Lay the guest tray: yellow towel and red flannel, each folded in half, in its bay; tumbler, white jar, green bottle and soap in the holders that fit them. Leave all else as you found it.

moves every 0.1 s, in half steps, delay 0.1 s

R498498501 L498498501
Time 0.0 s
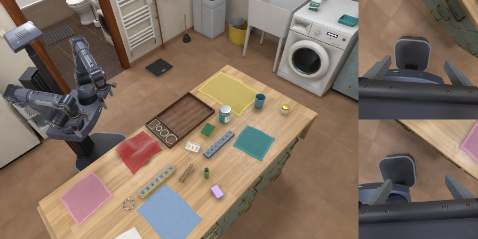C551 R333780472500600500484500401110e256713487 L356789534500600500484500401110e316714599

R498494501 L498494501
R497480502e500482500 L497482502e500482500
R498464504e498464501 L497464502e498464501
R498450504e498454501 L498448504e498454501
R498444501e500456500 L499444503e498456501
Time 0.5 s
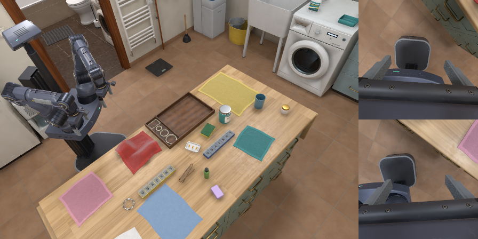C551 R333774472500600500484500401110e256707488 L356782534500600500484500401110e316708599

R498448501e500458500 L499448503e501458502
R499452503e500456500 L498454501e500456500
R498456504e500456500 L497458502e500456500
R497458502e500456500 L497458502e500456500
R498466501e500456500 L499464503e502458499
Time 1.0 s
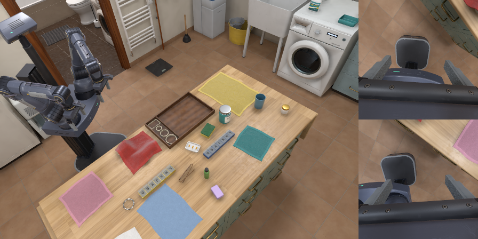C551 R333761472500600500484500401110e256696488 L356770534500600500484500401110e316697599

R498478501e502466499 L499478503e502468499
hold
hold
hold
hold
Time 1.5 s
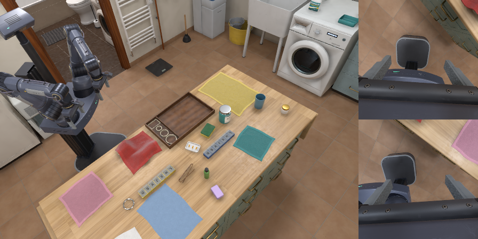C551 R333759472500600500484500401110e256692487 L356768534500600500484500401110e316693599

R498498504
B501502499
B504505497
B507510494
B511515491
B515521488
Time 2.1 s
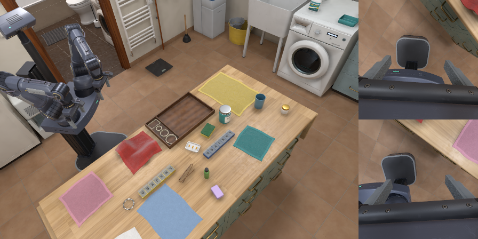C551 R334759474500600500482500402110e258692491 L359768535500600500482500402110e320693601

L500500504 B519525486
B522530483
B525535480
B528539478
B531542476
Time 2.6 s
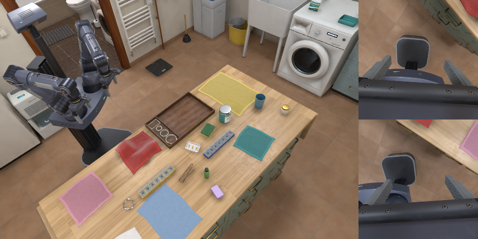C551 R343759483500600500476500403110e268692505 L371768543500600500476500403110e337693611

B534546473
B536548472
B539552470
B542555468
B543557467
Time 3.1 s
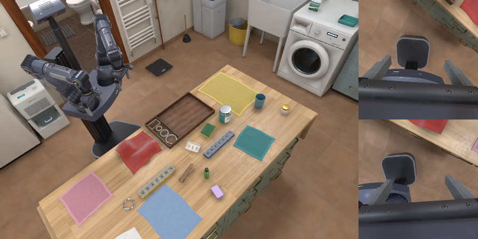C551 R358759497500600500466500406110e286692526 L392768554500600500466500406110e365693625

B545559466
B546561465
B546562464
B547563463
B547561464
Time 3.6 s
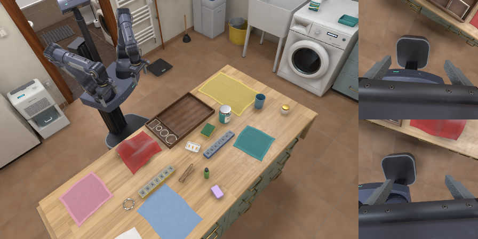C551 R378759513500600500455500411110e310692550 L420768564500600500455500411110e401693638

B547562464
B547562464
B546561465
B545559465
B544558466
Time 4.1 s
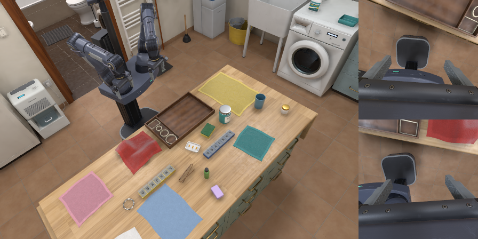C551 R401759525500600500444500417110e338692571 L448768571500600500444500417110e439693647

B543557466
B541554469
B538552470
B536549472
B532544474
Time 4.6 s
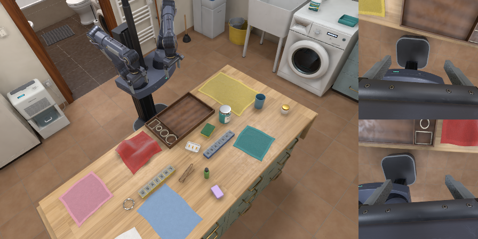C551 R421759533500600500435500424110e364692586 L474768574500600500435500424110e473693650

B531541476
B528537478
B525533481
B521529484
B517524487
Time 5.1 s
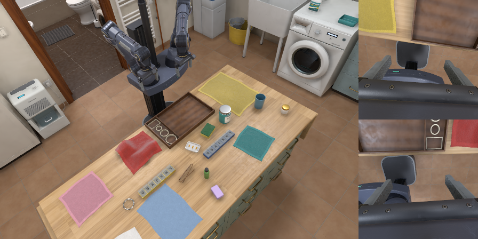C551 R435759537500600500429500429110e382692594 L491768574500600500429500429110e496693650

B514520489
B510514492
B506509495
hold
hold
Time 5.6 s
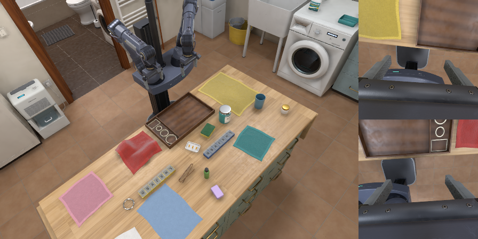C551 R440759539500600500428500431110e388692597 L497768574500600500428500431110e504693650

hold
hold
hold
hold
hold
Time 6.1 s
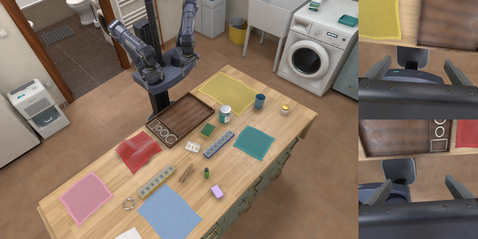C551 R440759538500600500428500431110e388692597 L496768574500600500428500431110e503693650

R516504507500494500494 L514504508500508500493
R534512510500486500487 L533512513500516500485
R563526516500474500500 L563522521500528500500
R587536521500464500480 L583532528500540500478
R606542526500456500500 L601538534500548500500
R610544526500454500494 L605540533500550500480
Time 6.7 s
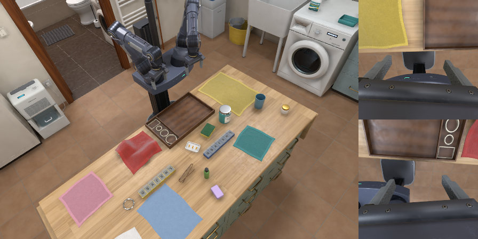C551 R454765541500600501443500418090e393693585 L510773578500600501414500449093e511693653

R613544527499452498500 L609540536499552498500
R611546528499452498493 L606540535499552498493
R611544528499452498500 L606540535500554500500
R611544528499454498494 L606540535500554500493
R609544524499454498500 L605540533500552500500
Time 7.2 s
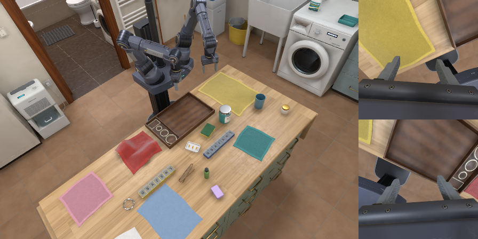C551 R483777548499600500482500402071e412698564 L537784586500600500400500493067e521696657

R607544525500454500493 L604538534499550498492
R610546526500454500500 L608540534499552498500
R613546527499454498494 L608540534499554498493
R607544525501454497500 L603540533500552500500
R607544525501454497493 L604540534500552500496
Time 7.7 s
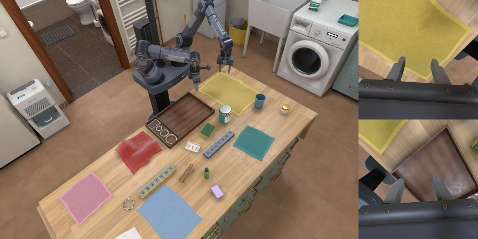C551 R511789554499600500523500403058e439709553 L565795595500600500407500538052e533703658

R609544524499454498500e606568487 L600538532499550498500
R609544524499454498497 L592534530499546498500
R604542523500456500500 L570526521499536498500
R595540521499458498500 L546516515499524498500
R571530514499468498500 L520506507499512498500
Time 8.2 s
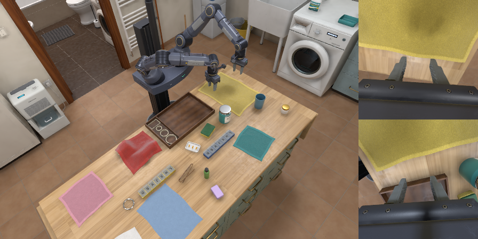C551 R539800561499600500559501419048e465727554 L587804602499600500428500570048e544711658

R546518510499478498500
R521506504 L497498499502500499500
L496498500
hold
hold
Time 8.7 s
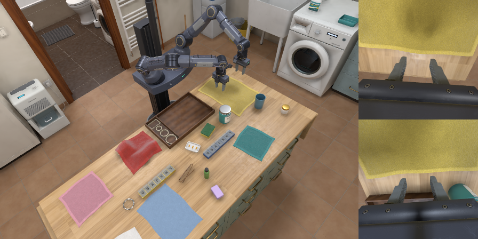C551 R548804563500600500569500428048e471731557 L589804602500600500430500572048e544712658

hold
hold
R496496500 L496496500
L494496501
R496496500
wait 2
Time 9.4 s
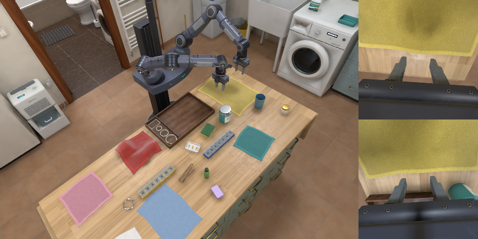C551 R548804563500600500569500428048e471731556 L589804603500600500430500572048e544711658

hold
R497518499 L497516499
R496540498 L496538498
R495568496 L495566496
R494584494 L496582493500502500500
R493588495502500499500 L494588494
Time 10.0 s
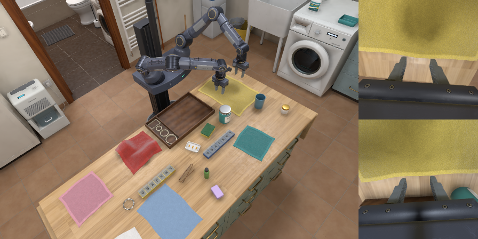C551 R548816562500600500569500428048e472735555 L589816602500600500431500572048e547716655

R494582497 L494582494
R496562498e511538487 L495562496
R496542498 L497542499
R497526499 L498526501
R497518502500500500490 L498516501500500500490
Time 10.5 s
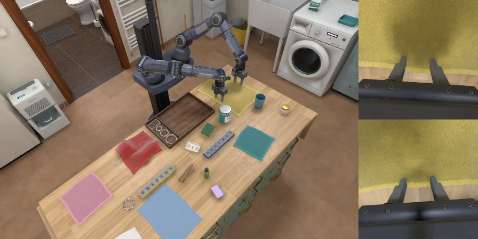C551 R547831561500600501569500428048e474743552 L588831601500600500431500572048e552723650

R498508501 L498508501
R497502499500500500478 L498502501500500500478
R497502499 L497502499
R497504499500500500490 L497502499499500498490
R497504499500500500490 L497502499499500498490
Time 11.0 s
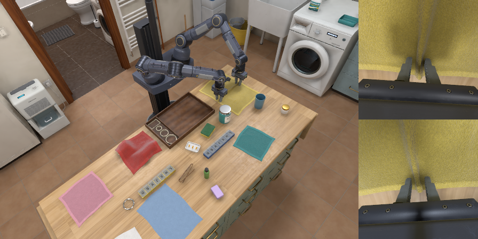C551 R547832561500600501569500428025e475744552 L588832601500600500431500572018e552724650

R498504501500500500490 L497504502500500500491
R498506501500500500492 L498504501500500500492
R497506499500500500492 L498504501500500500495
R496504500500500500495
hold
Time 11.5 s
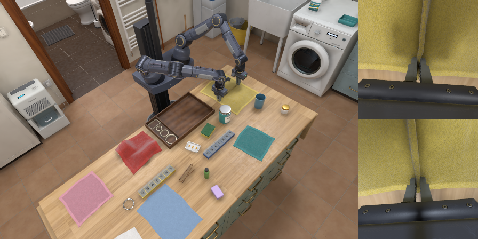C551 R547832561500600501569500428006e475744552 L588832601500600499431501572006e552724650

L497502502
R497502499
L497502502501500502490
hold
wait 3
R496496500 L498496504
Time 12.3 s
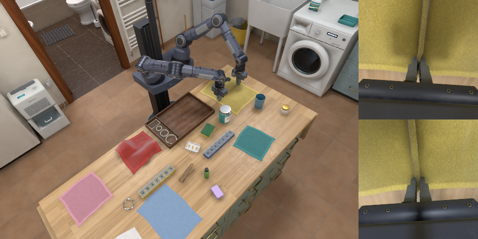C551 R547832561500600501569501428006e475744552 L588832601500600500431500572005e553724650

R493484500497500499500 L496484505502500499500
R495458499 L498458504
R496430500 L497430502
R496406500 L498406501
R496394500 L498392501
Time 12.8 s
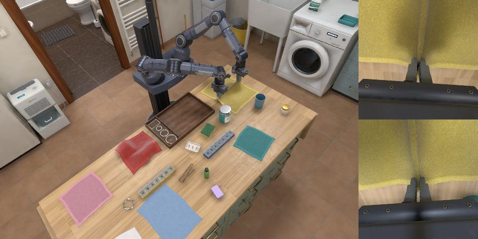C551 R547820561501600500569499428006e472737553 L588820601500600500431500572005e549717653

R497386499 L497384499
R497384502 L497384499
R496382500e488468514 L496384500
R489386497 L490386499
R474394492 L475392494
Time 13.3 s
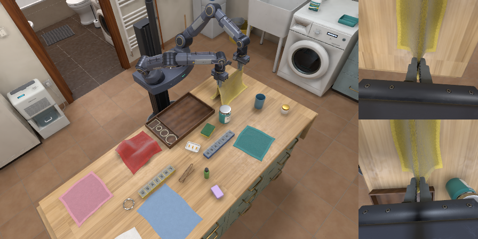C551 R546791561500600500569500428006e467726557 L587791601500600500431500572005e541708659

R455400487 L455400487
R429422481 L431420480
R410442474 L410442474
R394468469 L396468468
R386486467 L388488466
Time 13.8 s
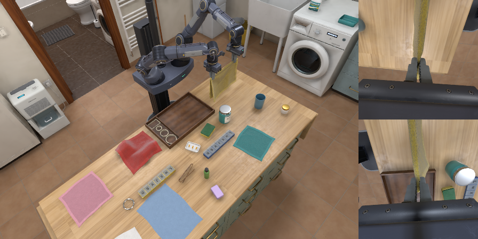C551 R529773556501600499569499428006e450713554 L570773595500600500431500572005e531701662

R378498465 L379498464
R377502463e388468491 L378502465500502500500
R380502466 L380502466
R380502466501502502500 L382504465
R380502466 L382504465
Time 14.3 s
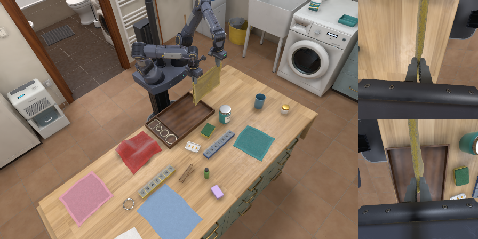C551 R498773546501600500569499428006e420704554 L540773585501600501431500573005e524697660

R380502466 L382504465
R380502466 L380504466
R380502466 L380504466498502501500
R380502466498502501500 L379504464
R380502466 L382504465
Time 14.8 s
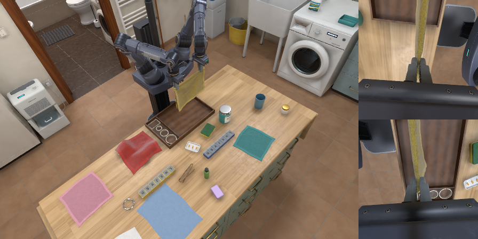C551 R468774537501600500568500427006e399696570 L509774576500600500432500573005e517696652

R384502468 L386504467
R392502470 L394504469501502502500
R418500479 L419504476
R447498485 L447502485
R475498494 L475502494
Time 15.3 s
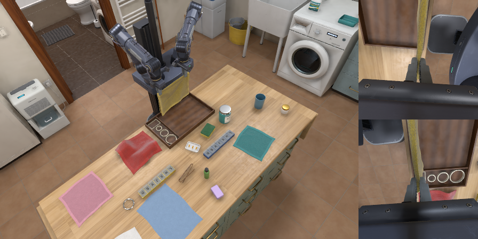C551 R444775529501600500568499427006e394692585 L486775569500600501433499574005e510698641

hold
R499498503 L501500502
hold
hold
hold
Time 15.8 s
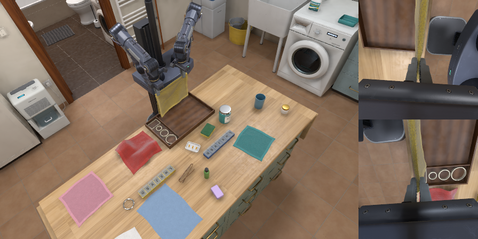C551 R443775529500600500568500427006e393692585 L485775568500600501433499574005e510698640

hold
hold
R502508503500502500500 L504506502499500498500
R505518504 L507516500
R505538501 L508536498
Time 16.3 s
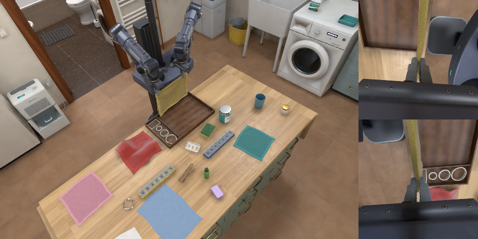C551 R444777529500600500567500426006e394693584 L486777568500600500433500574005e510698640

R509552495500500500500 L510554494
R515562486 L517562485
R525562476 L525564476
R533562465 L534562466
R539558459 L539558459
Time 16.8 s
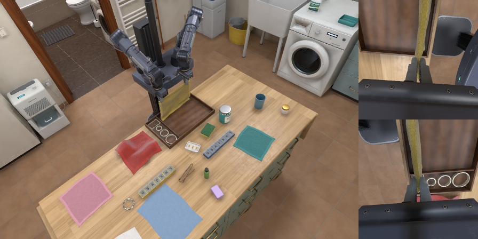C551 R449792524500600500567500426006e396697569 L491792562500600501433500574005e512703631

R539556456e519544414 L542556457
R542556457 L544556456
R543556454 L544556456
R543556454 L544556456
R543556454 L544556456
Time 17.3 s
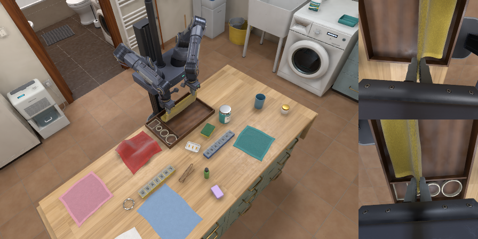C551 R459807512500600501567500426006e403709549 L502807550500600501433500574005e516714619

R544556456 L543556454
R543556454 L544558453
R541556455 L544556456
R539556456 L542556457
R537550460 L540550461
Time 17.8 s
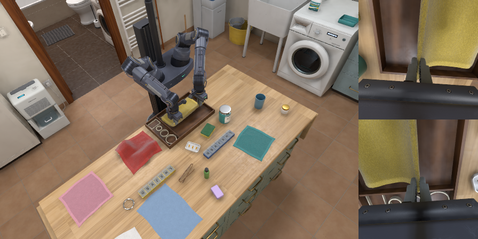C551 R471822500500600501567500426006e414723536 L513822538500600501433500574005e519729608

R528536469 L529538471
R519524482500500500522 L519524482497500499523
R509510492 L511508491
R505500497 L507500496
R503494498 L503494498
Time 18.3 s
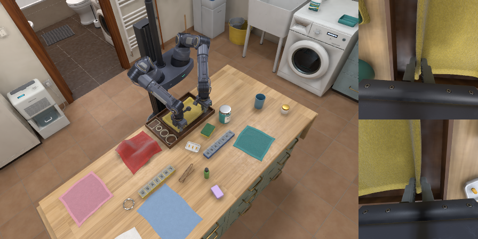C551 R475828495500600501567501426025e419729532 L518828533500600500433501574025e520736605

R505494497 L503494498
R505492497 L503492498
R505486497 L505488497
R506470499 L503472498
R504454500 L502456499
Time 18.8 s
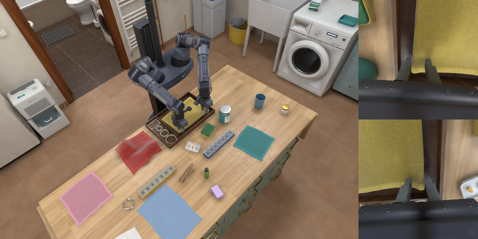C551 R476825493500600501567501426028e419729532 L519825532500600500433501574028e520736605

R501452502 L501452502
R499456505498500501509 L499456505500500500509
R491448517 L488448514
R482436533500500500517 L474436527500500500516
R466434557 L455434545
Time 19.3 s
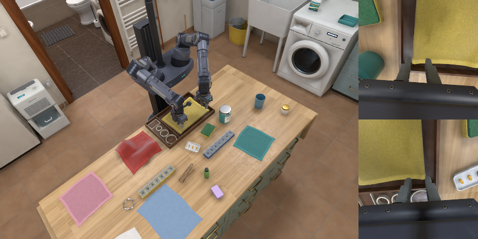C551 R475812496500600500567500426028e416721537 L517812534500600500433501574028e519728609

R457440576500502500520 L441442558500500500520
R452450584 L433450564
R454454580 L435454563500502500500
R465466562 L450466550
R477478544 L466478534
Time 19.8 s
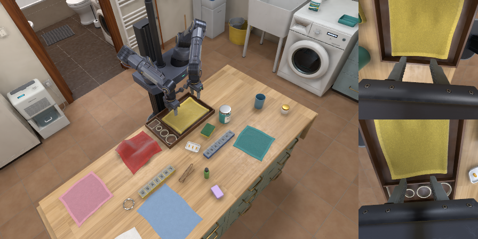C551 R464800514500600499567500426048e405706552 L502800548501600499433501575048e514712620

R489490520 L487490517
R496496509e493502500
hold
hold
hold
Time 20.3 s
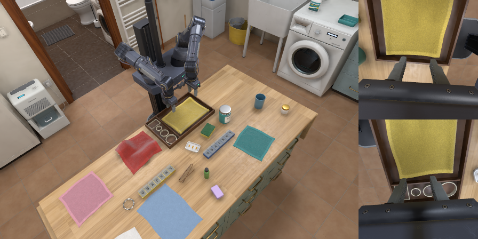C551 R462799517500600500567500425048e403705554 L500799549501600499433501575048e514711622

hold
R502498503
R503498505 L503500505
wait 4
B500496500
B500489500
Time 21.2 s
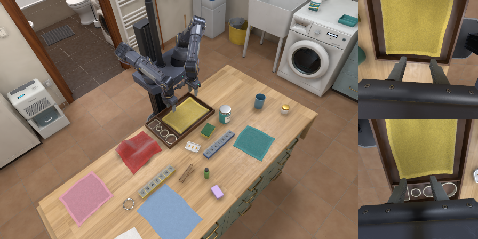C551 R463799517500600500567500426048e403705554 L500799550501600499433501575048e514711622

B500478499
B501468498
B501458498
B501450498
B501444498
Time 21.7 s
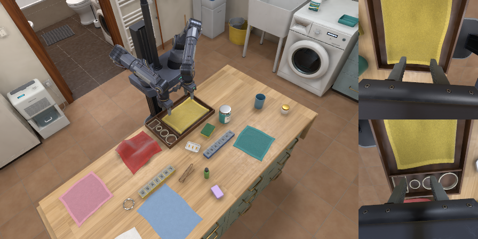C551 R452799507500600500566500425048e390705542 L490799539500600499434501575048e502711609

B501437497
B501433497
B501429497
B501427497
B501428497
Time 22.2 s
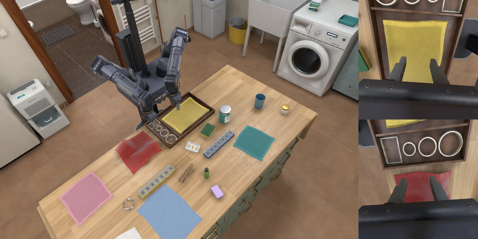C551 R426799483500600500566500425048e364705518 L464799515500600499434501576048e476711584

B501429497
B501431497
B501436497
B501440497
R499498503500502500500 L499498503 B500448498
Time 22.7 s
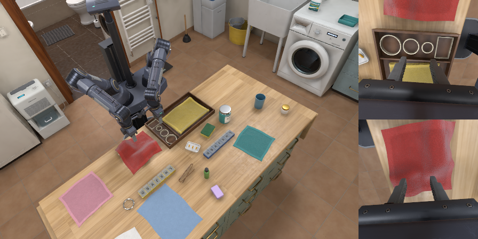C551 R399799458500600500565500424048e338705495 L437799490501600500435501576048e451711560

B500455498
B501463498
B501473498
B500484499
hold
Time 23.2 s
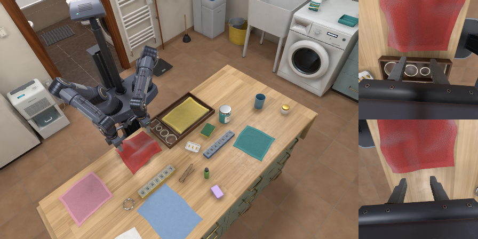C551 R384799444500600501564500423048e325705483 L422799476501600500436501577048e438711548

hold
hold
hold
hold
hold
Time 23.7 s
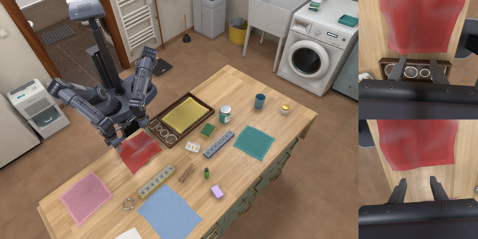C551 R383799444500600500564500423048e325705483 L422799476500600499436501577048e438711548

hold
R502502503500500500492 L502502503500500500497
R504520502 L502522503
R507546500500500500484 L505546504
R513576499500498500500 L510576506500500500497
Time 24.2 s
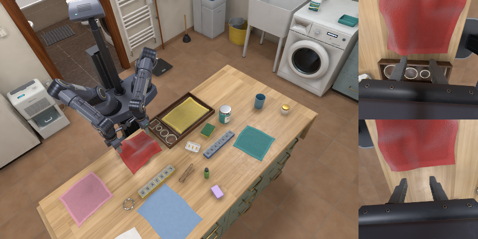C551 R384803444500600501564501423032e326707481 L422803476501600500436501577045e438712546

R518594499 L515596505
R514590501 L512592505
R509574504 L507574505
R503552505497500499500 L503552505498500501500
R500540504 L500540504
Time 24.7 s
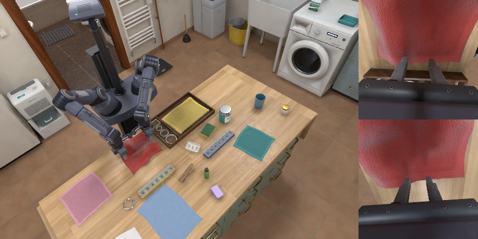C551 R387824444500600500564500423032e332716471 L424824477500600500436500577042e440720539

R499534505 L500536504
R499532505 L499534503
R499526505 L501526502
R498518504500500500494 L501518502500500500492
R499510503 L501510502
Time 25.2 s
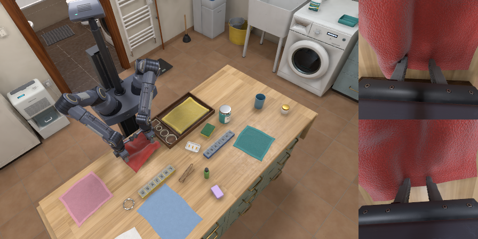C551 R386832445500600500564500423032e334719468 L425832477500600500436500577042e440724536

R499504503500500500490 L499504503500500500482
R499502503500500500490 L499502503
R499502503500500500490 L499504503500500500490
R498504501500500500490
R499504503500500500490 L500506504500500500493
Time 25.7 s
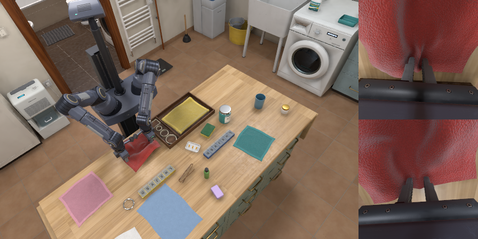C551 R386832445500600500564500424022e334719467 L425832477500600500436500577015e440724536

R499506503500500500490 L499506503500500500493
hold
R498504501500500500494
R498504501500500500494
R499502503501500502494 L500504504
L500502504
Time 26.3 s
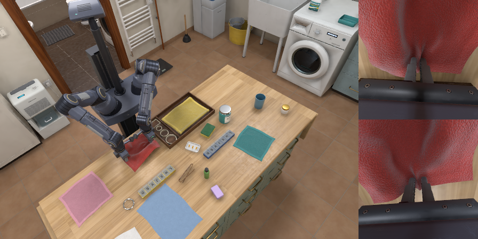C551 R387832444501600500565500424008e334720467 L425832477500600499436501577007e440725536

R499502503
hold
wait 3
R499494503 L498496504
R499482503 L498486504503498501500
R499458503 L498462504
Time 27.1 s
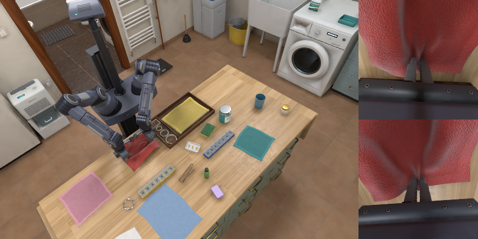C551 R386831444500600501565501424005e334719468 L424832477500600500435500576007e440724536

R499434503 L499438503
R499418503 L499418503498500501495
R499408503 L501408502
R500406504 L501406502
R503404505e478470538 L500404504
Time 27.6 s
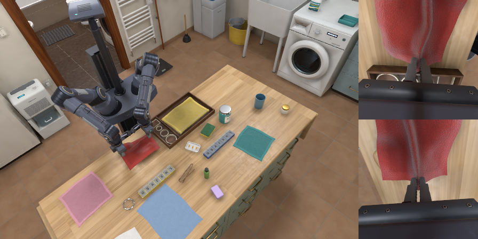C551 R386811445500600500565500424005e329709477 L424812477499600500435500576005e440715544

R509410511e485474534 L508408514
R519414524e491474533 L519414524
R536428546e505478527 L536430546
R554444568e514484520 L554446568
R566468582 L567468583
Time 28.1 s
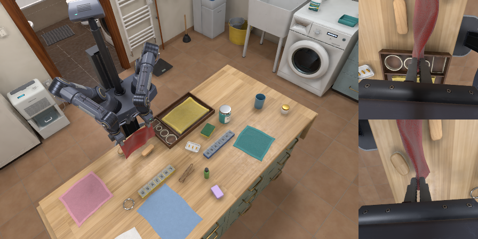C551 R393792453500600500565500424005e328703485 L431792485499600500435500576005e443706558

R574486591500498500500 L575484593
R579500595 L577498596502498499500
R581502599 L577502601
R579502595499498498500 L576504599
R577504596 L575504597500498500500
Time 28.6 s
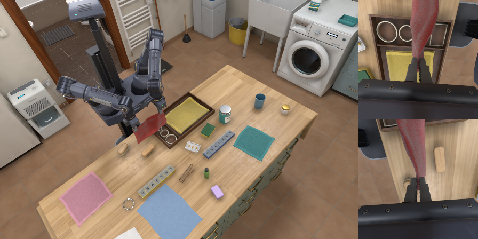C551 R412790476500600500565500424005e340703484 L450791509500600500434499576005e449699580

R580506597500498500500 L576504599
R579504595500498500500 L576504599
R578504593 L575504597502498499500
R577504596502498499500e587520507 L576502599
R577504596e590524512 L575502597500498500500
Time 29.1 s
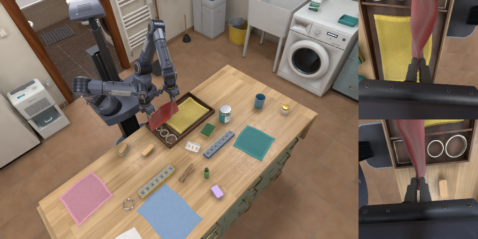C551 R433792501499600500567500425005e361707485 L470792534499600501433499575005e449696599

R578504593500498500500e592524523 L575504597500498500500
R574504591499498498500e588522532 L573504594
R568504585 L568502588501498497500
R553502566 L551500567
R534502543500498500500 L533500545
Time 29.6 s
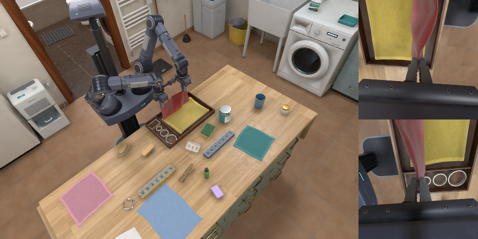C551 R451793523500600500567500426005e382712493 L487793557500600500432500574005e446695610

R514500520 L514500520
L503500505
L497498499
R497498499 L497498499500498500500
hold
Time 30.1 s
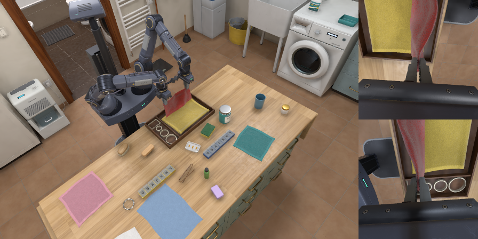C551 R453793525499600500568500427005e384713495 L489794559500600501432500573005e446695610

hold
hold
hold
R495498499 L495498499
R494498497 L494498497
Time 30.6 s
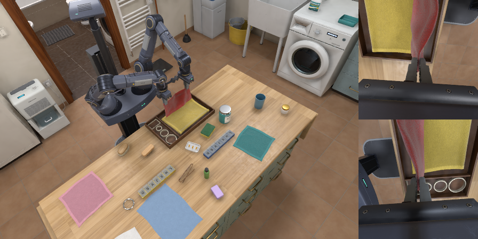C551 R453793525499600500568500427005e384713494 L489794559500600501432499573005e446695610

hold
hold
hold
hold
hold
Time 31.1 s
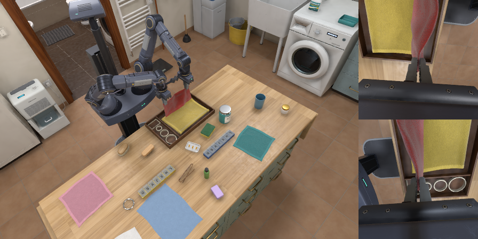C551 R453793525500600500568500427005e384713494 L489794559500600501432499573005e446695610

hold
hold
hold
hold
hold
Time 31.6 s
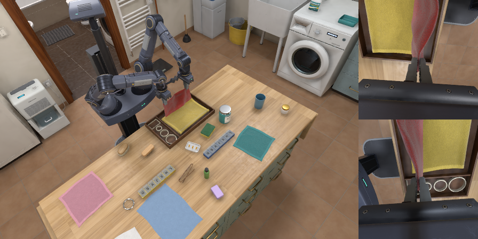C551 R453793525500600500568500427005e384713494 L489794559500600501432499573005e446695610

hold
hold
hold
hold
hold
hold
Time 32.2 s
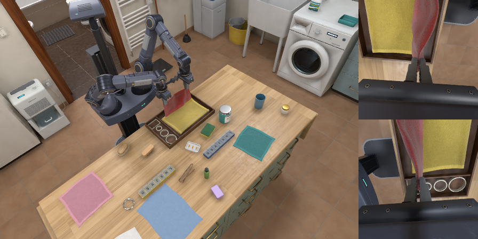C551 R453793525500600500568500427005e384713494 L489794559500600501432499573005e446695610

hold
hold
hold
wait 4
R497510499 L499506498
R498522497502500499500 L501516497497502499500
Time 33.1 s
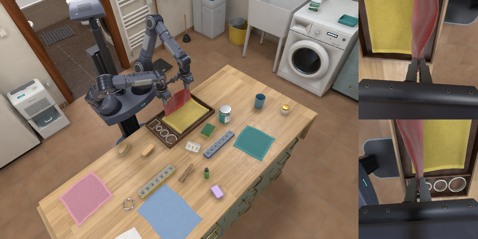C551 R453793525500600500568500427005e384713494 L489794559500600501432499573005e446695610

R502538492 L505534493
R507550489 L509548488
R516558479 L517556478
R526560469 L526558469
R534554459499500498500 L532554460
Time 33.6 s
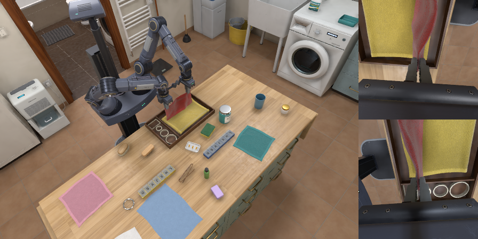C551 R456805521500600500568501427005e389719492 L492805555500600500433500574005e455699602

R538552454 L537552457
R540550453 L540550453
R540550453 L540550453
R540550453 L540550453
R536544458 L536544458
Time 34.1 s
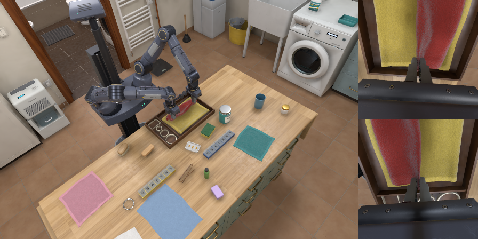C551 R466819510500600500568500427005e397731489 L503819544499600500433500574005e468709589

R527534468 L526534466
R517522478499500498523 L516520477500500500524
R507510489 L507508489
R503500494 L503500494
R502496496 L502496496
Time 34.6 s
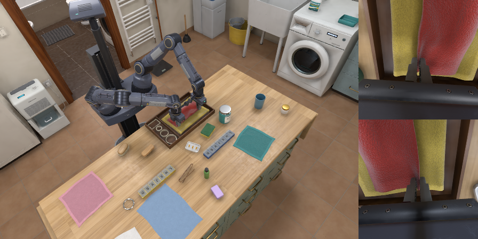C551 R472826503500600500568500427020e401737489 L509826537499600500433499574005e473715584

R502494496 L501494495
R501492497 L501492495
R501486495e500506496 L501486495
R501470495 L502470496
R499458494500502500505 L503456498499498498506
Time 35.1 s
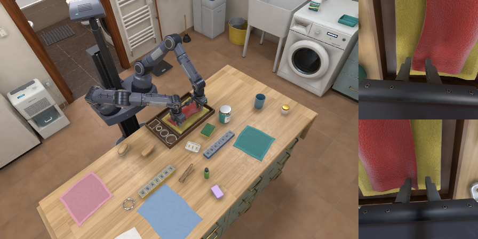C551 R473824502500600500568500426028e400737489 L510824536499600500432500574029e472714584

R485462490500508500500 L508464502497490499500
R466480481500518500511 L516480511496480500512
R438486462500534500500 L534488522492464502500
R416482447500548500508 L550484531488450503518
R400476440502556499500 L559480537486442504500
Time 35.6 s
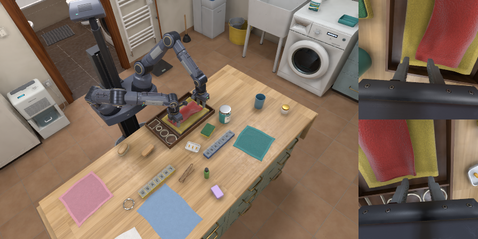C551 R465817496500600500554499416044e391728484 L516817539499600495420502560047e472713588

R394476437503560501505 L562478538483438503506
R393476435501560502500e410452474 L563478537483436503500
R392476434501562502506 L565480540484434505506
R393476435500562500500 L565480540484434505500
R394476437500560500505 L564480539485436502506
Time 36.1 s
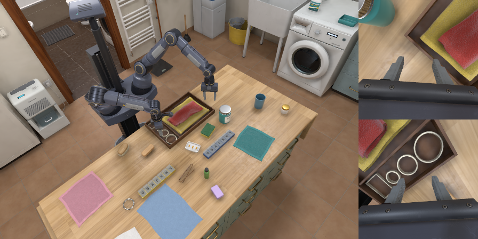C551 R439811480501600501504501400055e367714479 L532812549502598482400504508059e474714595

R391476436501562502500 L567478544485436502500
R394476437501560502506 L564478546486438499507
R395478436501558502500 L563478551485438495500
R394476434500560500505 L560478560488436491506
R393476435500560500500 L560478567490436487500
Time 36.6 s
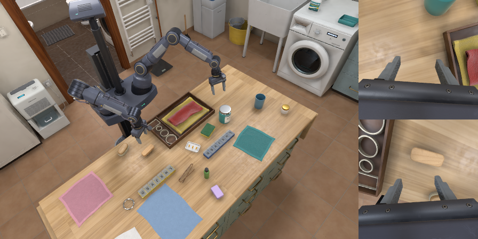C551 R412806463501600501451501413071e346705483 L550807561516595474412502452078e474714600

R396478438498560501503 L558478571492436486506
R399478439499558503500 L560478574492436486500
R406478442501554502500 L558478575492436486506
R428484456500540500500 L557478573491438484500
R449490472500528500500 L556476576491436484503
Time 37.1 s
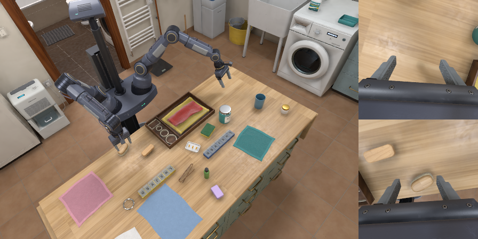C551 R388800447500600500415501447074e333701488 L565802579540590483453504412090e473712600

R475494489500514500500 L555478574492438486500
R491496496 L550480570493442488500
L538486552494456490500
L523488535496472493500
L508494518498486497500
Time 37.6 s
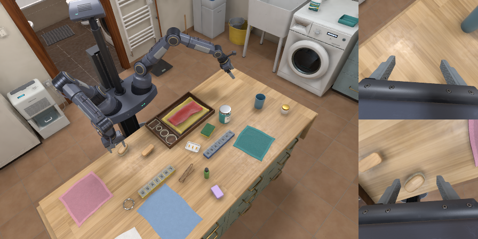C551 R383799444501600500411501455074e332700489 L577798596554584500499500400093e475715595

L501496506
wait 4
R498500501
hold
hold
hold
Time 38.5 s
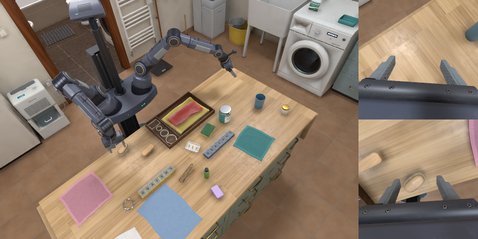C551 R383799444500600500411501455074e332700489 L578797597554584501503500400093e475715595

B499503497
B496510490
B491521478
B487533466
R501496506 B484544456
B481553447
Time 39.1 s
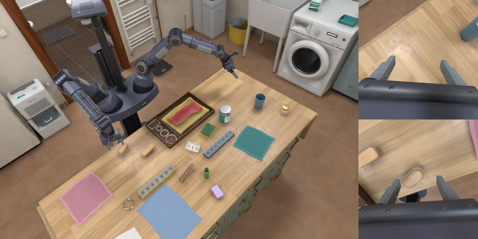C551 R378799453501600500408501462074e331700504 L583797591555584498496500400093e482715597

B478560439
B478562436
B478564435
B478564435
B478562436
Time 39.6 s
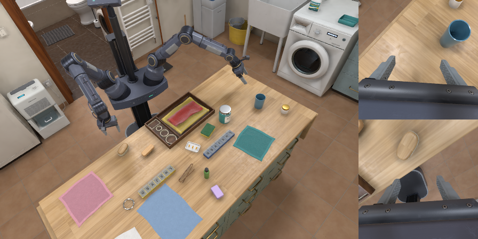C551 R368799481501600500402501483074e333700542 L599797571553584486474500403093e501715599

B479556442
B481551448
B484542458
B489530470
B493519481
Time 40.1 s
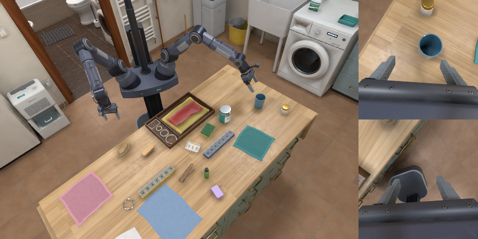C551 R365799506500600500400500501074e340700570 L608798553549584476457500410093e516715597

B497508491
hold
hold
hold
hold
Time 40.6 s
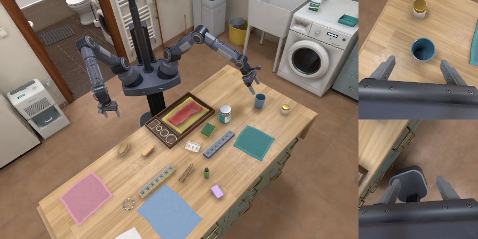C551 R364799509501600500400501504074e341700572 L608797549548584475454500411093e517715597

L505512493507500512500
L509528481512502525500
L519548473515502530500
R498500501 L524560474514502529500
L524566477512502521500
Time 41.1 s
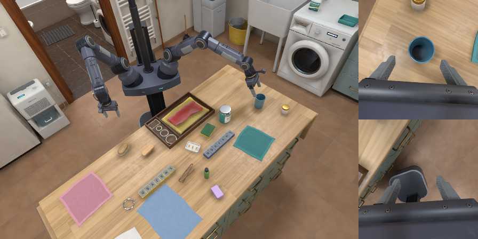C551 R365799509501600500400501503074e341700573 L611804545534592482453500411093e526731590

L524566481
L521552488
L513532495
L505514497
hold
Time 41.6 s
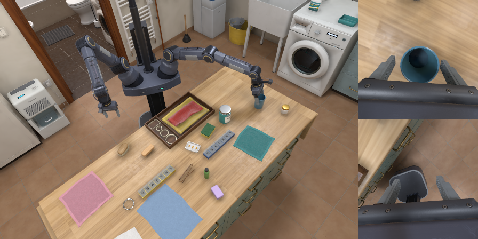C551 R364799509501600500400501503074e341700573 L617818542527595486453500412093e533748587

hold
L498496501498500501467
hold
hold
hold
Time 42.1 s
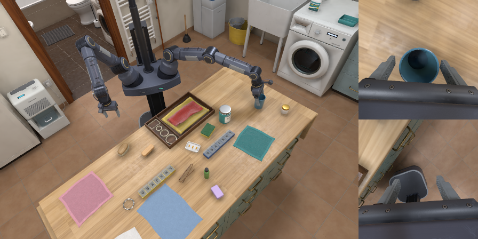C551 R364799509501600500400501503074e341700573 L617818541527595485453499412092e533749587

hold
hold
hold
hold
L498482504
L496460505
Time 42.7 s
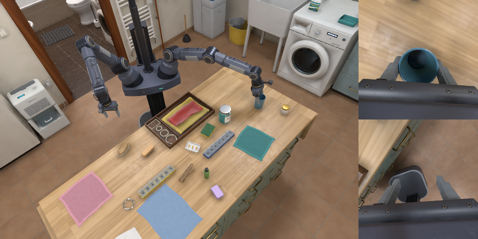C551 R364799509501600500400501503074e341700573 L617818542527595485453500412067e533748588

L491426505
L488400507
L485384506
L481386504
L467402491
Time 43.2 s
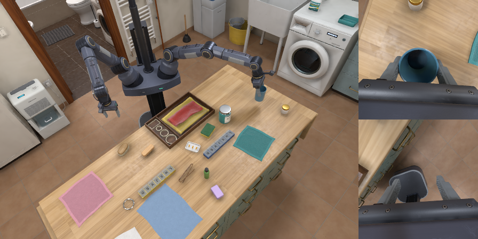C551 R364799509501600500400501503074e341700573 L614794542527595485453499412067e530738590

L450422474501502497500
L425456451501506497500
L406478435498506497500
L396492426498506497500
L392494422499508498500
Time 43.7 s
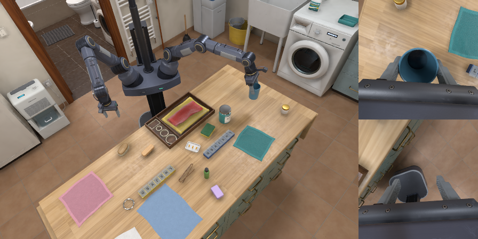C551 R364799509501600500400501503074e341700573 L596784529529594483450500414067e517723587

L392496419499508498500
L396498422499508498500
L394498423496508498500
L393498421496508498500
L391498420499506498500
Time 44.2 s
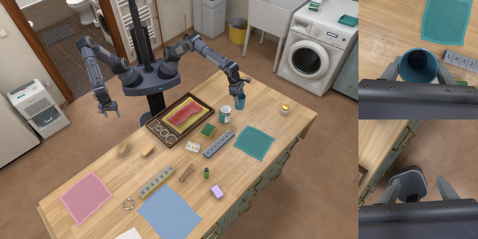C551 R364799509501600500400501503074e341700573 L569784508529593480444500417067e502717580

L392498419499506498500
L393498424499508498500
L391498429496508498500
L386496444496508498500e436498475
L382496460496508498500e433490484
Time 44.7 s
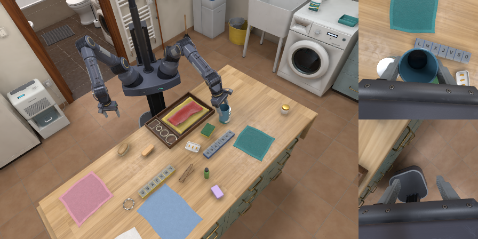C551 R364799509501600500400501503074e341700573 L541784489530593477439500421067e488717572

L372496475499508498500e431480497
L368498485499508498500e433478504
L366498488499508498500e432478507
L367498490499508498500e434486506
L367496487496508498500
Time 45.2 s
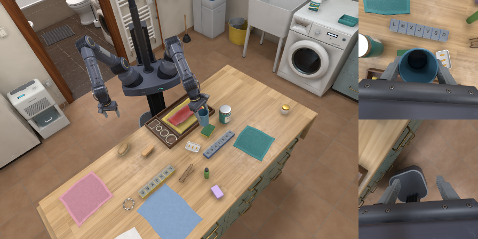C551 R364799509501600500400501503074e341700573 L508783483530592474433501426067e471712573

L368498489496508498500
L371498490499506498500
L370498488499508498500
L373500489497508499500
L376504489497508499500
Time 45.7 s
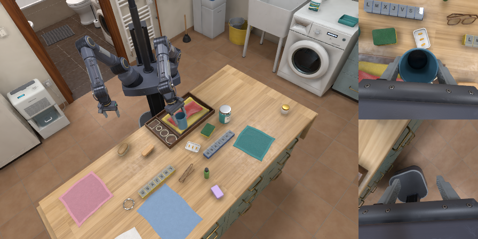C551 R364799509501600500400501503074e341700573 L475784479530590470428501430067e454712574

L396526493497506499500
L427552494499504498500
L462582499
L484598500
L499586503
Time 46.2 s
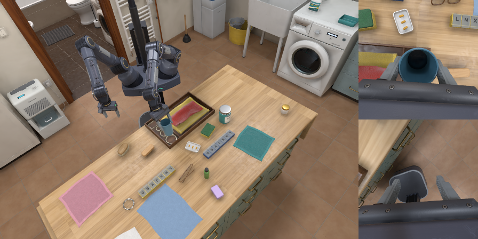C551 R364799509501600500400501503074e341700573 L457799477530590468426501432067e444719570

L502558503
L502526503
hold
hold
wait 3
L505496504
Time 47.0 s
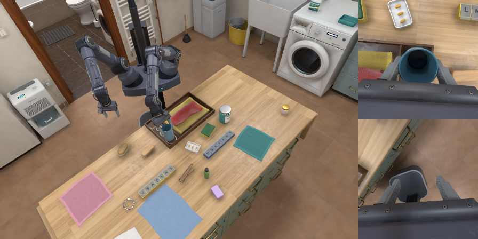C551 R364799509501600500400501503074e341700573 L457807477530590468426501432067e443722568

hold
hold
hold
L508498502
L514502504498500501500
L514510504
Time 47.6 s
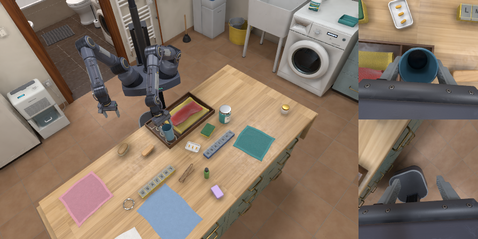C551 R364799509501600500400501503074e341700573 L459807477530590468426501433067e444721568

L506520503
L501526502
L499526503
L499520505
L498514508
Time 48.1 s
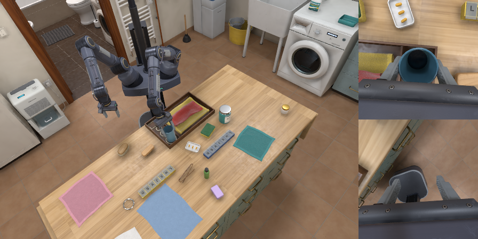C551 R364799509501600500400501503074e341700573 L460813478530590468426500432067e443724566

L498508508
L499508505501500502500
L502506499507500508500
L507506496512500512500
L510506494514500512500
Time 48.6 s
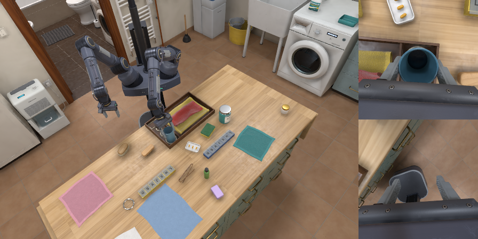C551 R364799509501600500400501503074e341700573 L459816478527592471426500432067e446725564

L509504495513500511500
L505502497
hold
L502498503
hold
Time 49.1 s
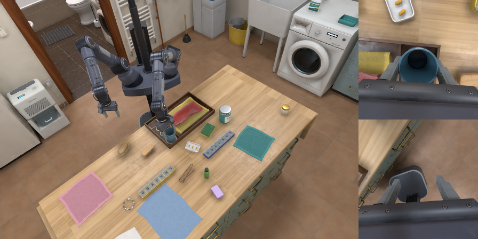C551 R364799509501600500400501503074e341700573 L460817477521595477426500432067e450728561

L502500503500500500517
hold
L502496503
L502484503
L502464503
L502436503
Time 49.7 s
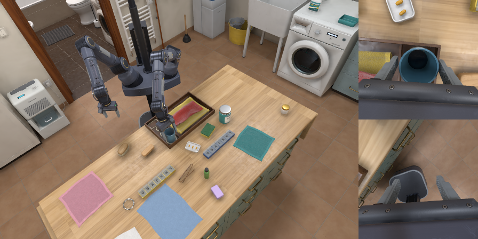C551 R364799509501600500400501503074e341700573 L461815477521595477426500432084e451726562

L507416505
L526418513501496502500
L550438522503492505503
L579466535504488507500
L601486543505486509505
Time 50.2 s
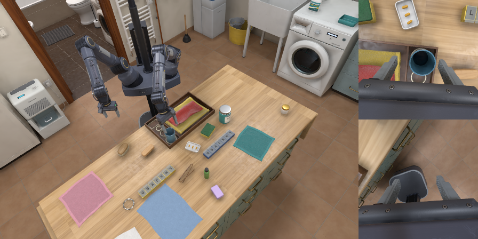C551 R364799509501600500400501503074e341700573 L467798480520596479429499430084e457717568

L610498549505484509500
L615502551505482509506
L611502551505484509500
L614502552507482508500
L610502549507484508500
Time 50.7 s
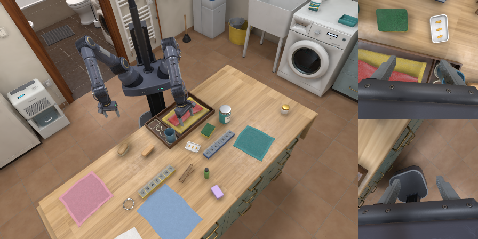C551 R364799509501600500400501503074e341700573 L495798492515598486439497420090e473712573

L612502548505482509503
L614500549505482509500
L611500551505484509500
L611500551505484509500
L610502549507482508503
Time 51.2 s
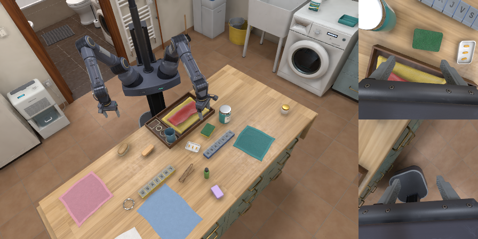C551 R364799509501600500400501503074e341700573 L523798504509599492452497412093e489713576

L613502550507482508500
L613502550505484509500
L607502548505484509500
L597502543505484509500
L576500534503488505500
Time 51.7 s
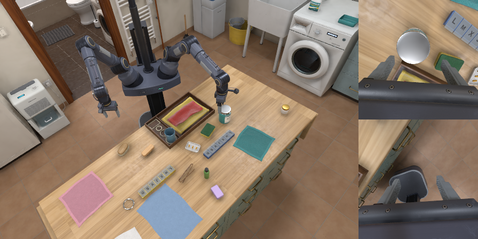C551 R364799509501600500400501503074e341700573 L551799517502600498466499406096e504721577

L548500523502494503500
L523498512
L507498505500498500500
hold
hold
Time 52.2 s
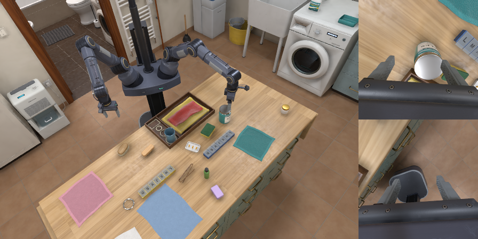C551 R364799509501600500400501503074e341700573 L561799520499600500471499404096e509724577

hold
hold
L497500502
L496500500
hold
hold
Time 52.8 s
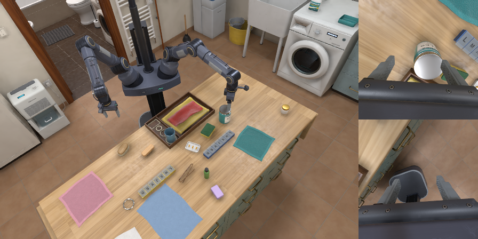C551 R364799509501600500400501503074e341700573 L560799520499600500471499404096e508724577

L499498503
hold
B498502499
B494506497
B489512495
L500498504500500500500 B485517493
B481522490
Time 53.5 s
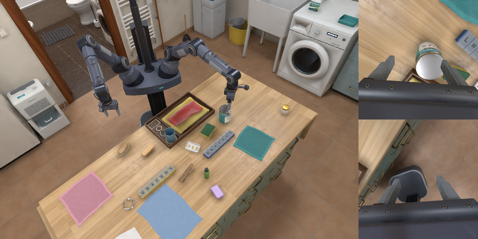C551 R366799514501600500400501505074e343700578 L562799523500600500470500405096e511724581

B477526488
B473530487
B468535485
B466538483
B463542482
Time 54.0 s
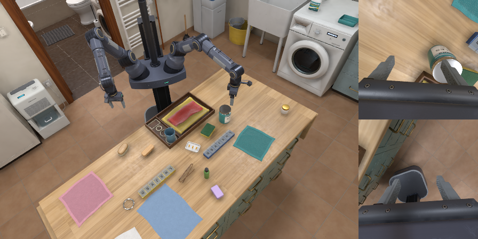C551 R372799534501600500400501510074e353700599 L568799533500600500465500406096e520724593

B460546480
B457549479
B454553477
B453553477
B452555476
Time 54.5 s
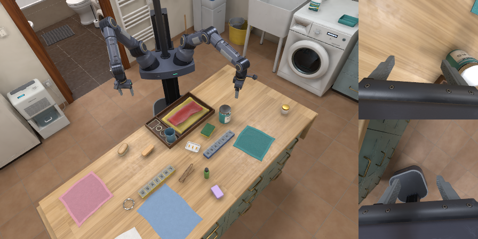C551 R385799565501600500402501517074e371700631 L581799549499600500458500409096e537724612

B451556476
B449559474
L503498505 B448559474
B449558475
B448559475
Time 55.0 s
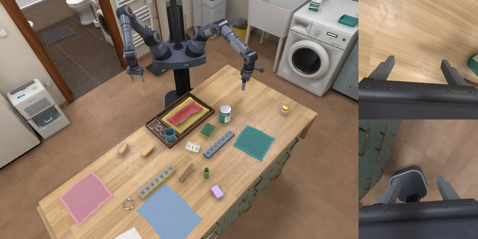C551 R402799599501600500403501526074e394700666 L596799566499600500450500413096e558724632

B449559475
B450558475
B452555476
B455552477
B456550478
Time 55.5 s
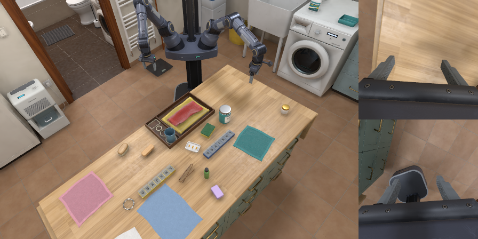C551 R423799630501600500406501534074e420700698 L612799580499600500443500418096e580724650

B459547480
B461543481
B465540482
B468536484
B471533486
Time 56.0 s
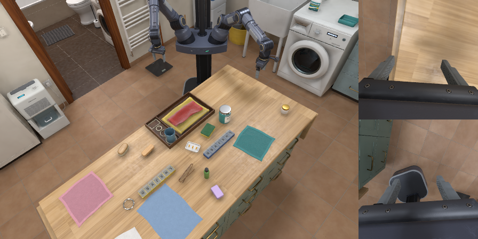C551 R440799653501600500409501541074e442700721 L625799591499600500437500422096e598724662

B475528488
B479524490
B484518492
B487514494
B492509496
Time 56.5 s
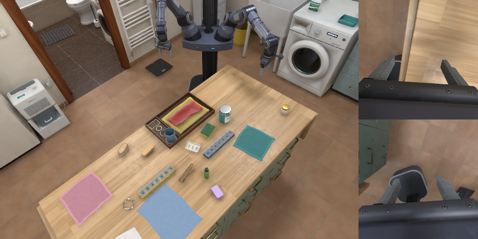C551 R449799665500600500410501544074e453700732 L633799596499600500435500424096e608725668

hold
B499502499
B500504498
B499508496
B499512495
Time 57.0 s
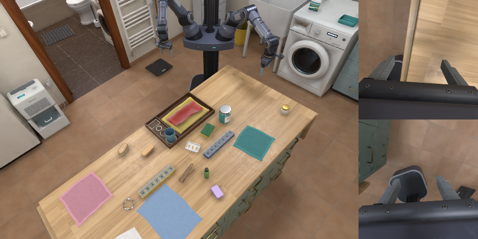C551 R451799666501600500410501545074e456700734 L634799595500600500434500425096e610724668

B499515493
B499519491
B499522490
B499526489
B499529487
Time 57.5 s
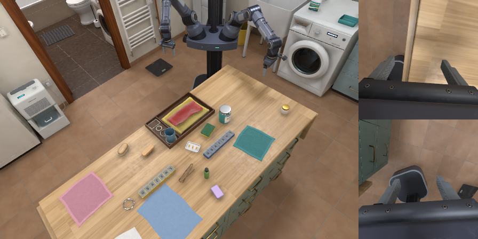C551 R458799668501600500412501547074e465700735 L639799591500600500432500427096e617724665

B499533485
B499536484
B499539483
B499541482
B498545480
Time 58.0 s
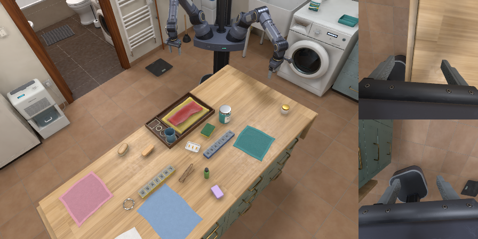C551 R471799670501600500415501552074e482700736 L647799583500600500427500431096e630724658

B498548479
B498551478
B499553477
B499557475
B499558474
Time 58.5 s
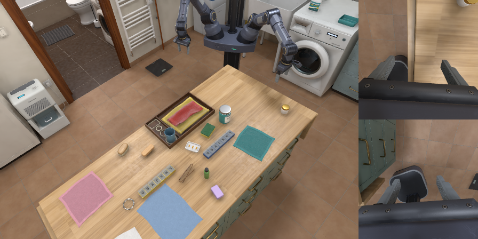C551 R490799671501600500419501559074e506700737 L659799571499600500422500437096e647724647

B498562472
B498564471
B498567470
B499568470
B499571469
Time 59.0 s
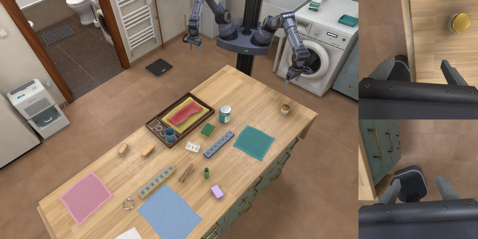C551 R513799671501600500426501567074e537700735 L671799554500600500416500446096e667724630

B499572468
B498574467
B498575467
B498577466
B499578465
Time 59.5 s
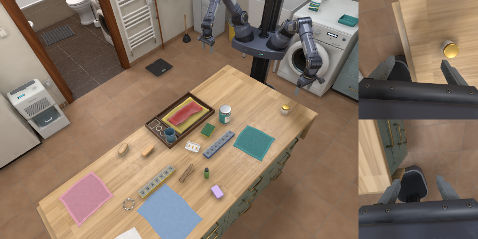C551 R540799668501600499434501575074e571700728 L683799533500600500410500456096e689724609

B499578465
B499581464
B498580465
B498580465
B498580465
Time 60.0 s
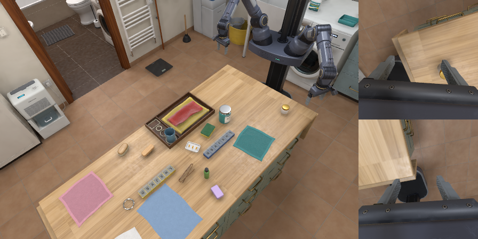C551 R569799661500600500444501583074e606700717 L693799509500600500406500467096e708724585

B499582463
B499583463
B499581464
B498582464
B498581464
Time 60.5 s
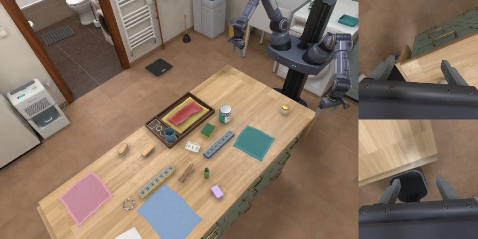C551 R596799650500600499455501589074e641700701 L700799484500600500402500480096e725724556

B498581464
B499581464
B499579465
B499578465
B498576466
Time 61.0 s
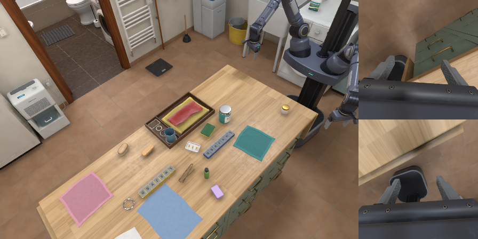C551 R622799636500600499467501594074e673700681 L704799458500600501400500492096e738724527

B498574467
B498574468
B499571469
B499572468
B499568470
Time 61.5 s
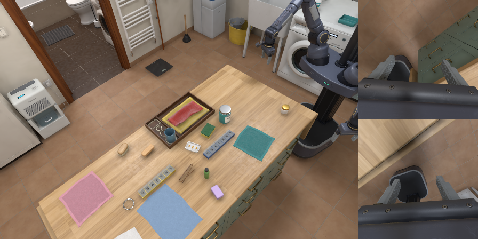C551 R644799621500600499478501598074e699700660 L705799434500600501400500504096e746724499

B498567470
B498565471
B498564472
B499560474
B499556475
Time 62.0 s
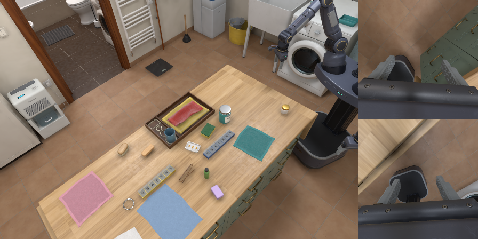C551 R662799605500600499488501599074e721700638 L703799413500600501401500514096e751724474

B499555475
B498551477
B498550478
B498546480
B499544480
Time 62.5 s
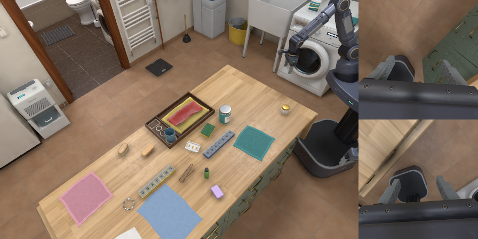C551 R674799592500600499496501600074e736700620 L700799397500600501402500522096e753724453

B499540482
B499537484
B499534485
B499530486
B499527488
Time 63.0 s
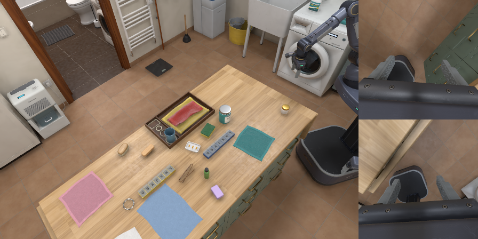C551 R683799581500600499502501600074e746700606 L697799386500600501404500528096e753724439

B499524490
B499520491
B499516492
B499513494
B500510496
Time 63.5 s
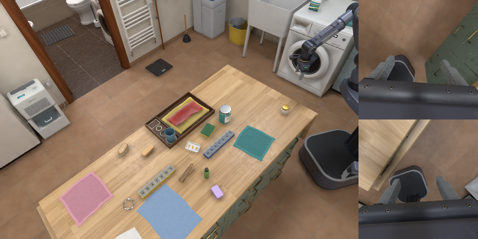C551 R687799576500600499505501600074e751700598 L695799380500600501405500531096e752724431

B500506498
hold
hold
hold
B501502499
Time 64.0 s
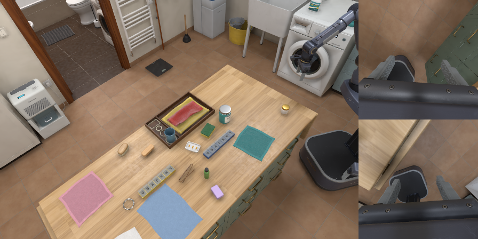C551 R687799575500600499505501600074e751700597 L695799379500600501405500531096e752724430

B504506495
B508512490
B512518484
B516524479
B520530474
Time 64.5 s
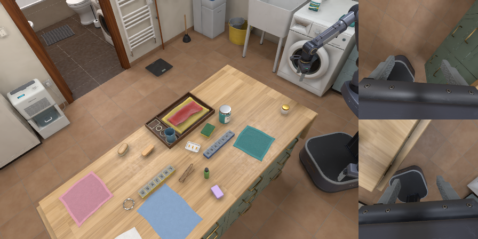C551 R687799573500600499510501600074e751700592 L686799377500600500406500535096e745724425

B523535470
B527541465
B530544462
B534549457
B536553454
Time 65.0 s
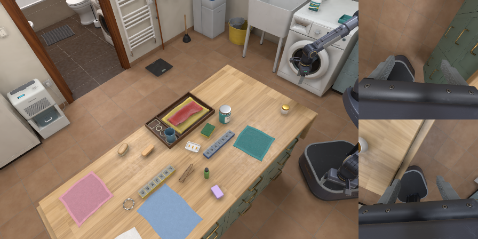C551 R684799565500600499522501598074e750700576 L658799371500600500411500547096e723724411

B538555451
B540558449
B543560447
B543561447
B544562445
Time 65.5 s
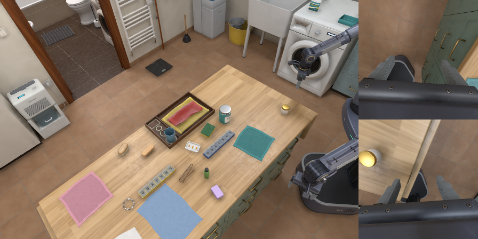C551 R677799555500600499539501592074e745700554 L617799368500600501421500562096e689725396

B545564443
B543562446
B544564444
B542560447
B541558448
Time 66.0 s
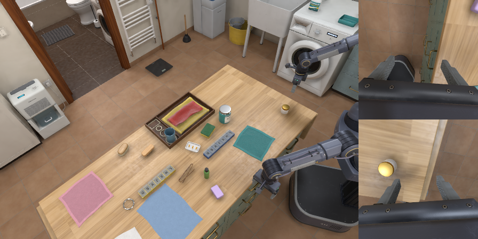C551 R669799545500600500557501582074e735700531 L573799374500600501435500576096e648724387

B539555451
B537553454
B534550457
B532547460
B529543463
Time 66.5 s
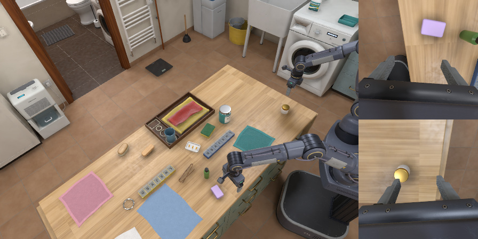C551 R661799539500600500569501572074e724700514 L538799386500600501448500586096e615724386

B525536468
B521532472
B517526477
B513521482
B509514488
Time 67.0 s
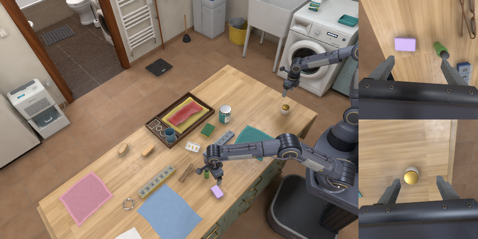C551 R655799536500600500576501565074e716700505 L519799395500600501457500590096e596724388

B505508494
hold
hold
hold
R504512491 L510506489500498500500
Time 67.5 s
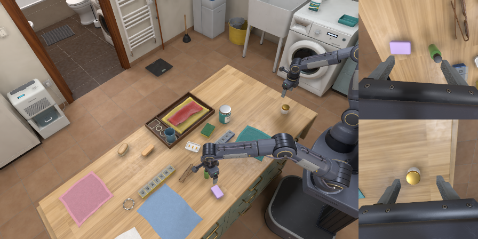C551 R655799535500600500577501564074e715700504 L517799396500600500458500591096e593724389

R504530479500498500500 L519518477500496500500
R507552464500496500500 L533536457500494500500
R509564455500494500500 L543550447498492501500
R509558460 L541566448498492501500
R506540471 L532572463500494500500
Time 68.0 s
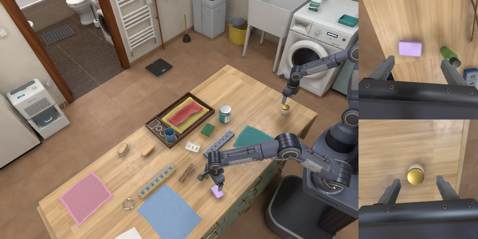C551 R656812527500600499575500567074e711702505 L524810386500600500453500588096e596719385

R504520486 L517562481
R501506495500498500500 L508544493
L502520499
hold
hold
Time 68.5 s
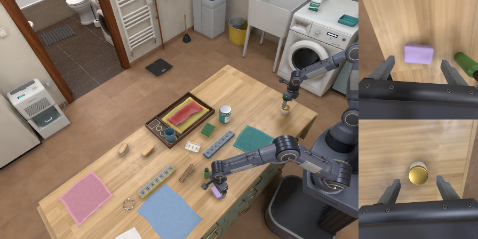C551 R656814525500600499574500567074e710702506 L526820384500600500452500588096e594722384

hold
R502516499 L502510499
R502534499503502501500 L502524499499500503500
R502550499 L502534499
R502552499 L503532501
R502542499 L502524499500502500500
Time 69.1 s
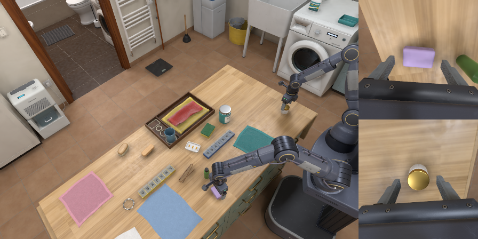C551 R656823525500600501575500567074e705705509 L526826384499600500452500588096e593724385

R503524501 L502516499
R502510499 L502506499
hold
hold
R503498501500500500467 L502498499500500500468
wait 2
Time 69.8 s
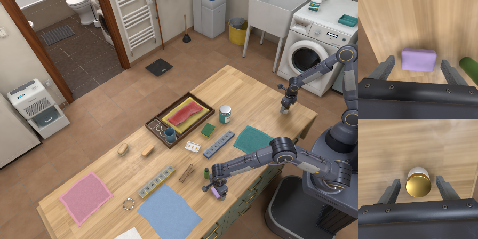C551 R656827526500600501575500567074e704707511 L526828384499600500452500588096e592725385

hold
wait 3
L503498501500500500493
R502498499500500500494 L503498501500500500504
hold
L502498499
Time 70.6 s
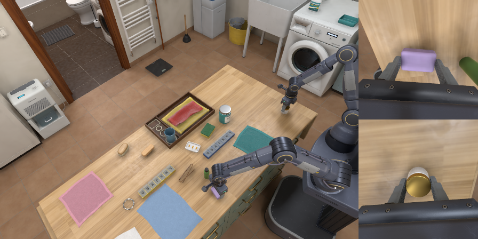C551 R656827526500600500575500567047e703707511 L526828384500600500452500588070e592725385

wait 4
R502484499 L502482499
R500464500 L503464501
R497436506501498502500 L505438509501504502500
R492420518502496503500 L510426524501508502500
R482416541505490504500 L521432555499520503500
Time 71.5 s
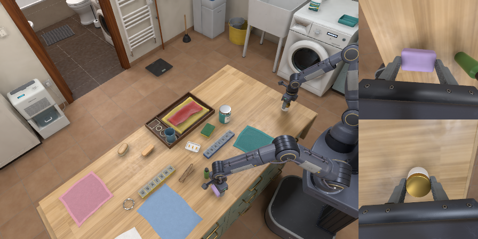C551 R655816527499600501574500568047e709703506 L527818386499600500455499589070e596720384

R468422565507486508500 L531450584499530503500
R457430585508482509500 L538466608499538503500
R453436595509480511500 L539474614499542503500
R454438592509480511500 L543478616499544503500
R458442587511482510500 L544480618499544503500
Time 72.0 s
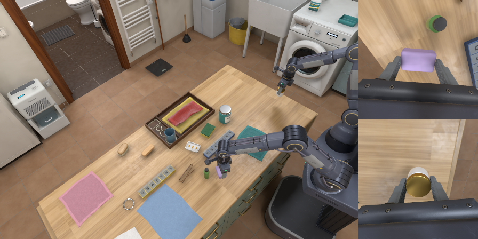C551 R645798548490599507562501578047e711704508 L535809412496600500486499599070e604713392

R467454566508486509500 L546478622500544504500
R479472543506490506500 L544480618500544504500
R491484519 L546478619502544503500
L550480612501544502500
L561478608502544503500
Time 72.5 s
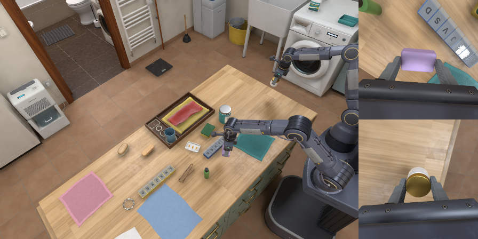C551 R639791558485598510556500583047e709706511 L546804442494600502525499597070e609711402

R502498499 L575478600502544503500
R502498499 L585478589502544503500
L593478587502544503500
L595480583504544502500
L598478584504544502500
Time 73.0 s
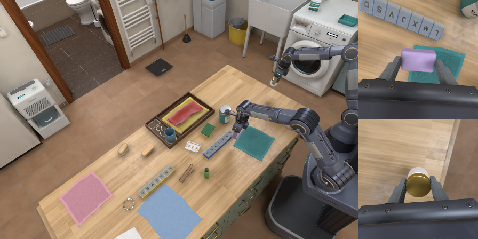C551 R639791558485598510556500583047e709706511 L567799467492599507560500580070e618707408

L597478582504544502500
L594478582502544503500
L591480581502544503500
L587480577503540501500
L565486555503528501500
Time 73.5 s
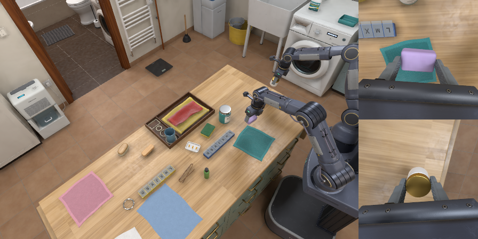C551 R639791558485598510556500583047e709706511 L591794488493599511586500551070e625706415

L541490534503520501500
L520494514
L506496503
hold
hold
hold
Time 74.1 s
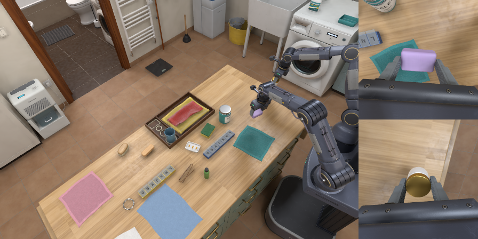C551 R639791558485598510556500583047e709706511 L596793494494599513590500544070e627707417

hold
R500496496 L500498496
R499496494 L499498494
L499498494
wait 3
B498497503
B494490508
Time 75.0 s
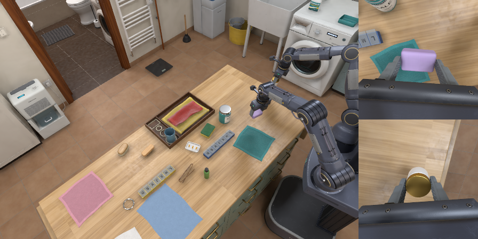C551 R639791558485598510556500583047e709706511 L596793493494599513590500544070e627707417

B489481515
B485473522
B480465529
B476457535
B473451540
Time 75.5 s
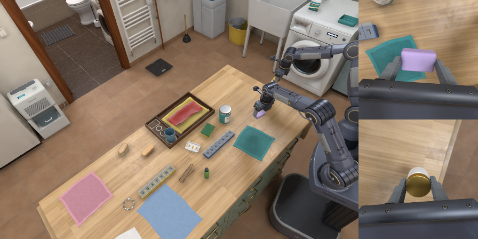C551 R641791559485598509550500587047e716706519 L603793491493599512586500550070e642707418

B471447544
B469441548
B467438550
B466435552
B465435553
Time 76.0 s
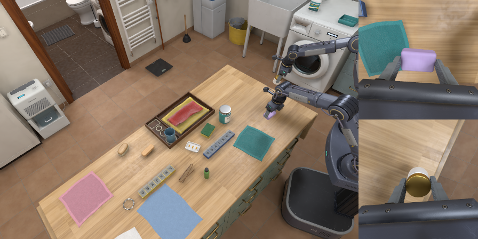C551 R646791563484598506535500594047e727706536 L620793490491599511577500564070e671707424

B466436552
B466437551
B467439550
B469443547
B471447544
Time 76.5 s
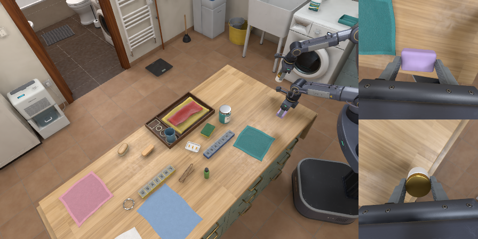C551 R651791568483598503517500598047e735706556 L639793492489599509564500577070e700707436

B475453538
B478460532
B482468526
B486476520
B491484513
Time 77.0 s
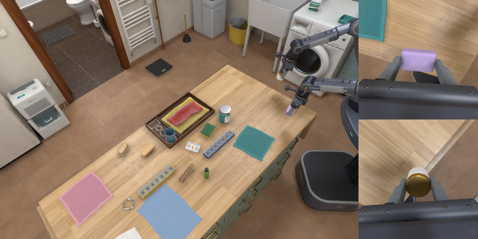C551 R654791573482598501505500600047e738706569 L651793495488599508554500584070e717707446

B495492507
B499497503
B500496502
B500491504
B500487507
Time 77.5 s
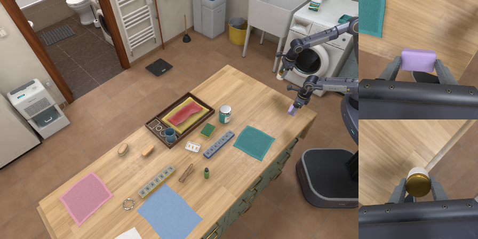C551 R654791573483598501503500600047e738706571 L652793495488599508552500585070e719707448

B500483510
B500479512
B500475514
B500470516
B499467518
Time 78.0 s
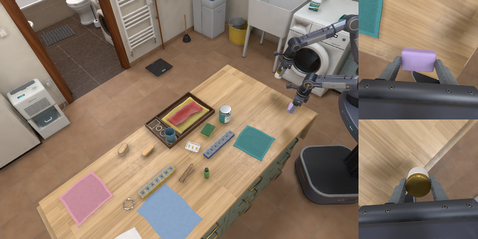C551 R651791578482598500499500600047e734706581 L652793500488599507549500587070e721707457

B499464520
B500460522
B500456524
B500452526
B500448528
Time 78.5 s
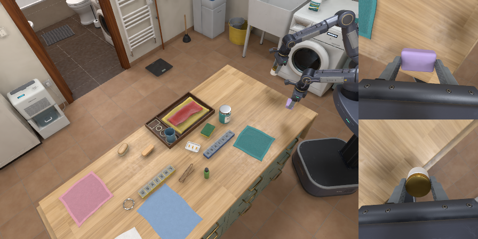C551 R644791587483598499491500600047e727706597 L652793510487599506542500591070e724707473

B500446529
B500444531
B500441533
B500438534
B501434536
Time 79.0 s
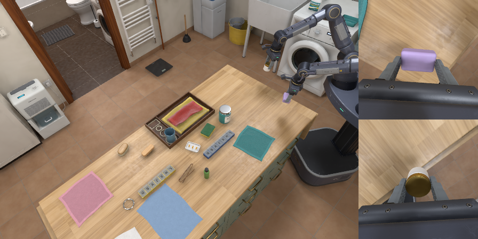C551 R634791600483598497481500598047e715706619 L650793524487599505532500595070e726707495

B501433537
B501431538
B500429539
B501426541
B501425541
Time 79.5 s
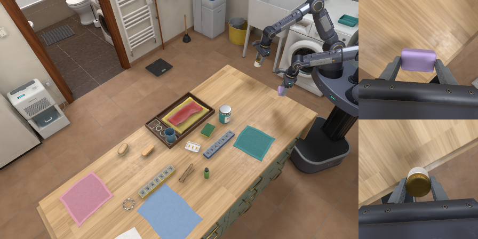C551 R620791613483598494467500595047e697706644 L646793540486599503519500598070e724707522

B501423542
B501421543
B501422543
B501420544
B501420545
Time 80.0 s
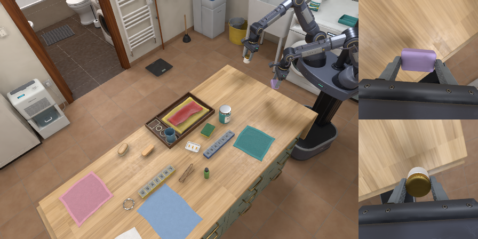C551 R601791626484598492453500589047e673706668 L638793558486599501504500600070e719707552

B501419545
B501420544
B501419544
B502418545
B502419544
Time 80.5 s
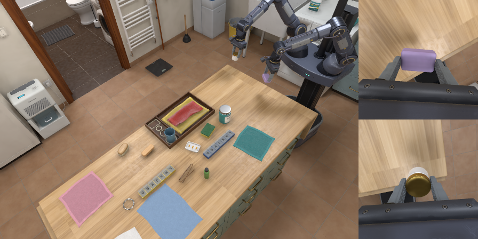C551 R581791636486598489440500580047e645706689 L628793575486599499488500599070e708707582

B501420544
B501422543
B501423542
B501424542
B501426541
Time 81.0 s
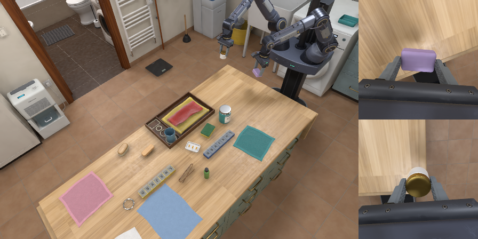C551 R559791643488598487428500570047e614706705 L615793590486599496473500596070e693707609

B501427540
B501428539
B500430539
B500433537
B500436535
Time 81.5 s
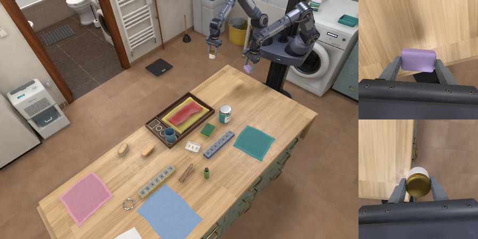C551 R538791646490598486419500559047e585706715 L601793601487599494459500591070e677707631

B501437535
B501441533
B500445530
B500447529
B500450527
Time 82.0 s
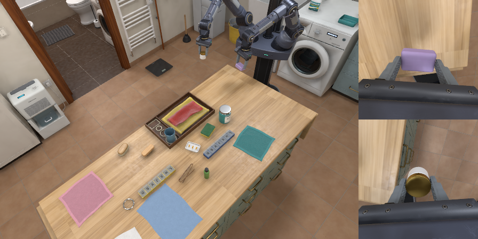C551 R521791646492598485413500549047e560706720 L589793609488599493449500586070e661707647

B500454525
B500457524
B500460523
B500463520
B499468517
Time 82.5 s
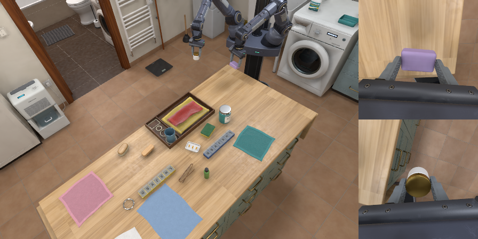C551 R508791645493598484409500541047e541706722 L579793614488599492441500581070e648707658

B499471516
B500476514
B500480511
B500484509
B499487507
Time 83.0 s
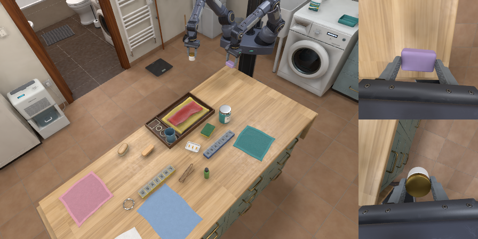C551 R501791644494598484407500537047e531706722 L573793616489599491438500578070e641707663

B500491505
hold
hold
hold
hold
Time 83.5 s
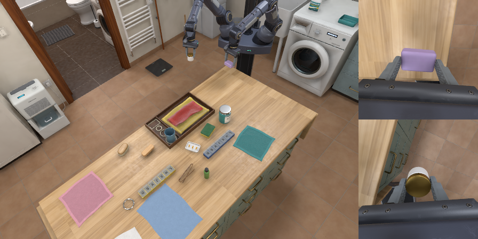C551 R499791644494598484407500536047e529706722 L572793617489599491437500577070e639707664

hold
hold
hold
hold
B501496503
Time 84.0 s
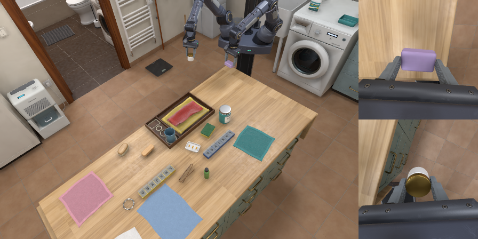C551 R499791644494598484407500536047e529706723 L572793617489599491437500577070e639707664

B502487511
B504474521
B507461531
B509451540
B511444547
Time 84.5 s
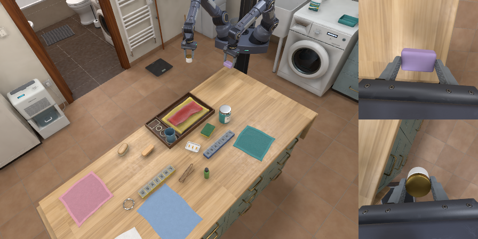C551 R493791636495598483404500528047e516706717 L568793615490599490430500572070e631707668

B512438552
B513435554
B514432556
B513434554
B512439550
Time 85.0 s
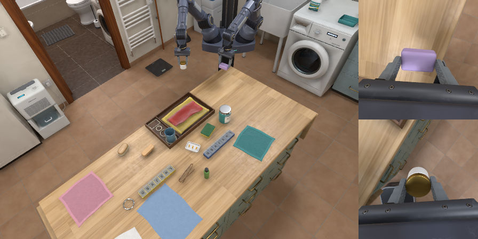C551 R482791617499598483400500509047e489706700 L559793610492599489418500557070e611707674

B511446545
B509455538
B506466528
B504476519
B502489509
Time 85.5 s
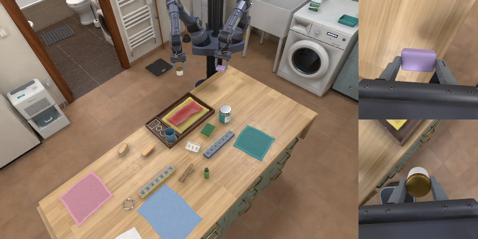C551 R477791603501598483400500496047e474706687 L554793606493599488412500547070e598707676

B501495504
B501493505
B503485509
B505477514
B507470518
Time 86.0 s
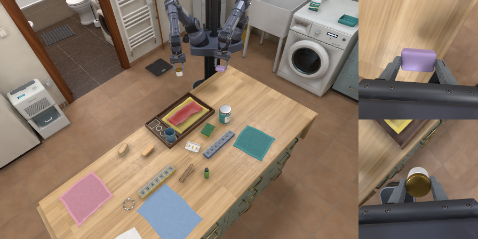C551 R475791599501598482400500494047e469706683 L553793605493599487410500544070e593707675

B509465521
B511459525
B512453529
B513449532
B514443536
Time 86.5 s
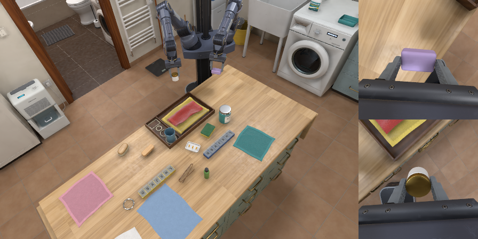C551 R467791585503598483401500484047e454706668 L544793598495599487407500536070e578707672

B516439538
B517436540
B518432542
B518429544
B519426546
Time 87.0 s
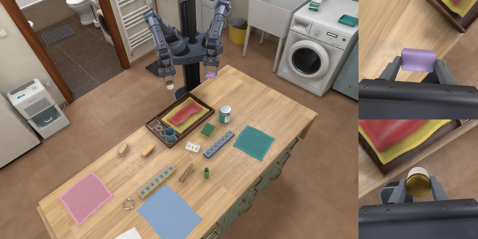C551 R458791563505598483405500470047e432706643 L532793587497599486402500522070e555707665

B519428546
B521425548
B520426546
B520424547
B519426546
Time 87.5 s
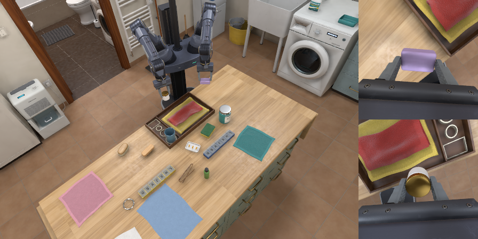C551 R452791536508598484411500455047e413706611 L521793572499599486400500505070e531707653

B519429544
B519431543
B517435541
B516438539
B515442536
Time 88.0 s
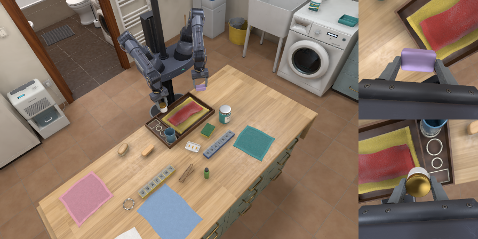C551 R450791511510598486419500442047e401706579 L512793557501599486401500490070e510707639

B514446534
B512450531
B511456527
B510461524
B508467520
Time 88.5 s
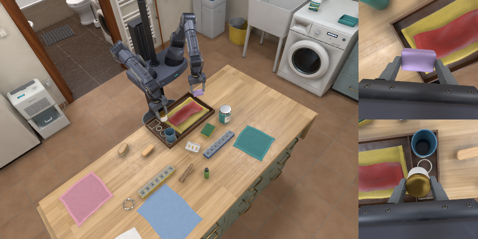C551 R451791493512598487425500433047e395706556 L508793545503599486402500479070e497707627

B506474516
B504481512
B503488508
hold
hold
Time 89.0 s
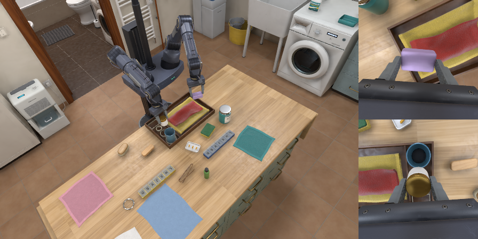C551 R452791487512598487428500431047e393706547 L507793541503599486403500476070e493707622

hold
hold
hold
hold
hold
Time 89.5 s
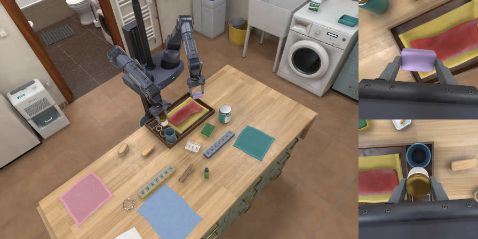C551 R452791487512598487428500431047e393706547 L507793541503599486403500476070e493707622

hold
R493502511
R483512519
R478534522500502500500
R481558518
R488582512
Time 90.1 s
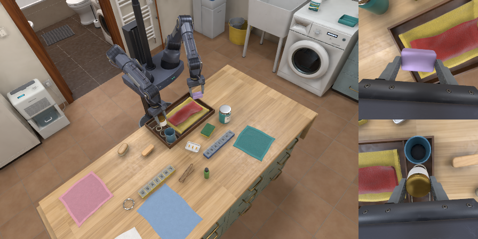C551 R448798490512598487427500431047e392705548 L507793541503599486403500476070e493707622

R495590507
R500576504
R499548503
R499522503
hold
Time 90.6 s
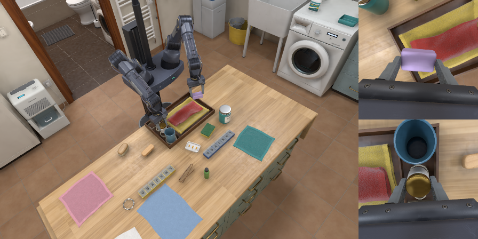C551 R447815491512598488427500431047e395710542 L507793541503599486403500476070e493707622

hold
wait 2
R499508503500502500500
R499518503498504501500
R500526504498504501500
R500526504
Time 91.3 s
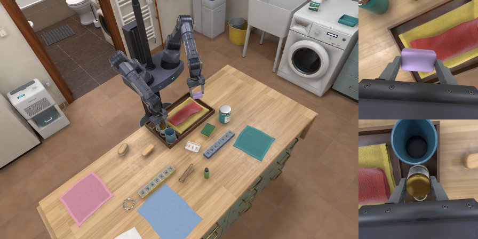C551 R447817491512598487426500433047e396711541 L507793541503599486403500476070e493707622

R497520506
R495514507
R495510507503500501500
R497508506505500504500
R501508502510500508500
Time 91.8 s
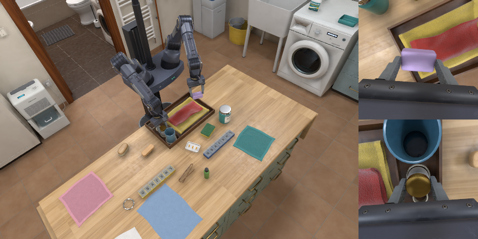C551 R447822491511599488426500433047e397713540 L507793541503599486403500476070e493707622

R503512501515500514500
R504510500518500515500
R506508499514500512500
R504504500507500508500
R501500502502500503500
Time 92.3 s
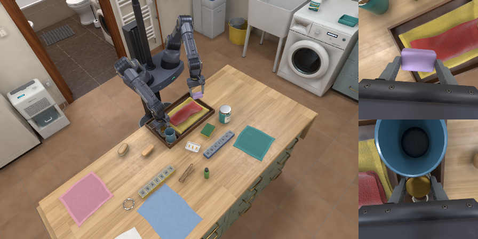C551 R448825491500600500426500433047e403719535 L507793541503599486403500476070e493707622

hold
hold
R501498502500500500511
hold
hold
R499498503
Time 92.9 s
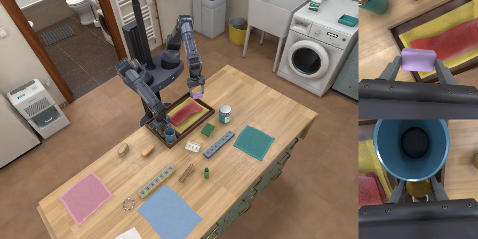C551 R448825491499600500426500433058e403719535 L507793541503599486403500476070e493707622

R499496503
R499482503
R499464503
R493438500500502500500
R482422497497504499500
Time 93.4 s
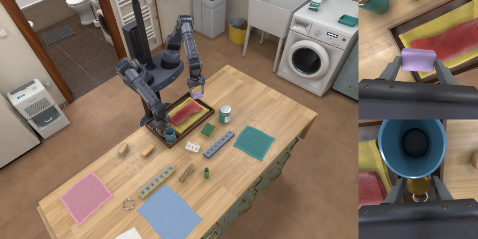C551 R448821491500600500426500433058e402716537 L507793541503599486403500476070e493707622

R455428487493512500500
R427448478490518499500
R399470466487524498500
R385482458485528497500
R378488458482530497500
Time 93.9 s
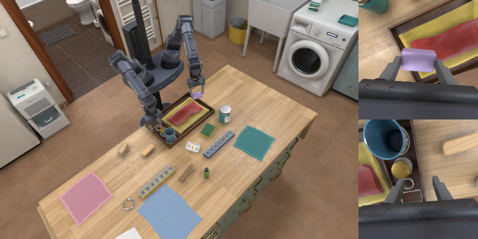C551 R431807484500600492417496444058e390708545 L507793541503599486403500476070e493707622

R382488460482530497500
R379488460483530498500
R379488460485530497500
R376486459483530498500
R376486459483530498500e463502508
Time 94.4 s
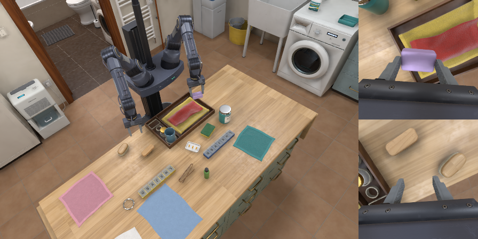C551 R400805473499598478405492469058e381705550 L507793541503599486403500476070e493707622

R379486460483530498500
R379488460482530497500
R379486460482530497500
R379486460483530498500
R375486460483530498500
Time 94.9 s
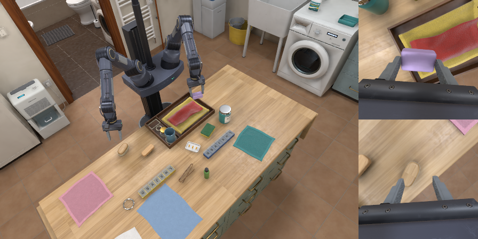C551 R369802461494593464400492497058e373707550 L507793541503599486403500476070e493707622

R377488461482528497500
R378486462482528497500
R380486461483530498500
R380484461483530498500
R389486465485526497500
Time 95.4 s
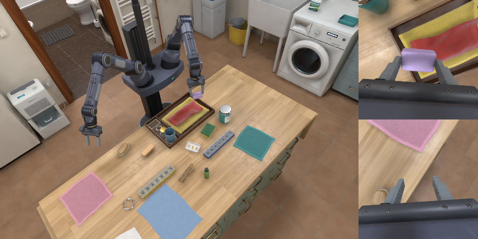C551 R337799450485587454403496524058e365714545 L507793541503599486403500476070e493707622

R416490475487520498500
R445492486493514500500
R475494494496508500500
hold
hold
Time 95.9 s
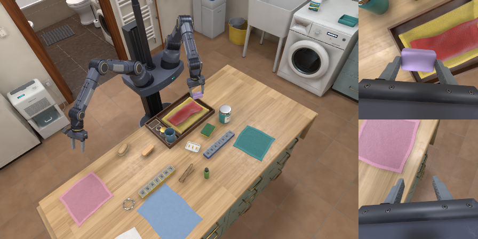C551 R321797445480584450407500537058e362719542 L507793541503599486403500476070e493707622

hold
B499499502
B497496507
B495492515
R498498504 B492487523
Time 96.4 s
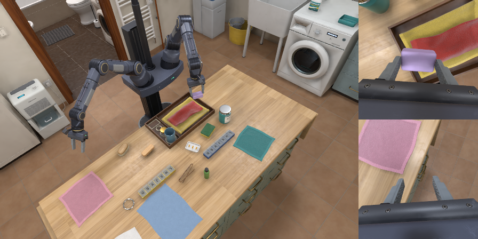C551 R324797442481584449406500535058e362719540 L507793543503599486403500474070e492707623

B488483531
B485478540
B483475547
B481470554
B479467561
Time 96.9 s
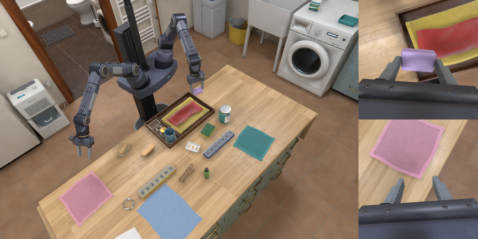C551 R340797428488584447402500521058e364719531 L508793554505599487408500460070e481707631

B477462568
B476460572
B474458575
B473456580
B471453585
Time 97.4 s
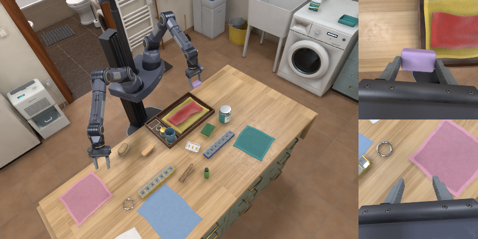C551 R376797408503584446400500495058e372719513 L505793574509599489422500438070e459707641

B471452586
B471451587
B471451587
B471451587
B471451588
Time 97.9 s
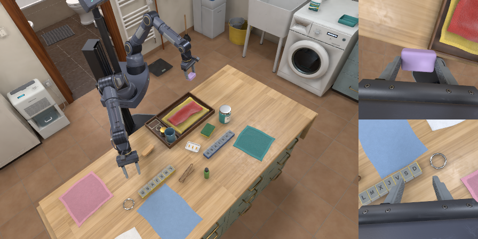C551 R423797398519584449407500464058e387719497 L495793595512599492445500417070e430707645

B472453585
B472455582
B472455582
B474457577
B475460572
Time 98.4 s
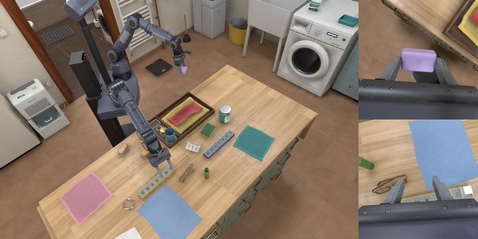C551 R468797402533584457421500439058e405719486 L480793611514599496471500404070e404707640

B477463567
B479467561
B481469555
B483474547
B486479538
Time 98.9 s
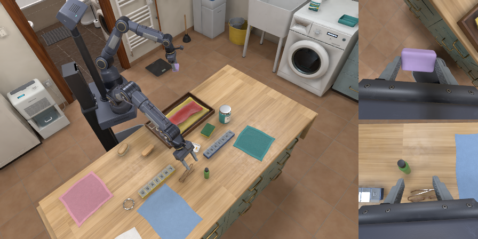C551 R499798412541584465435500424058e420719482 L467793619514599499492500400070e386707632

B489483532
B492488524
B494492516
hold
hold
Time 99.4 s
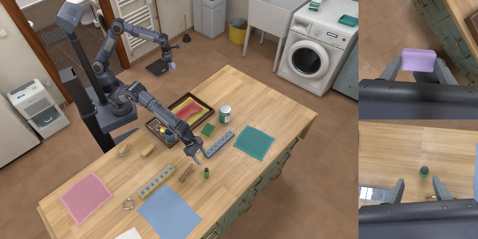C551 R509797418544584468441500419058e425719482 L462793622514599500499500400070e380707629

hold
hold
hold
hold
R490512494
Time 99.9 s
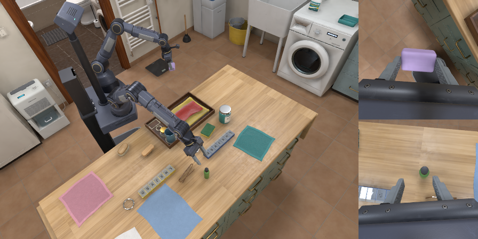C551 R509797418544584468441500419058e425719481 L462793622514599500499500400070e380707629

R483530487
R488550479
R501562474
R516568472
R526566473
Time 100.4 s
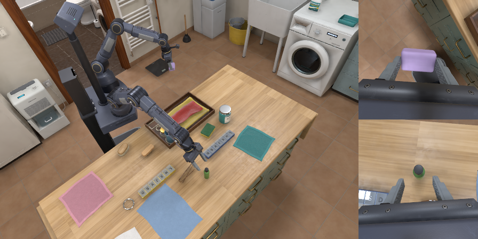C551 R509810413544584468441500419058e428727476 L462793622514599500499500400070e380707629

R527556479
R522548482 L497498502
R514530487
R508516493
R501504497
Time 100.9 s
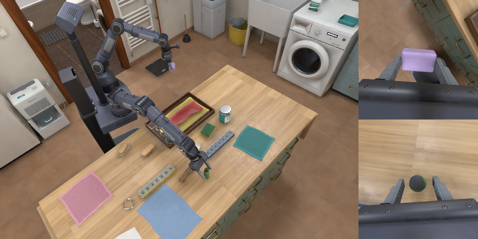C551 R515821408544584468441500419058e434740473 L462793622514599500499500400070e380707629

hold
hold
R498496501500500500467
hold
hold
hold
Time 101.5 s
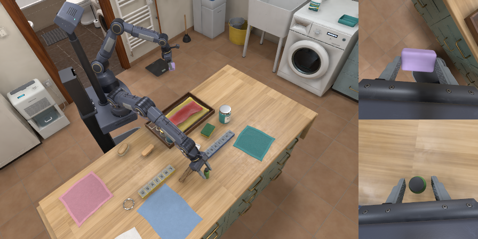C551 R515822408544584468441500419038e434740473 L462793622514599500499500400070e380707629

hold
hold
hold
R497498502499500498494
hold
hold
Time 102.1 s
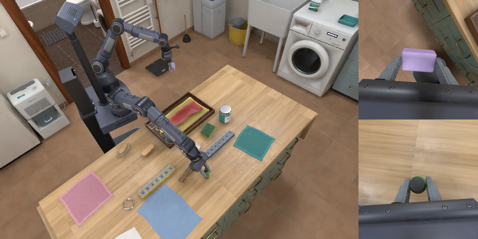C551 R515822408544584467441500419030e434740473 L462793622514599500499500400070e380707629

R498498501
hold
hold
R498482501 L485498511
R498462501 L471498522
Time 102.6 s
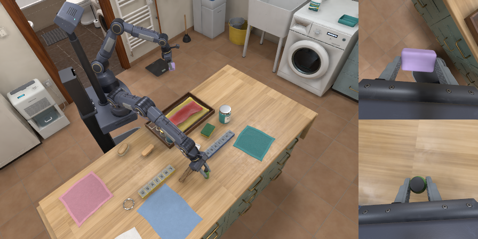C551 R515821408544584468441500419030e434739473 L461793623514599500499500400070e380706629

R496428500 L448496542
R496402500 L430496555500502500500
R496386500 L419498564
R499384505 L415498568
R501402522 L415498568
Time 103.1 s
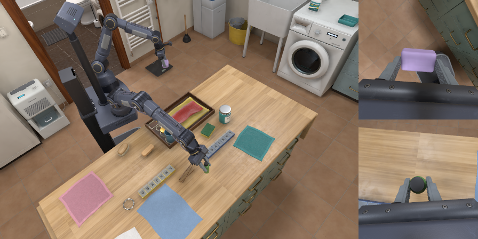C551 R515798409544584468441500419030e430730476 L445793636514599500498500400070e366700637

R507420544501498502500 L413498569500502500500
R512454579502494503500 L417498567
R517478604501492502500 L424498561
R521492622501492502500 L439498547501500502500
R522496624502492503500 L460498530
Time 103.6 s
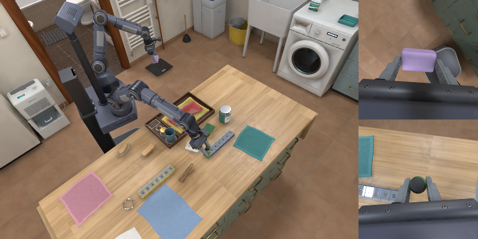C551 R519787429544585470445500417030e428718487 L425793651514599499497500400070e349695643

R524498628502490503500 L479498515
R523498626502490503500
R522496629501490502500
R520498630502492503500
R520496625504492502500
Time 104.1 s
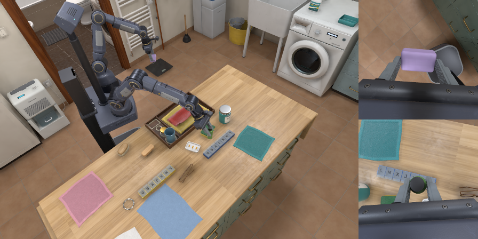C551 R525787462544586475452499412030e428711499 L423793653514599500497500400070e348695644

R521496627504492502500
R521498627501490502500
R523498630501490502500
R522498629502490503500
R522496629502490503500
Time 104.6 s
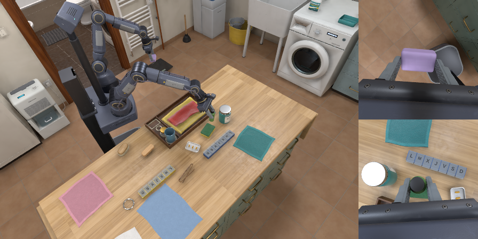C551 R531787494544588480459500409030e431709511 L423793653514599500497500400070e348695644

R520496630502490503500e523510542
R519496628501492502500e523512542
R514498624503492501500
R504498625503490501500
R481496618501490502500
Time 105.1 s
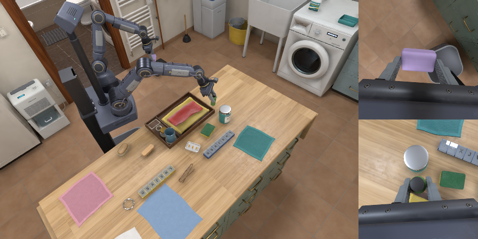C551 R535787527543589485466500406030e435711522 L423793653514599500497500400070e347695644

R460496614502490503500
R442498611500490504500
R433498607500490504500
R428496607502490503500
R428496607502490503500
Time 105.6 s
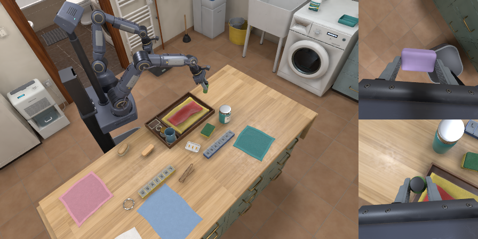C551 R521787555542590489475500403030e429706531 L423793653514599500497500400070e347695644

R429498609500490504500
R429498609500490504500
R430498606502490503500
R428498607502490503500
R426498608500488504500
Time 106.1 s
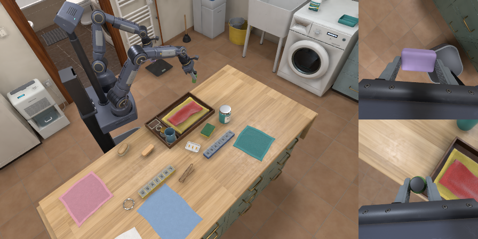C551 R503787583540592494484500401030e423703541 L423793653514599500497500400070e347695644

R428498607500488504500
R430498606502490503500
R430498606502490503500
R430498606502490503500
R435498598499490503500e492516549
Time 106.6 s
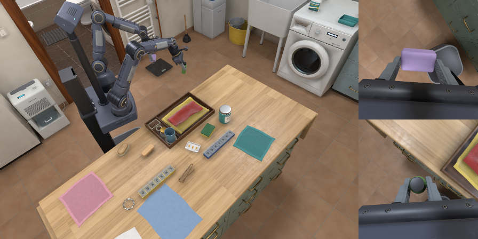C551 R485786611537593498493500400030e419704553 L423793653514599500497500400070e347695644

R451498570501494502500
R467498547501496502500
R484498521
hold
hold
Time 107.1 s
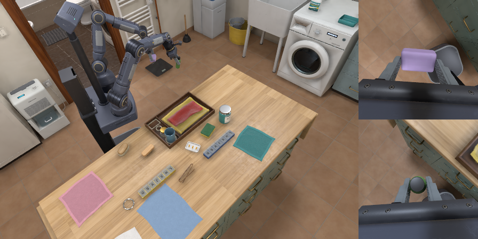C551 R477787622536593499496500400030e418706559 L423793654514599500497500400070e347695644

hold
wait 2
R500498496 L500498496
hold
R500498496
hold
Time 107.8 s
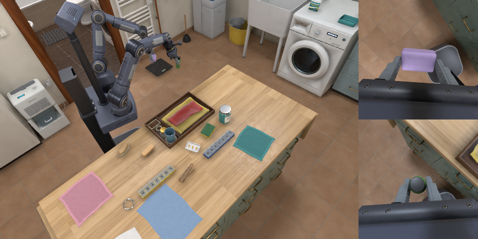C551 R477787622536593499496500400030e418706559 L423793653514599500497500400070e347695644

hold
hold
B498500494
B494499484
B490499472
B486498460
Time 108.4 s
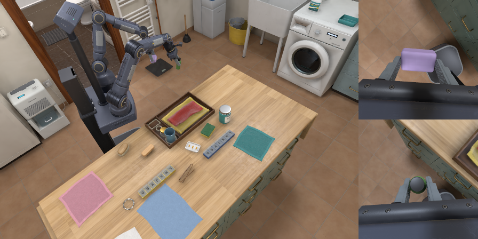C551 R478787615536593497492500400030e416706554 L425793649514599499493500400070e349695642

B482498449
B479498441
B476498432
B474498426
B472497420
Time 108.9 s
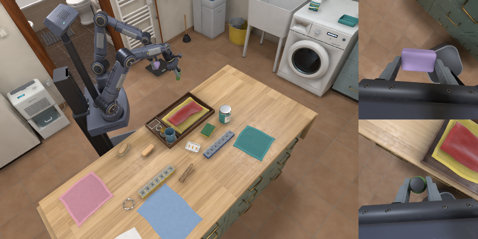C551 R476787578534593490471500404030e403705532 L432793622513599496472500404070e356695632

B471497419
B471498418
B471498419
B472498420
B474498425
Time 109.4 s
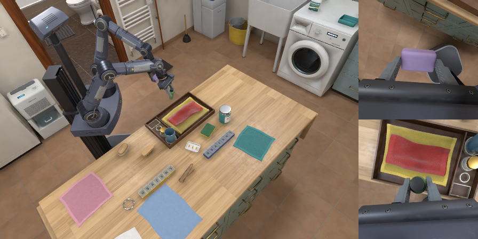C551 R462787531530593480445500417030e378706508 L432793586512599493445500416070e363695617

B476498431
B479498439
B481498447
B485498457
B489498468
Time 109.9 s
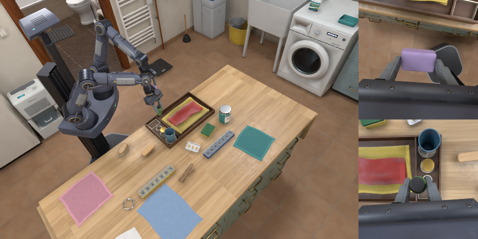C551 R443787500525593475429500430030e357706496 L425793561510599490429500429070e364695606

B493499480
hold
hold
hold
hold
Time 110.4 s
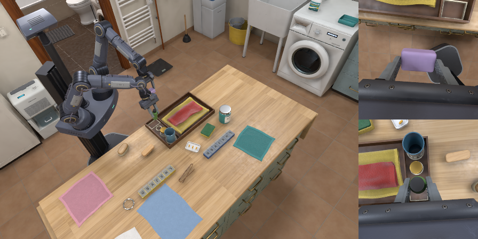C551 R440787496524593474426500433030e353706494 L424793557509599490427500432070e364695604

hold
R497510502 L476498510500502500500
R498528504 L457498518500504500500
R498552508 L462498515
R499570510
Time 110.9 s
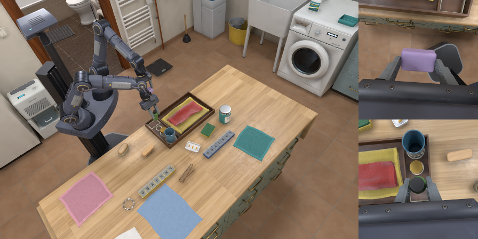C551 R440792497524593474426500433030e355707495 L418793559510599490426500433070e360694607

R499582510500502500500
R499582510 L499498498
R498562508
R497538506
R498516504
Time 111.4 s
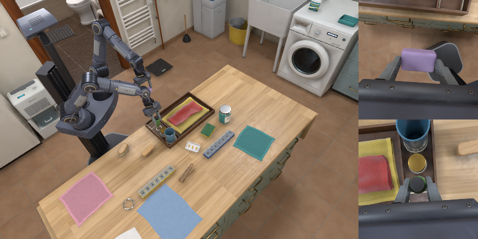C551 R440810499524593473426500433030e361712499 L418793559509599490426500433070e360694607

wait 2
R497498499
R497500499
R497508499
R499518498
R498526497500498500500
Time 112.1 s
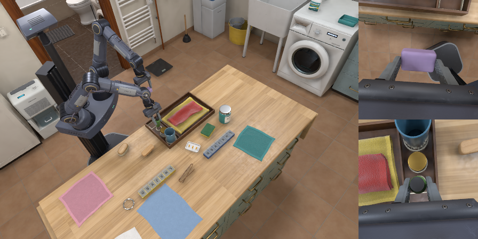C551 R440812499524593473426500433030e362714499 L418793559509599490426500433070e360694607

R498526497
R498520497
R502514496
R502510496497500499500
R501508497495500496500
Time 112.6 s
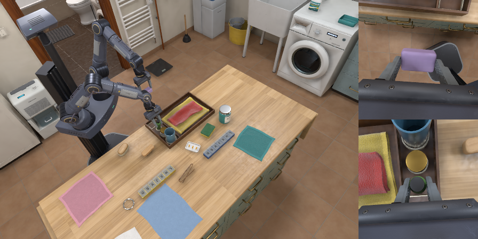C551 R441817498524593474426500433030e365716500 L418793559509599490426500433070e360694607

R495508503488500488500
R491508505481500483500
R489508509477500481500
R491506508481500483500
R492504507489500490500
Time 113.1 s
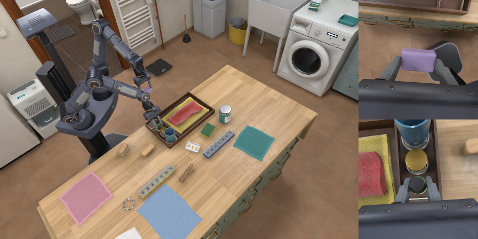C551 R439820500534586462426500433030e363715514 L418793559509599490426500433070e360694607

hold
hold
R497498499500500500518
hold
hold
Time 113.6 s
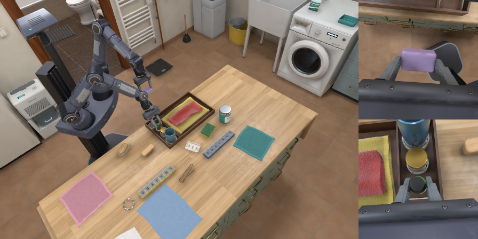C551 R439820500537583459426500433030e362716516 L418793559509599490426500433070e360694607

hold
hold
hold
R497496499
R497482499
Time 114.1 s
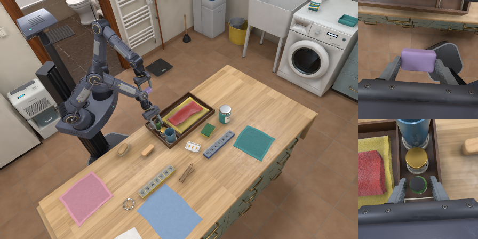C551 R439820500537583459426500433048e362715516 L418793559509599490426500433070e360694607

R497464499
R497434499
R496410498
R487402486e457456458
R474418471 L498500497
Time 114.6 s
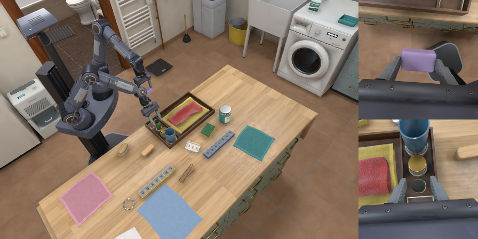C551 R439806500537583459426500433048e355707510 L418793559509599490426500433070e360694607

R455448443 L501504486
R438476423 L504512467
R423492404 L510526441
R416500401 L513538418
R414504397 L515546403
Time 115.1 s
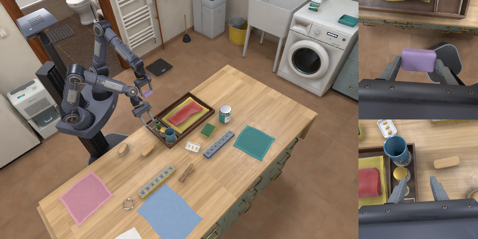C551 R425796482537583459426500432048e341698498 L420797551509599490426500433070e367696599

R416504401 L517548398
R421502405502502499500 L517548398
R426502413 L516548400
R441502430 L516546400499500498500
R459500454 L515542408
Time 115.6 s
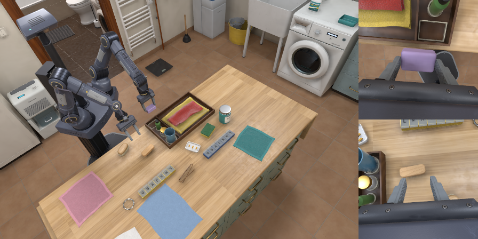C551 R406797458537584460426501433048e327693486 L425810525509599490426500433070e379706577

R482498481 L512530433
R493498495 L509522455
L505508481
L500500496
hold
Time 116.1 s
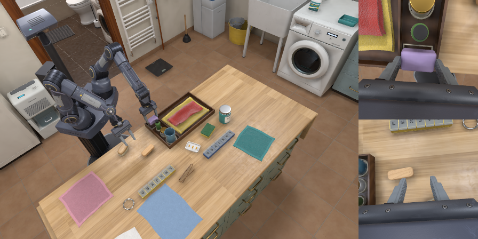C551 R402798454537584460426501433048e325693485 L428816512509599490426500433070e382712568

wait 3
L499498503
R499498503
L499498503
L499498503
hold
hold
L500512504
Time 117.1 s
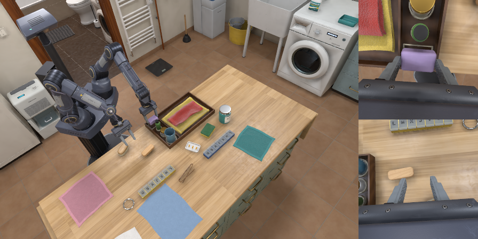C551 R402798454537584460426501433048e325693485 L428816512510599490426500433070e382712568

L501528506
L500534504
L498530504
L496520505
L496512505
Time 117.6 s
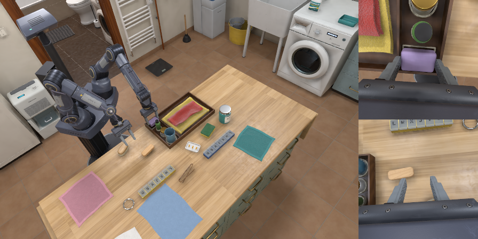C551 R402798454537584460426501433048e325693485 L428823513509599490426500433070e384715566

L496508505501500502500
L498506504505500504500
L500504500512500512500
L501504497519500517500
L501502497514500512500
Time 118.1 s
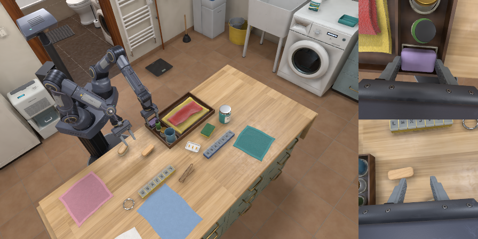C551 R402798454537584460426501433048e325693485 L428825513504600496426500433070e387719563

hold
R498498504
hold
L499498503500500500510
L498498501500500500505
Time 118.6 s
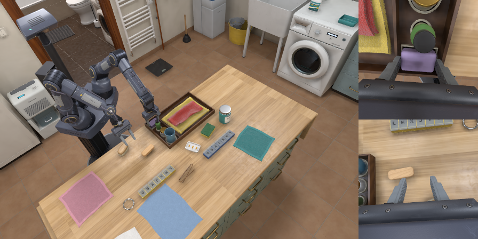C551 R402798454537584460426501433048e325693485 L428825513500600500426500433070e387721562

hold
hold
L497496502
L499486503
L499472503
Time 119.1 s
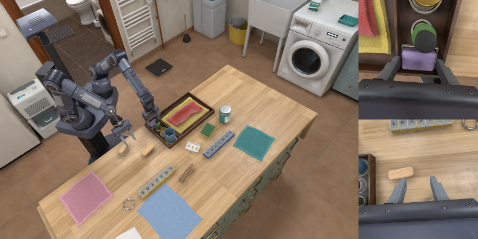C551 R402798454537584460426501433048e325693485 L428825513500600500426500433075e387720562

L495448503
L490426503
L482412506
L477408509
L473408509
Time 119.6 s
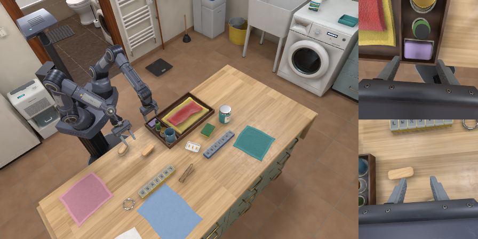C551 R402798454537584460426501433048e325693485 L426809514500600500426500433075e381711568

L473414509
L477432509
L485456506
L493480504
L497492502
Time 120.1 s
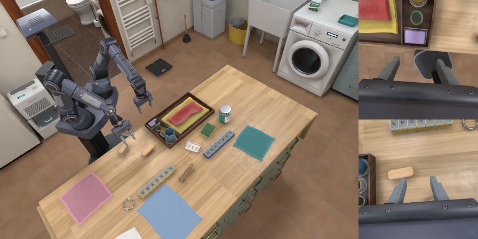C551 R402798454537584460426501433048e326693485 L421792515500600500426500433075e375705573

hold
hold
hold
hold
hold
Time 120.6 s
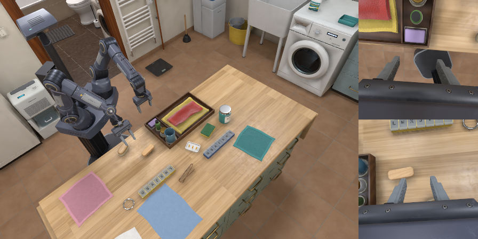C551 R402798454537584460426501433048e326693485 L421792515500600500426500433075e375705573

hold
hold
hold
hold
hold
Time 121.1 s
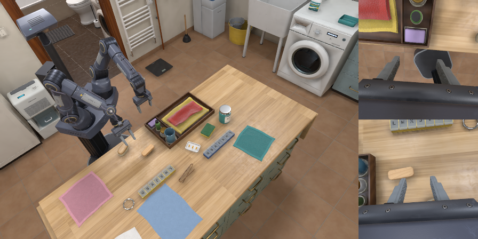C551 R402798454537584460426501433048e326693485 L421792515500600500426500433075e375705573

done
